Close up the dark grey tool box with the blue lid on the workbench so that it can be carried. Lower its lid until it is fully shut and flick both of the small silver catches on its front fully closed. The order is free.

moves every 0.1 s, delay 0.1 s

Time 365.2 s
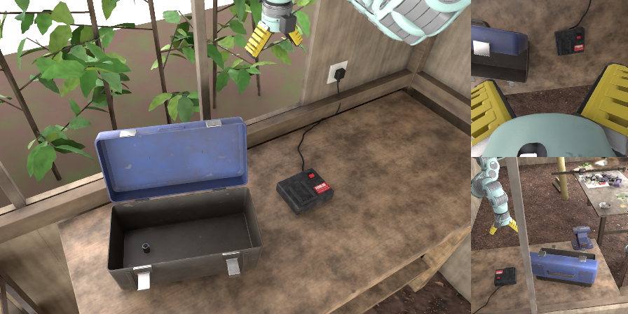C546 R522615457500600501587500549087e561569444

hold
R486499501501497502500
R464497502503493506500
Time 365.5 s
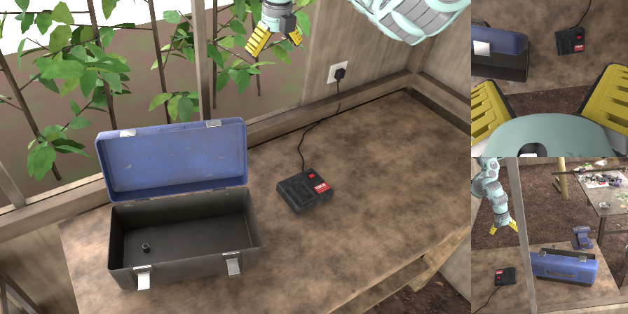C546 R522615457500600501587500549087e561569444

R447494501505489509500
R442492499506488509500
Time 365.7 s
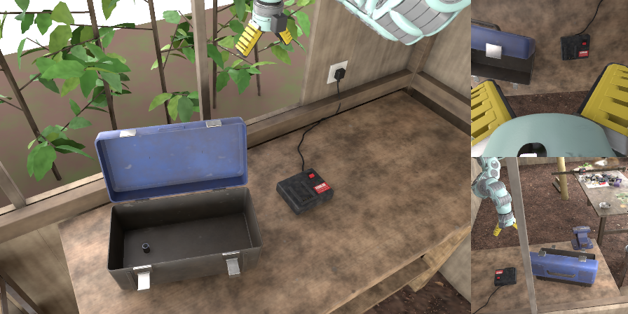C546 R514615457495600502584503554087e556570443

R441489497508487509500
R442488493508487509500
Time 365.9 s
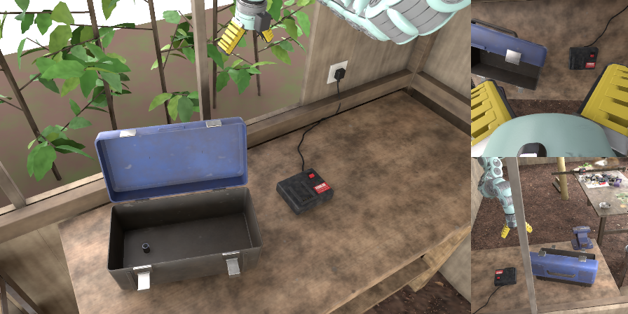C546 R502613457488599506579506561087e548569440

R444485491509487508500
R444483487509486507500
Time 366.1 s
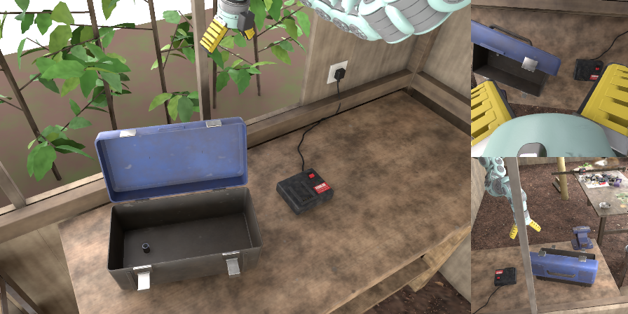C546 R491611456482598509573507568087e539568436

R447480484510486506500
R449477480510485505500
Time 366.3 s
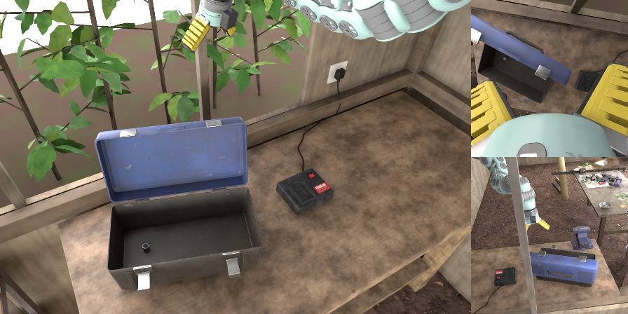C546 R480607453477596513565506576087e530566431

R453473476510485504500
R457469472510484502500
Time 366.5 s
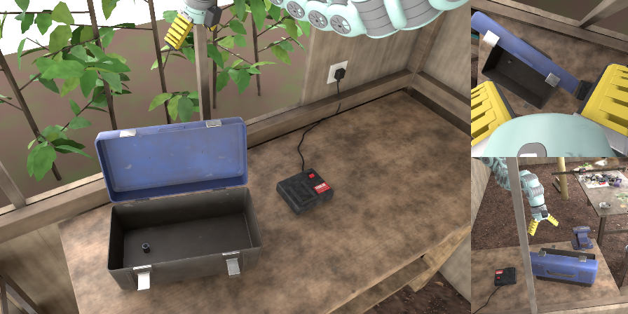C546 R470602449472595517557502582087e522563425

R462467469511484501500
R465465467511484500500
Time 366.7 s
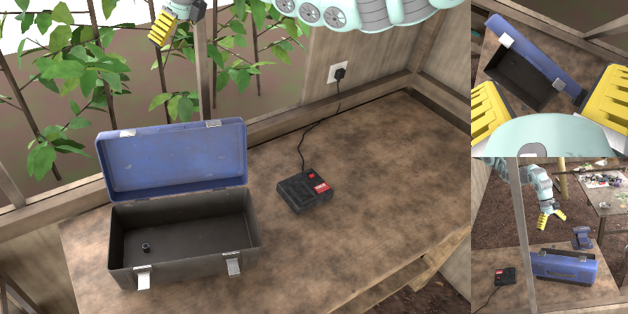C546 R461596443469593520548497588087e516559419

R469465465511484500500
R471464464512484500500
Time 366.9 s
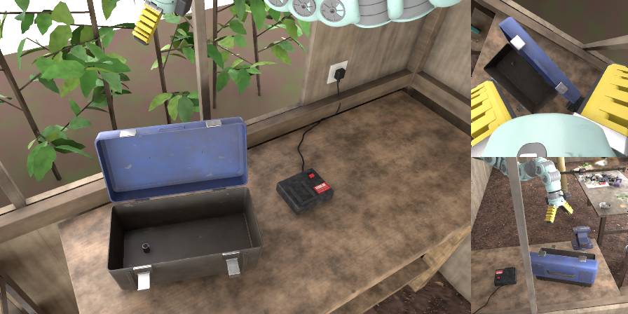C546 R455589436467592523538490592087e510554412

R479473472509487500500
R490485486
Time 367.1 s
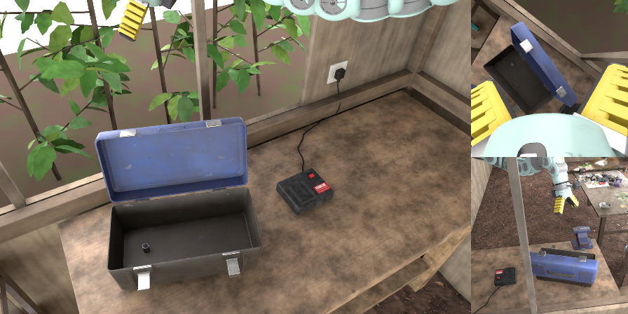C546 R449582429464589527527483595087e506548405

R499497498501499499500
hold
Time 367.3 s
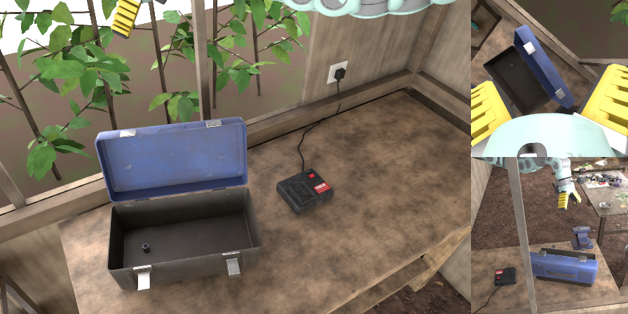C546 R448580427464589527525481595087e505545402

hold
hold
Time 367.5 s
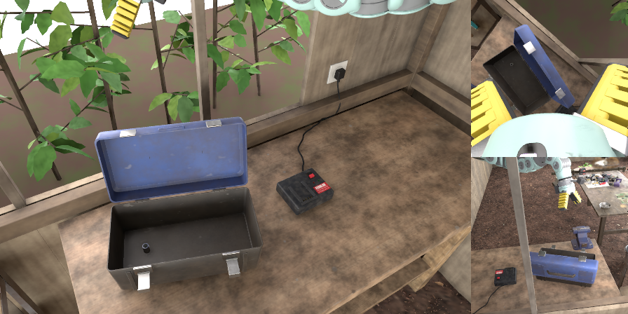C546 R448580427464589528525481595087e504545401

R500503500
R500507500e500505499
R501511500e501510499
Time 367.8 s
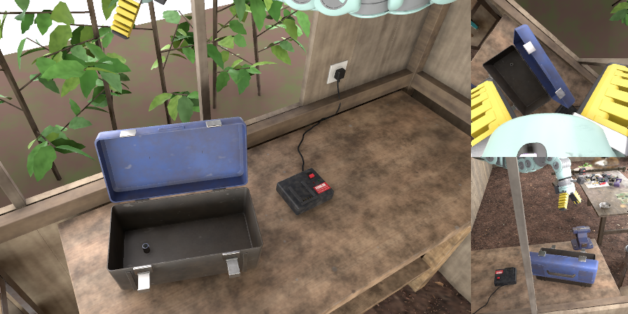C546 R448580427464589528525481595087e504545401

R501515500e500515499
R500518501e500519500
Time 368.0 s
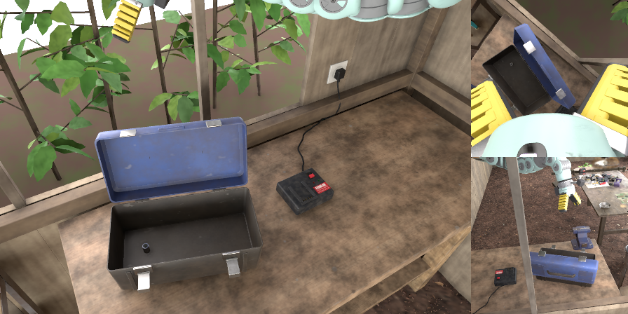C546 R448582427464589527525481595087e504547401

R500523499e500523499
R500525500e500526500
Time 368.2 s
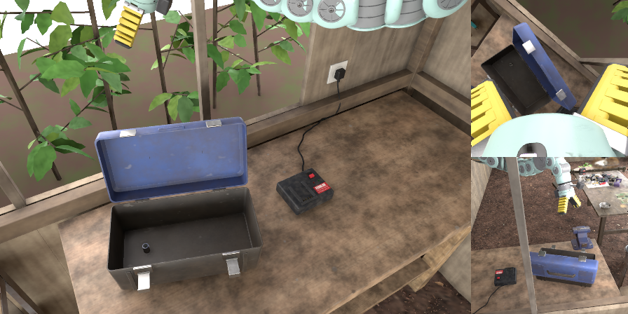C546 R448586427464589527525481595087e504551401

R500529500e501528500
R500531500e501529500
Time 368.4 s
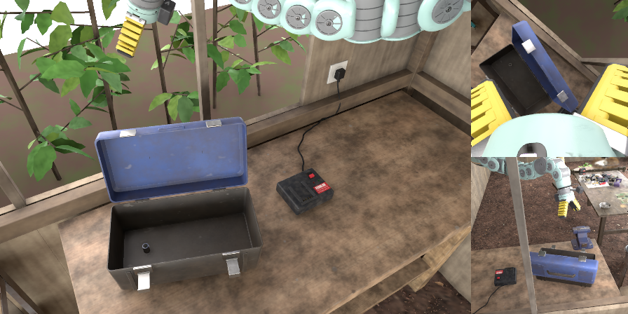C546 R448591427464589527525481595087e505556401

R500529500e501528500
R499524500e500526500
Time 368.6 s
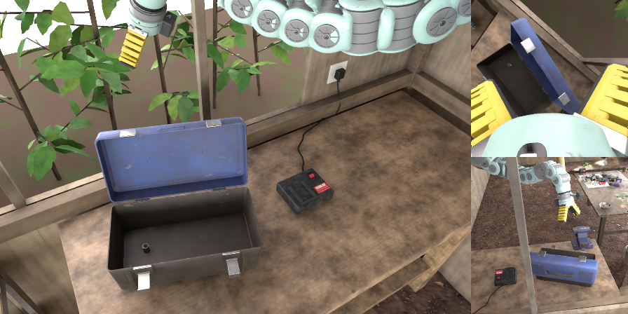C546 R448598427464589527525481595087e505562401

R499522500e500524500
R500524500e500525500
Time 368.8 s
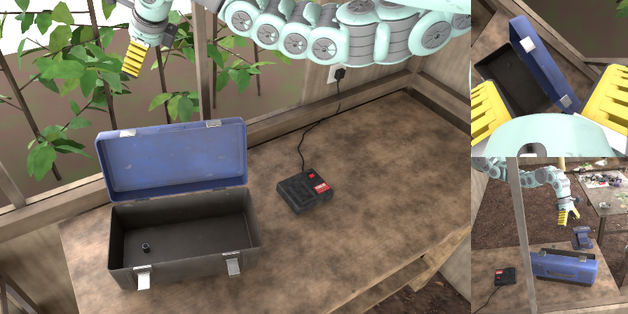C546 R448603427464589527525481595087e505567401

R501526501e501525500
R500525500e501525500
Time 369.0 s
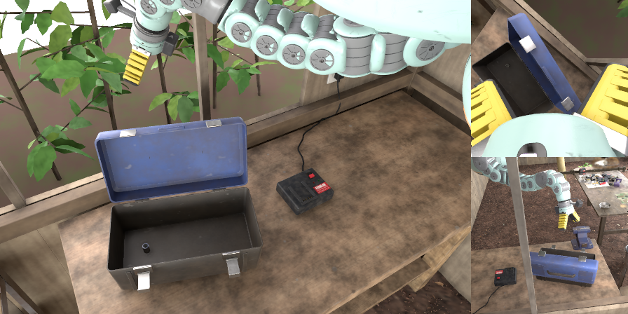C546 R448608427464589527525481595087e505572401

R500524500e500525500
R500524500e500525500
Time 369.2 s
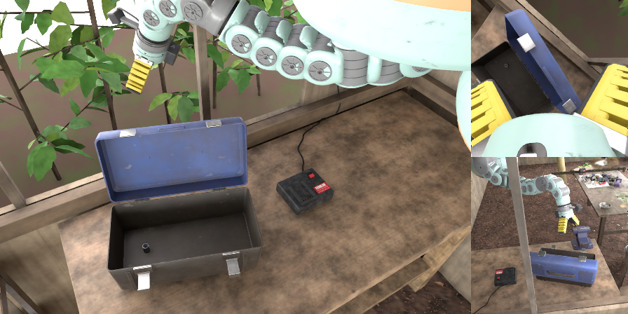C546 R448613427464589527525481595087e505577401

R500524500e500524500
R500523500e500523499
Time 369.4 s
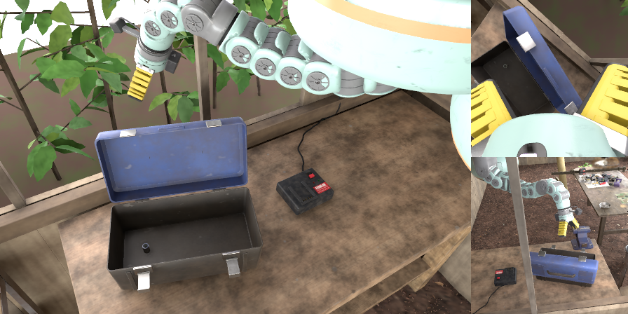C546 R448618427464589527525481595087e505582401

R500523500e500524500
R500524500e500525500
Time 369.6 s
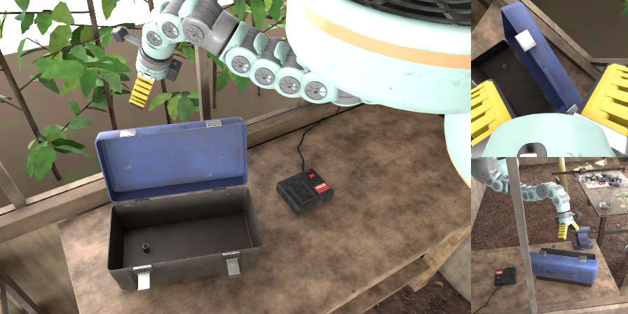C546 R448622427464589527525481595087e505587401

R499526499e500526500
R500526500e500525500
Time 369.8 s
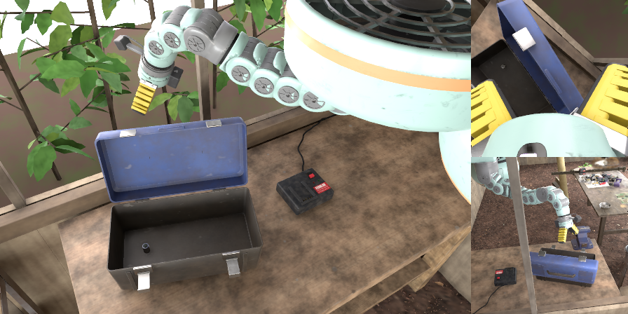C546 R448627427464589527525481595087e505592401

R501524501e501524500
R500523500e501524500
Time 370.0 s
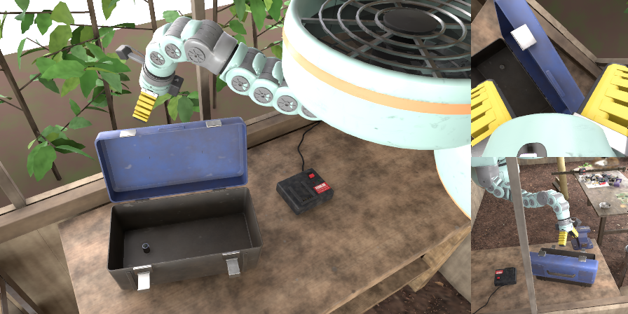C546 R448633427464589527525481595087e505597401

R500524500e500524500
R500523500e500523500
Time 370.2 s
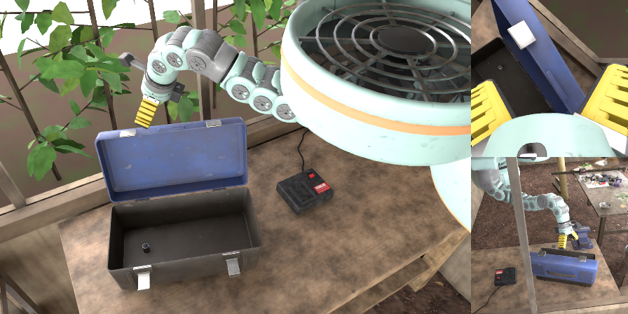C546 R448637427464589527525481595087e505602401

R500523500e500523500
R500523500e500523500
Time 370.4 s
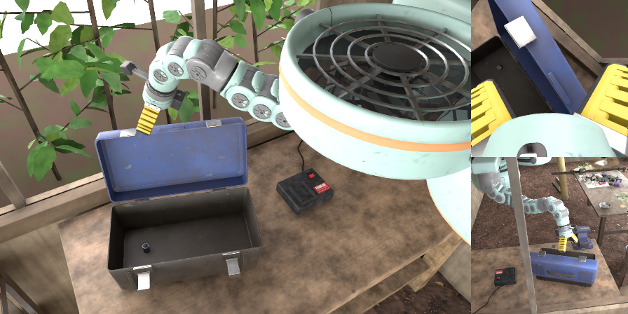C546 R448642427464589527525481595087e505607401

R500523500e500523500
R500522500e500522500
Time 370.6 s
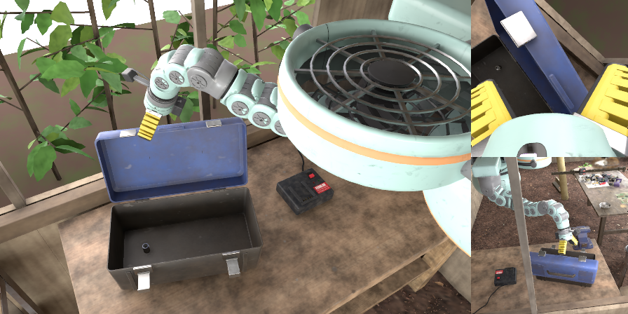C546 R448647427464589527525481595087e505612401

R500520500e500521500
R500517500e500519499
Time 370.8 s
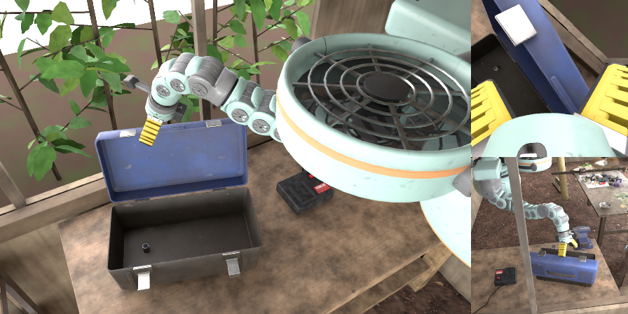C546 R448651427464589527525481595087e505616401

R500514500e500515499
R500509500e499510500
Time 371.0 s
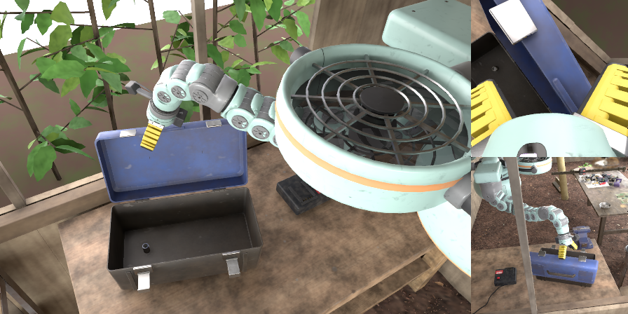C546 R448655427464589527525481595087e505620401

R500505500e500505500
hold
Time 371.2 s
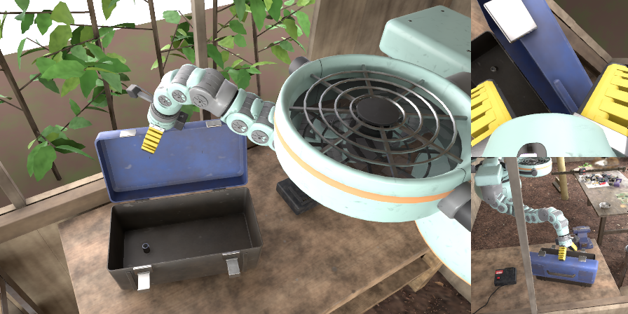C546 R448657427464589527525481595087e504622401

hold
hold
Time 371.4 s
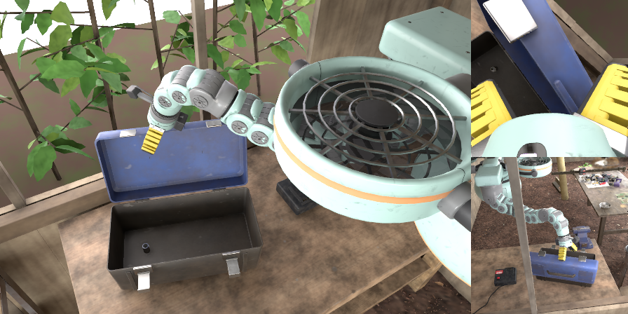C546 R448658427464589527525481595087e505623401

hold
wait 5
R502511497502498498500
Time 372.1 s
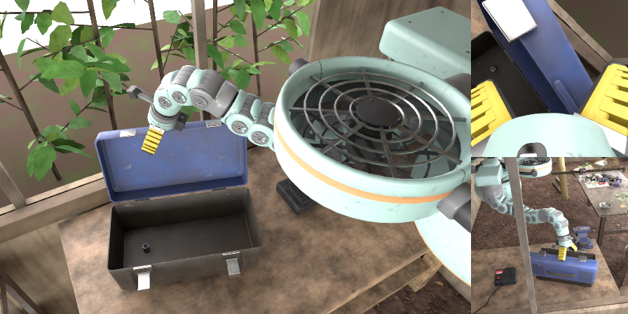C546 R448658427464589527525481595087e505623401

R504522494503497496500
R504525493503497495500
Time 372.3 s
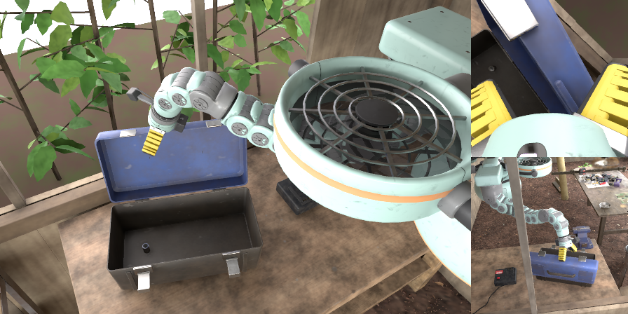C546 R448660427465589528523479595087e505624401

R503516494503498496500
R503507491505498496500
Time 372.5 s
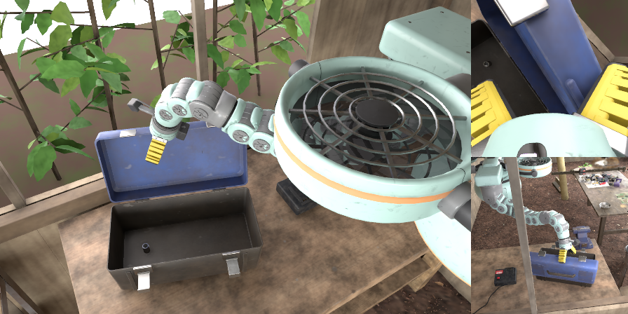C546 R449665425468590529520476595087e505627399

R505503484507498496500
R507502474510498495500
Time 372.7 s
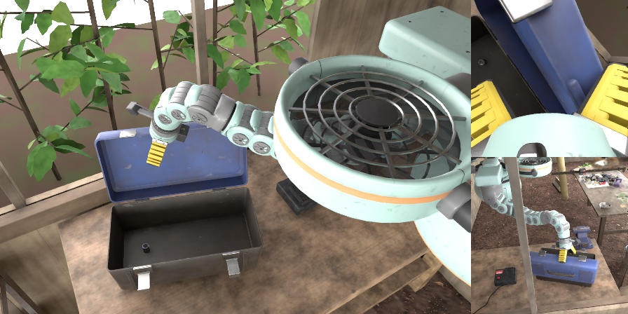C546 R450665424469589533519472594087e505628398

R509504468513499494500
R509506464516499494500
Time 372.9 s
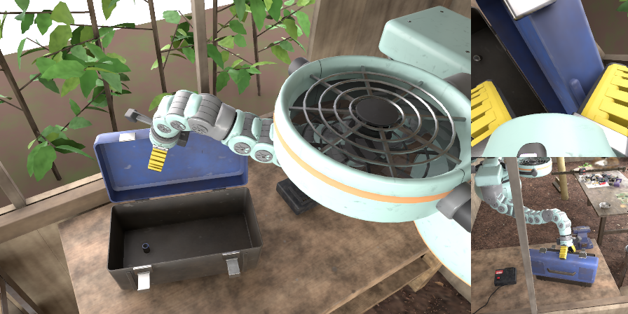C546 R451664419472587540516463591087e505629393

R510509464518499494500
R511512463518499495500
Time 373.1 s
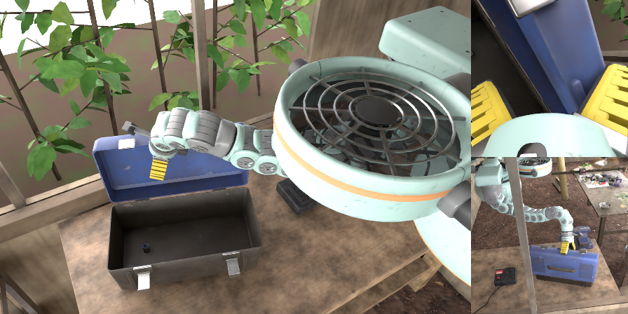C546 R453664413475582551514451586087e505631384

R512515463518498496500
R513518464516496496500
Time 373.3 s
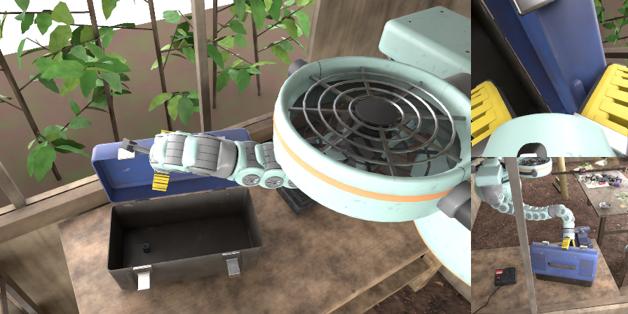C546 R454665406477575562512439578087e506633375

R513521466514495496500
R513518471512494497500
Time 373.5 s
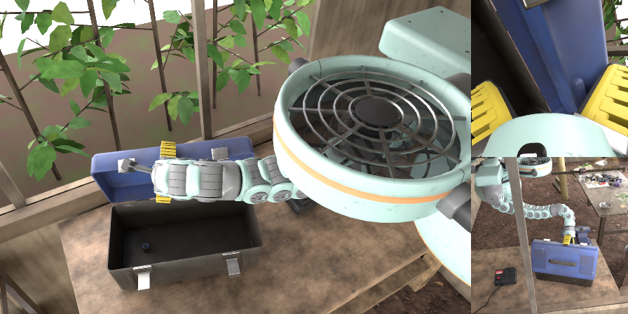C546 R457667398477567571508429570087e509636366

R512514476511494497500
R510506486511495496500
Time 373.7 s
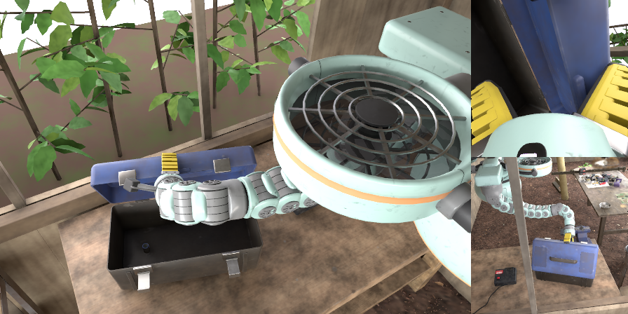C546 R459670392475560576503422563087e512639360

R509498493512496496500
R506493496512496497500
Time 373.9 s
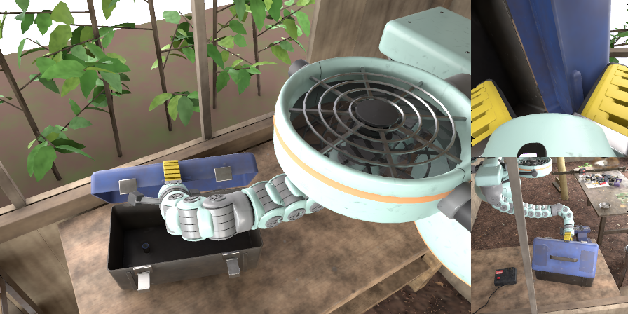C546 R461671390475554580498417556087e514642356

R505496495512495497500
R503506490509494498500
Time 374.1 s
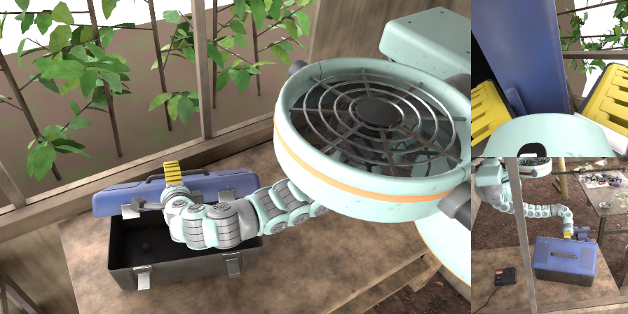C546 R462670389474548584495413548087e516644354

R502518481504493499500
R501527476500491500500
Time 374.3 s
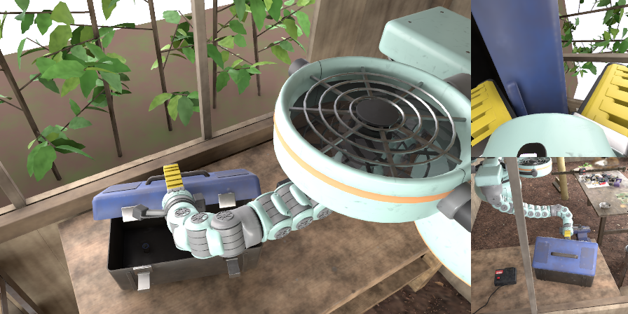C546 R462671386470544585492410543087e517645352

R500530476499490501500
R500530477500488502500
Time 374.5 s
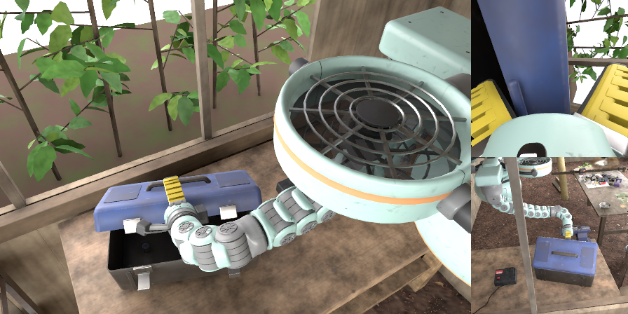C546 R463677381465544583489410543087e519648350

R499528479503486502500
R499522481507485503500
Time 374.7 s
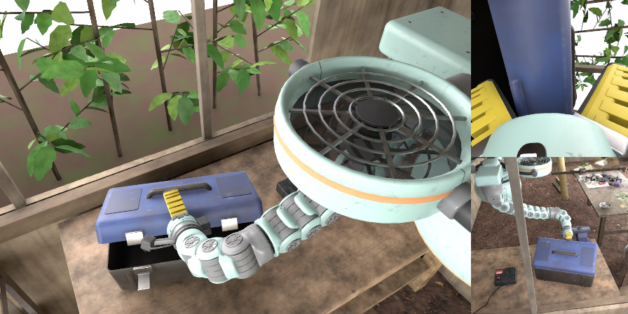C546 R463683377458542580487410541087e522651349

R500515482510485504500
R501513484508487504500
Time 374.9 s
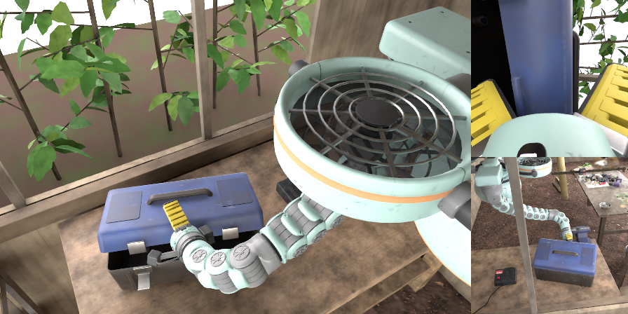C546 R462687373449536578486407534087e525655348

R501514486504489503500
R501512488501491502500
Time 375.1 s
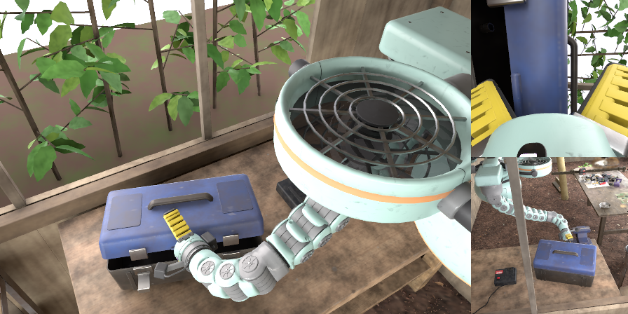C546 R463690370441531575485405528087e528659347

R501509487501491502500
R502507484500492502500
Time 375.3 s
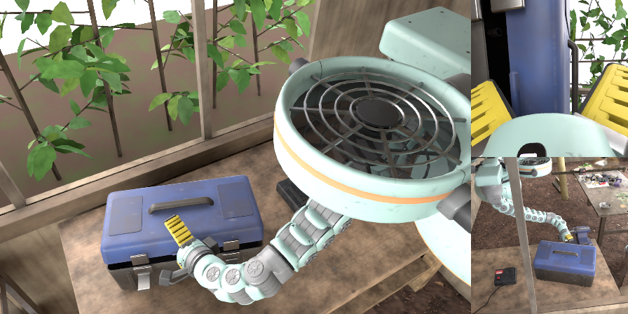C546 R463693367436530571485405526087e531662347

R506509481500492501500
R520514479500493501500
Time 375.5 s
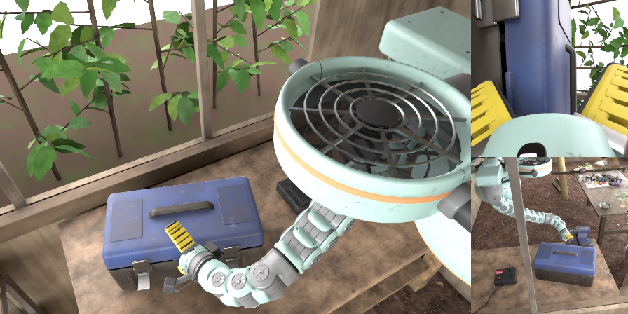C546 R464694364432528568485404525087e533664347

R536523480501494500500
R548528481500494499500
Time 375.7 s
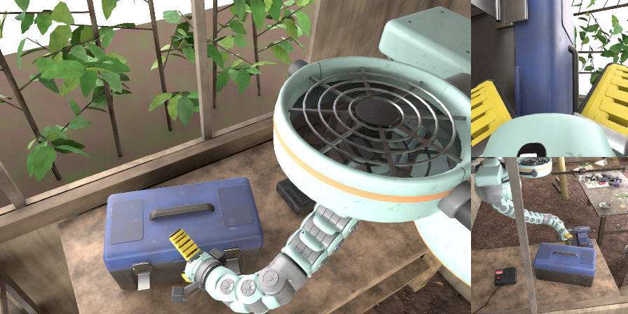C546 R468697360429528564485404524087e537667346

R550527484500494498500
R553526489500494497500
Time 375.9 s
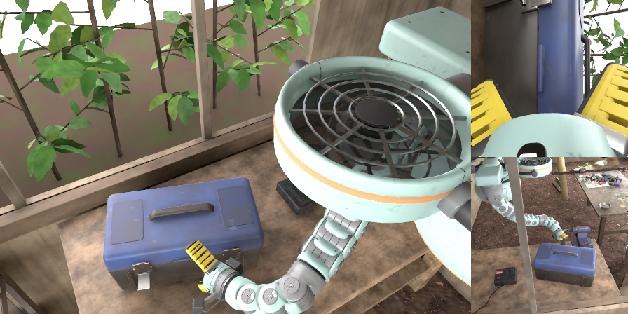C546 R478702356426529561483404524087e546673347

R550523494501495497500
R534516497
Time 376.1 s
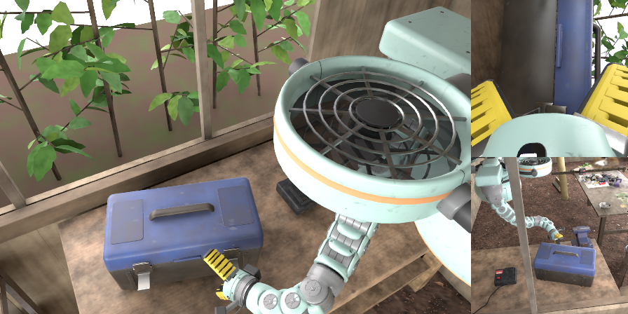C546 R489707354424531558479405523087e555679349

hold
R500500499500500500500
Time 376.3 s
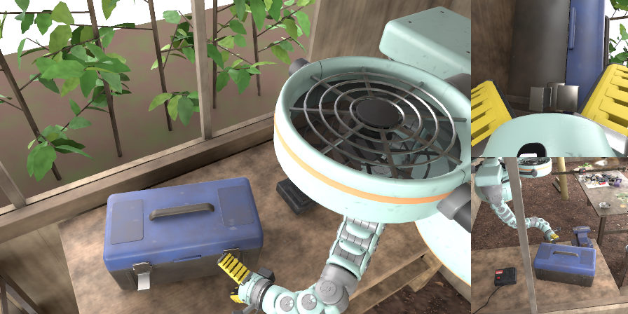C546 R495710353424531557478405522087e563682351

hold
hold
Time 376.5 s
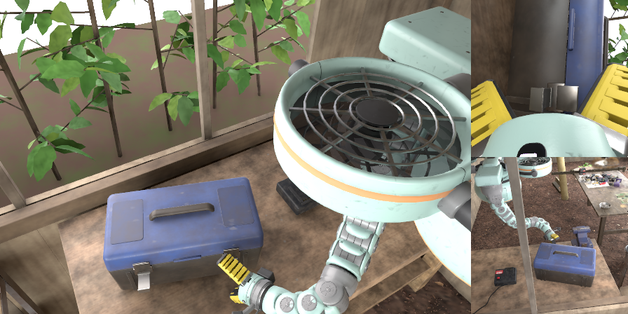C546 R494710353424531557478405522087e563682351

hold
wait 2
R500499500e501504502
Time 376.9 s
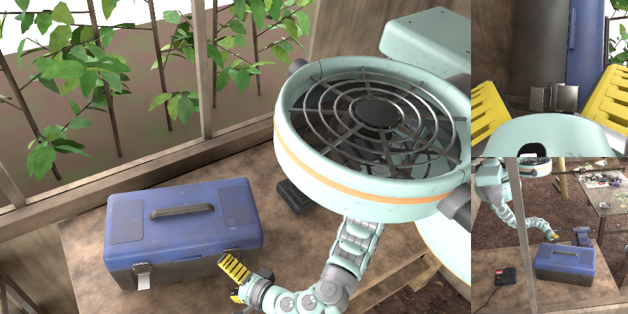C546 R494710353424531557478405522087e563682351

Re501508502
Re502510502
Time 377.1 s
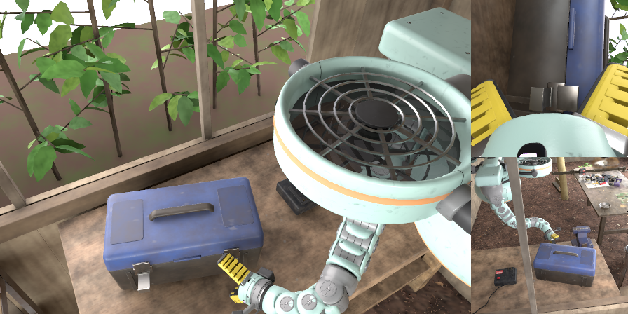C546 R494710353424531557478405522087e563682351

Re502511501
Re502512501
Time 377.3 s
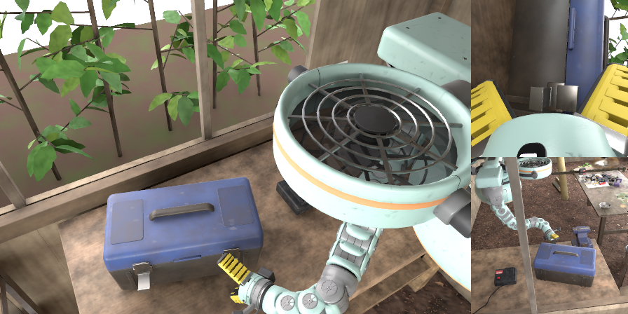C546 R494710353424531557478405522087e563684352

Re502514501
Re502515501
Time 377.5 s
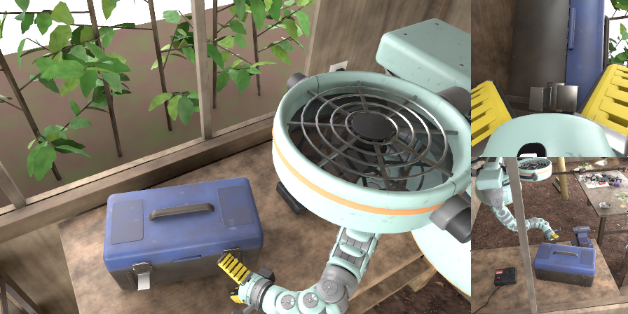C546 R494710353424532557478405523087e564687352

R500500500e501516500
Re501516499
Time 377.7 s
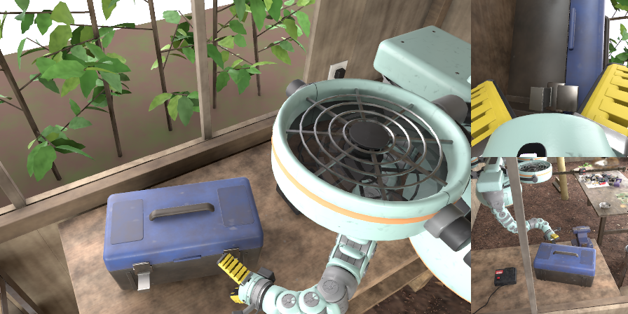C546 R495710353424532556477405523087e564690352

Re500517499
Re500517498
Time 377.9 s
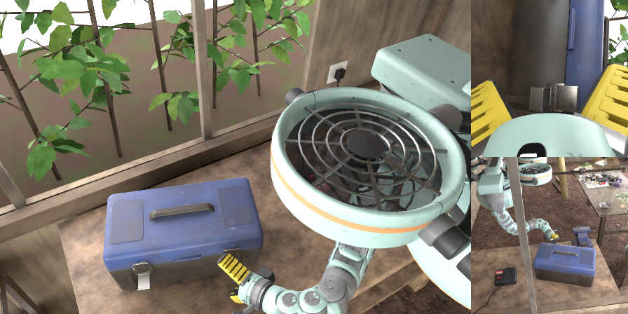C546 R494710353424532556477405523087e564693352

R499499499e499516497
Re498516497
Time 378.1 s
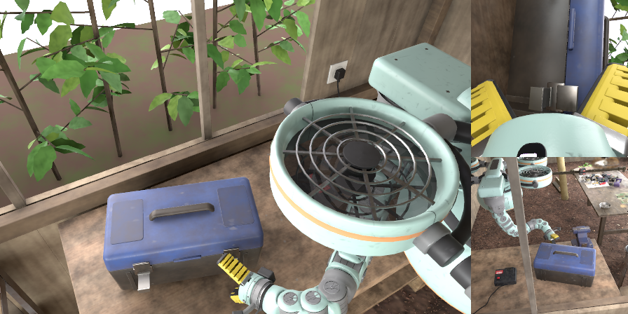C546 R495710353424532556477405523087e565696352

Re498516497
Re498516497
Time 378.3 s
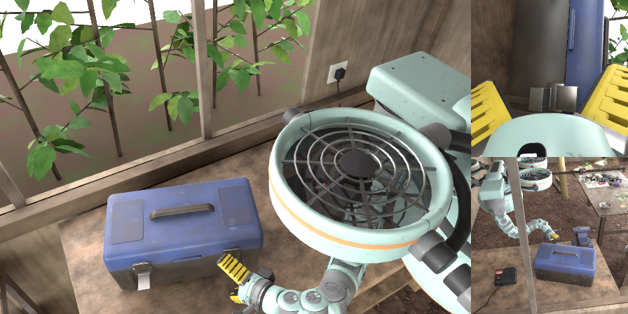C546 R494710353424532556477405523087e564700351

Re498516496
Re498516495
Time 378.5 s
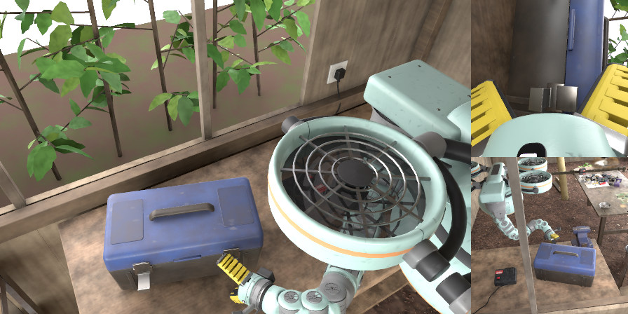C546 R494710353424532556477405523087e564703351

Re497516495
Re497515495
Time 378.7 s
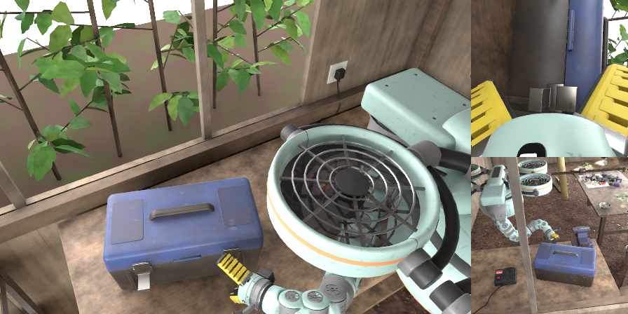C546 R494710353424532556477405523087e564706350

Re497513495
Re497511496
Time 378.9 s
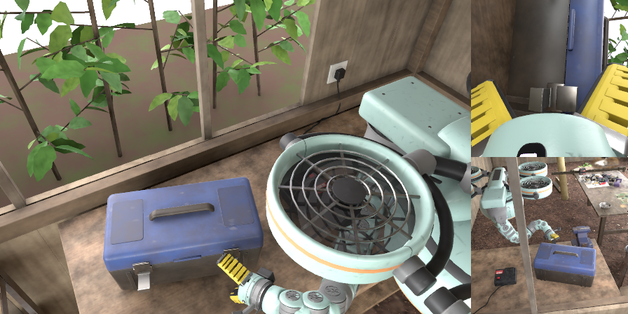C546 R495710353424532556477405523087e563709349

Re497510496
Re498508496
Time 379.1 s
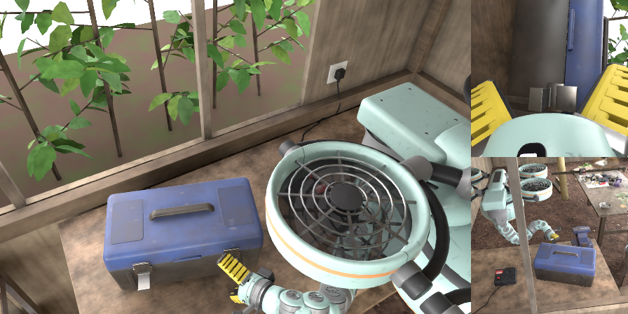C546 R495710353424532556477405523087e562712348

Re498507497
R499501500
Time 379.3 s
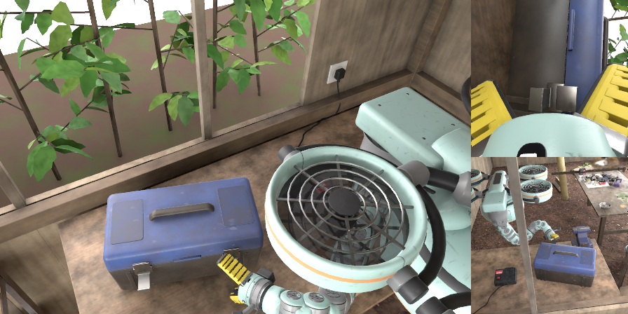C546 R495710353424532556477405523087e562713347

Re498504499
hold
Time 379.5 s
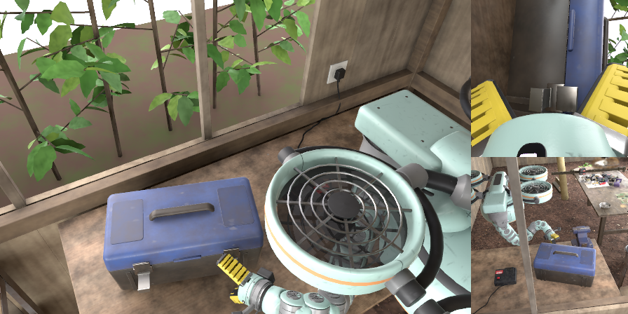C546 R494710353424532556477405522087e562714347

hold
R500500500500500501500
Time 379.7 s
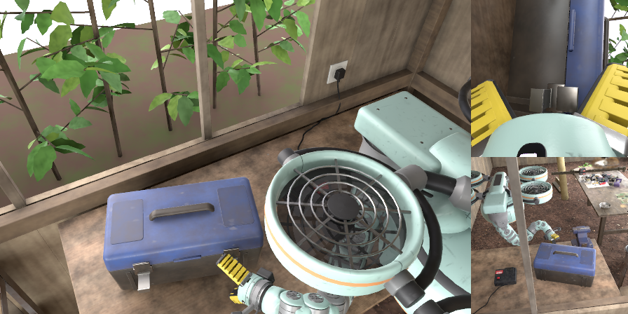C546 R494710353424532556477405522087e561715347

hold
hold
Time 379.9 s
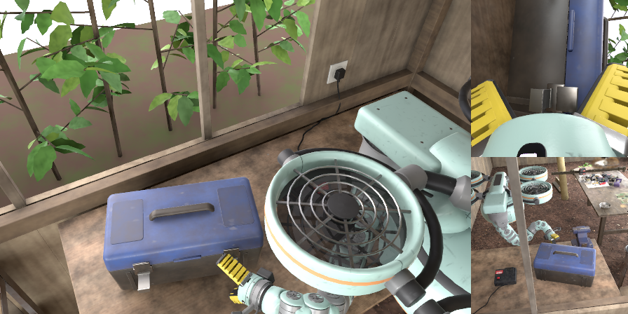C546 R494710353424531556478405522087e561715347

hold
R496504510502499501500e504506507
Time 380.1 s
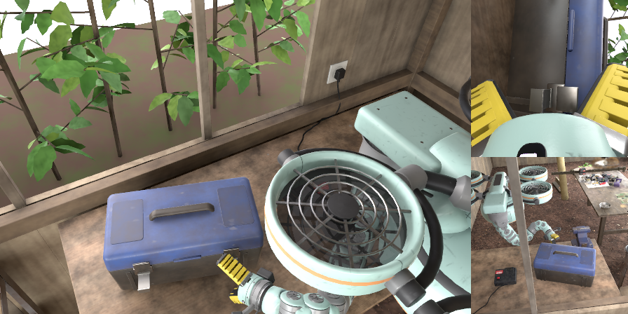C546 R494710353424531556478405522087e561715347

R493505520503498503500e505511515
R495496519503497505500
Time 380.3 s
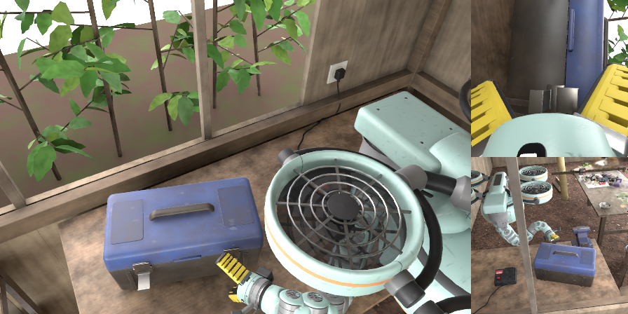C546 R493711355423529556479405521087e562716348

R499482510502497505500
R501472502501497505500
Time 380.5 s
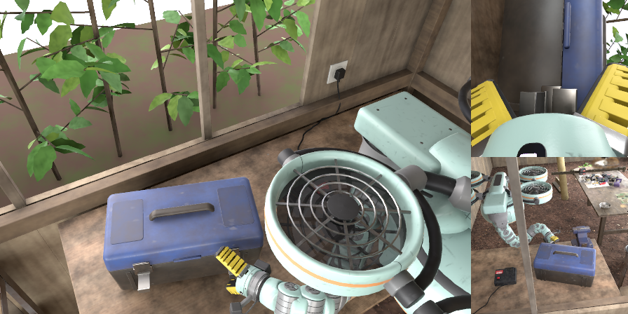C546 R493710359421526555482403519087e562718351

R500469502500498504500
R500469506500500504500
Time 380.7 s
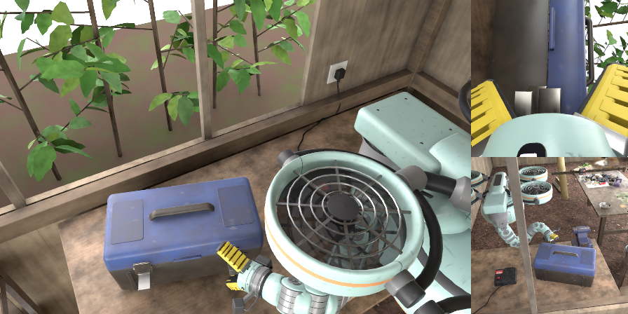C546 R493704359419523554484403518087e562717351

R500472508500501504500
R500475509500502504500
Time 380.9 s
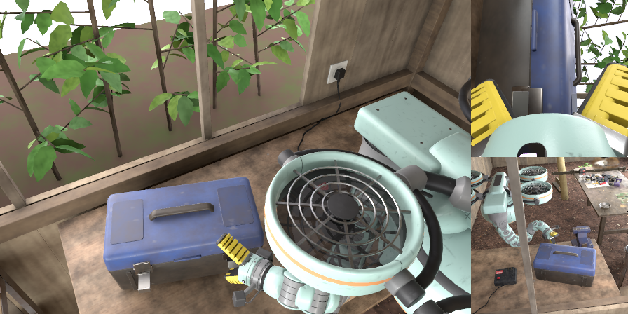C546 R493698361419521554487403518087e561715350

R499479510499502504500
R498488513499502503500
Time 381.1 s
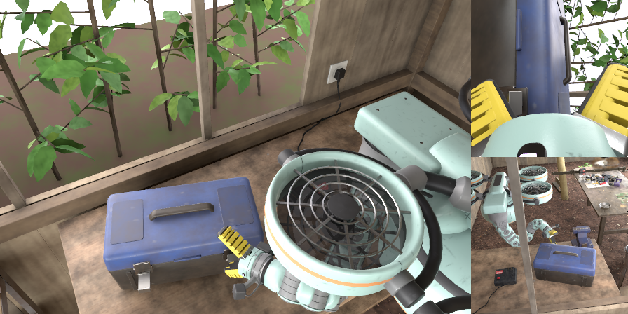C546 R493693363419519555490402519087e560713350

R498497515499502502500
R499501511
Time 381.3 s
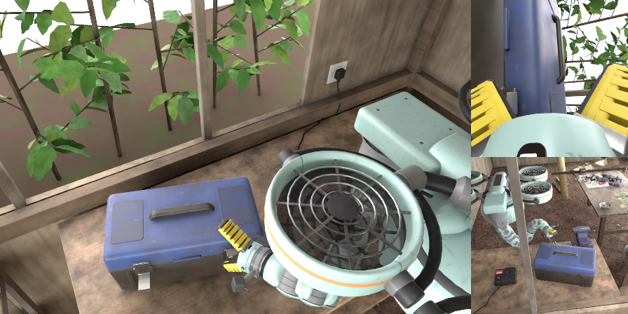C546 R493691365419518556492402520087e559712351

hold
hold
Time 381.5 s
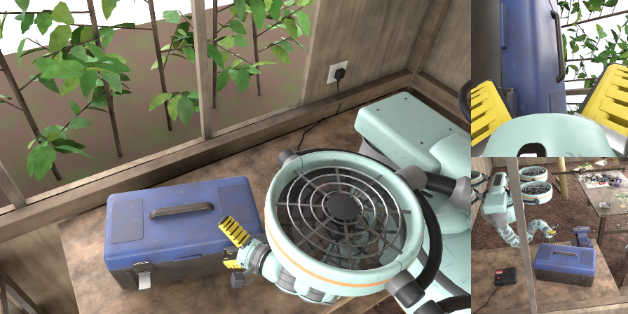C546 R493691367419518556492402521087e558712352

R503501484497498500500e507496488
R502504469494497500500e513492476
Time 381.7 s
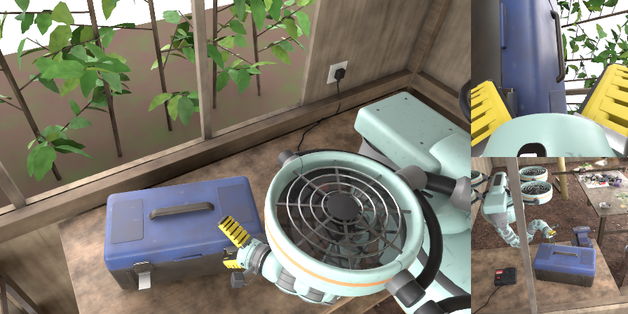C546 R493691367419518556492403521087e558712352

R486511465494497500500e501492478
R465516475496499501500e482495488
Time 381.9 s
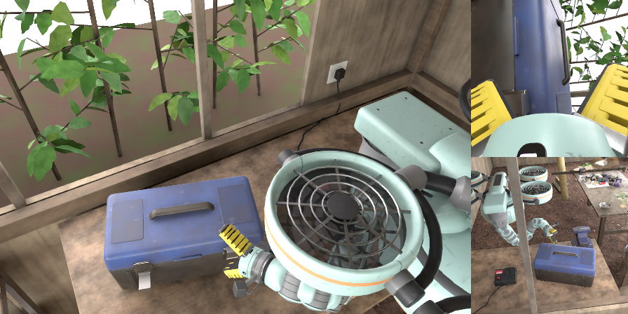C546 R493692359418521553492404525087e561711348

R452518484497499502500
R450520485
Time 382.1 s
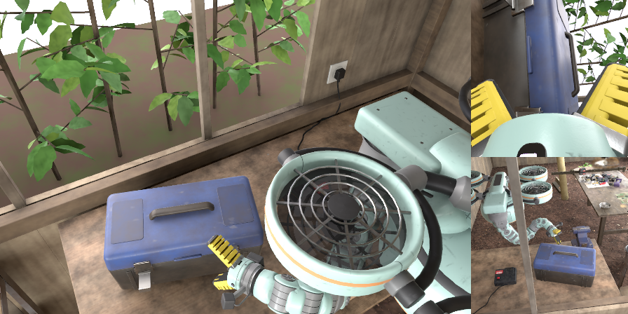C546 R484695355418521553493404527087e557710345

R451521485497498501500
R451521486496498501500
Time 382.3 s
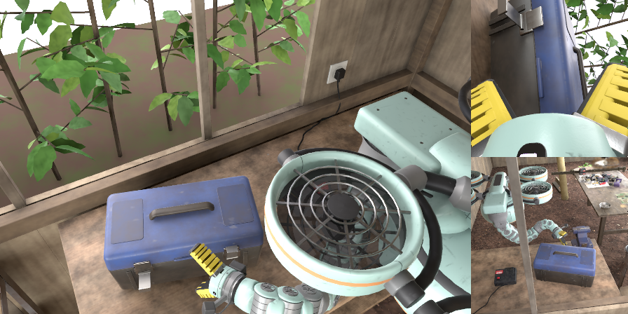C546 R474699352417521553494404528087e550709344

R453519488496497500500
R457518490496497499500
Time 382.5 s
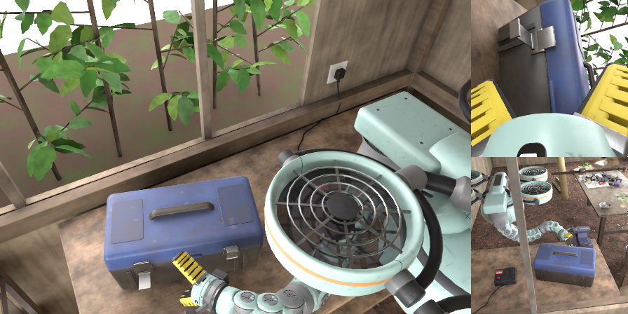C546 R464703349417521551495405530087e543707343

R461517492495496499500
R466515494495496498500
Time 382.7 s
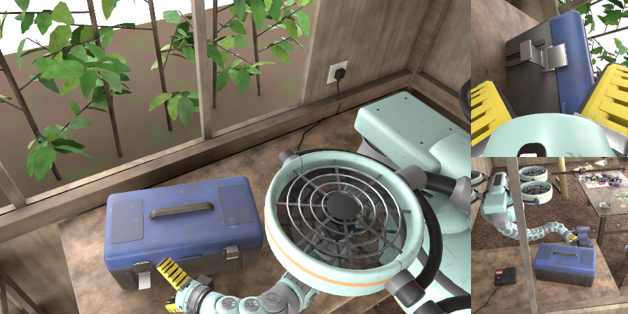C546 R456706347416522550494405532087e536703343

R470513495496496498500
R480509498497497498500
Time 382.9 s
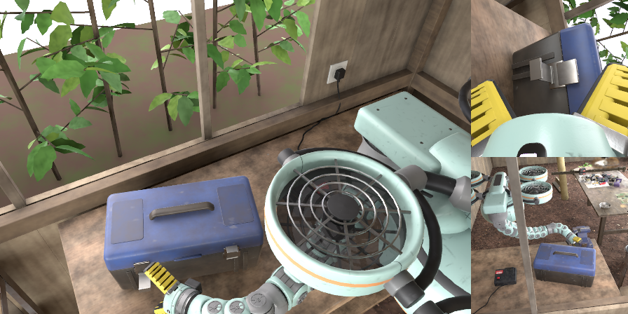C546 R449709345415524547492406534087e530700342

hold
hold
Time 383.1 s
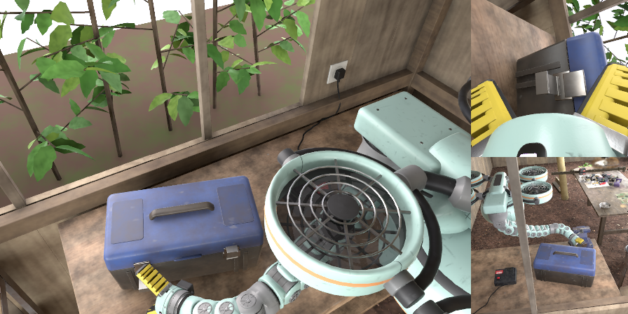C546 R445710345414525545491407536087e526696342

R500502501
hold
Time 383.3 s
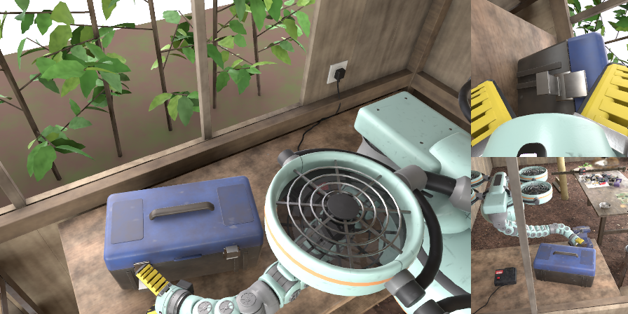C546 R446711345414526545491407536087e526696343

hold
R490500509
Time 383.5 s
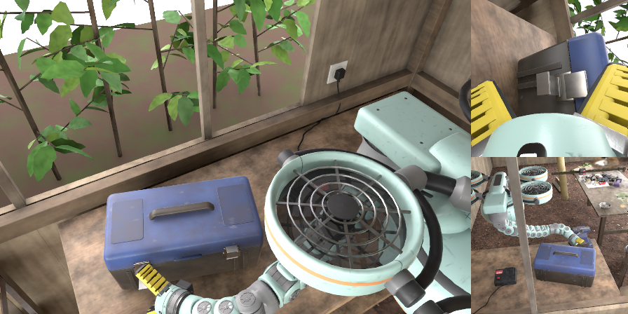C546 R445711345414526544491407536087e526696343

R481499517500500499500
R480492520501501498500
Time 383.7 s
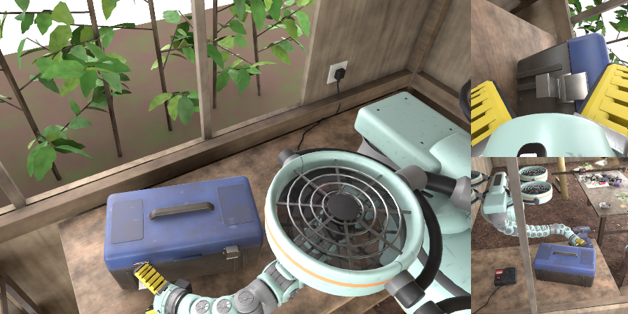C546 R443711347414526545490407536087e525695343

R487485513501502498500
R494478507500505499500
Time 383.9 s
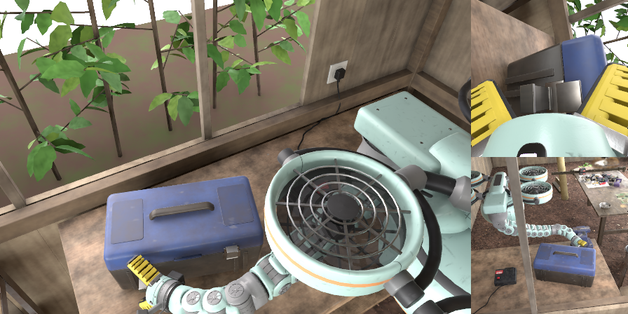C546 R439709351415527545489407535087e521693345

R497471506500506499500
R497467508501506499500
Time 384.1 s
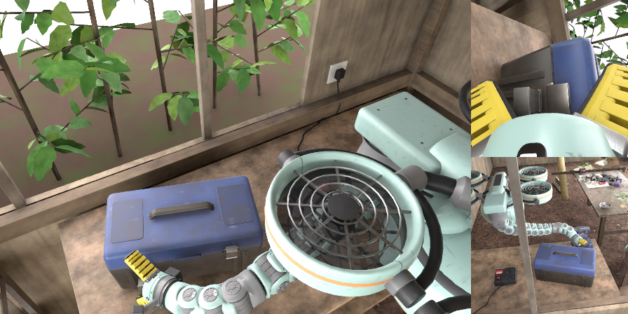C546 R439705351417528549490407536087e519689345

R497468510502505498500
R497471509502504498500
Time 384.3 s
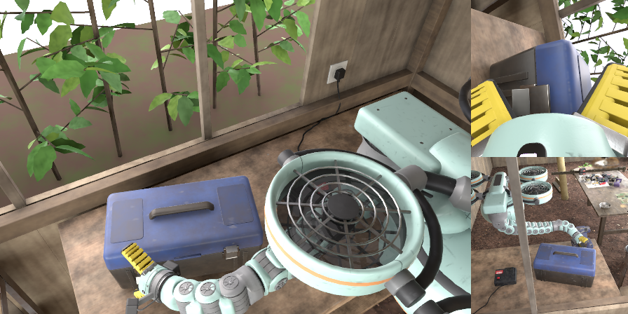C546 R438698353419528552490407535087e518684344

R497477509501503498500
R497487512501503499500
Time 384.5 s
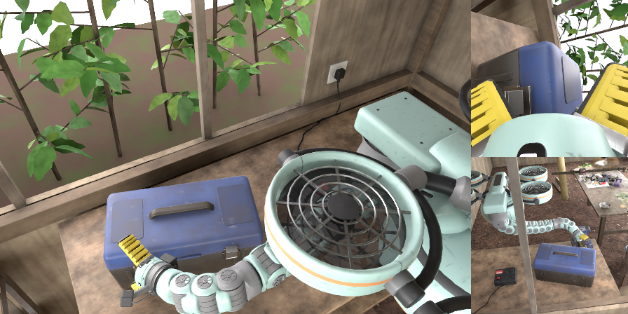C546 R438693355421529554490407535087e517680344

R497495515501503499500
R498500512
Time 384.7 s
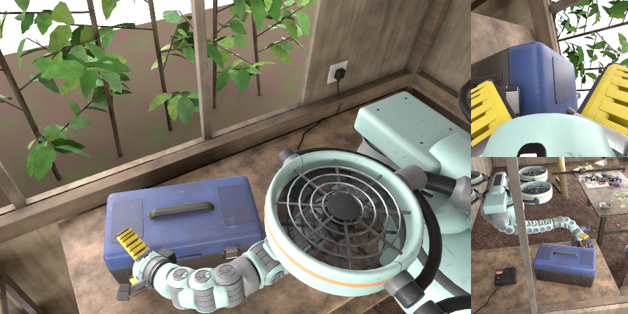C546 R437690357422529556490407534087e516678345

hold
hold
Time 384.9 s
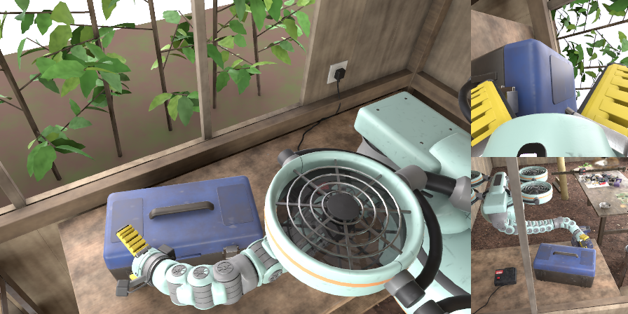C546 R437690359423530556489407535087e515678346

hold
R503502484497498500500
R509503467494496499500
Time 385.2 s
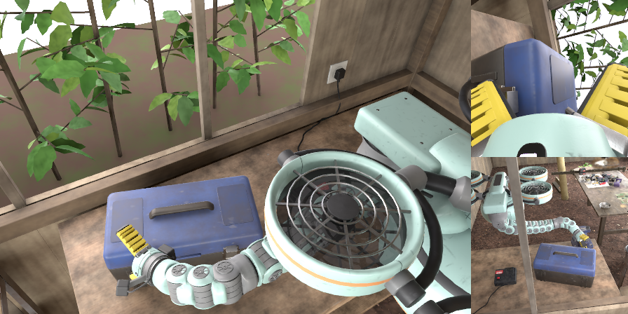C546 R437690359423530556490407535087e515678346

R523500456493499498500e517490473
R537496461495504496500
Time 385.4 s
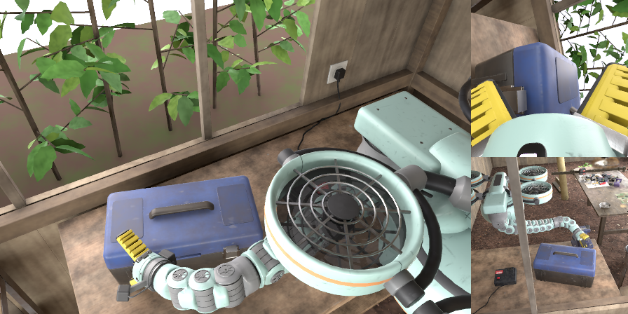C546 R438691353422532553488408538087e516677344

R546495466496508494500
R547497474497510492500
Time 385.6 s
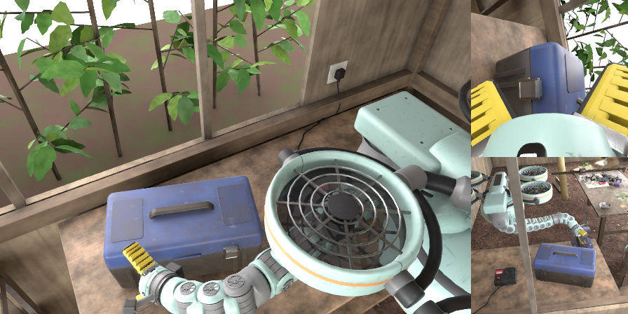C546 R445690345423536553487410542087e521675338

R532497484499508495500
R513499494
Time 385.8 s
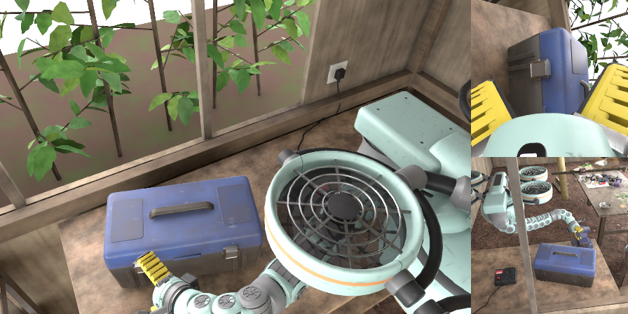C546 R455690339429541557485412545087e525674333

hold
R500500501
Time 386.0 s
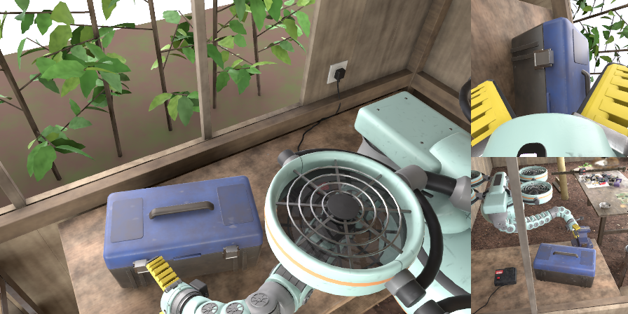C546 R458689337431542559485412546087e527672331

hold
hold
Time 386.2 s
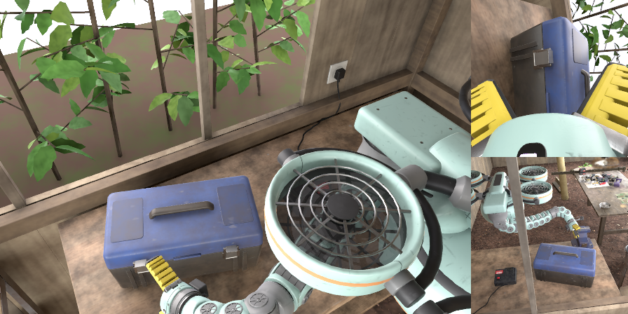C546 R458689338431542559485412546087e527672331

hold
hold
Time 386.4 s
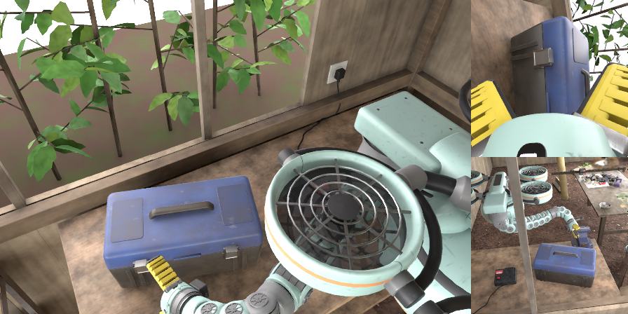C546 R458689338432543559485412545087e527672331

hold
hold
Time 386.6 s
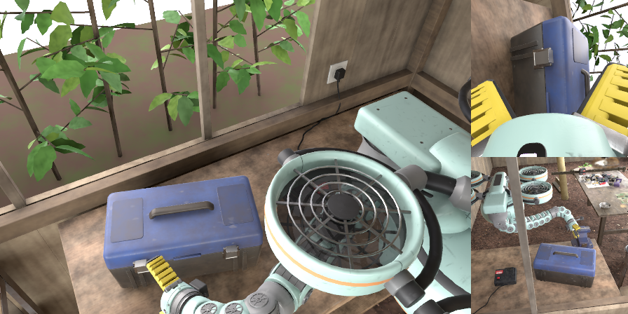C546 R458689338432543559485412546087e527672331

hold
hold
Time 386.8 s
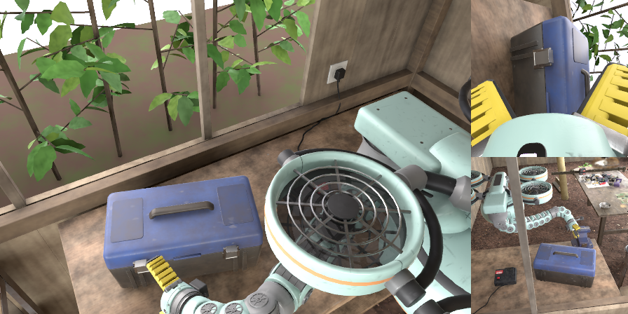C546 R458689338432543559485412546087e527672331

done
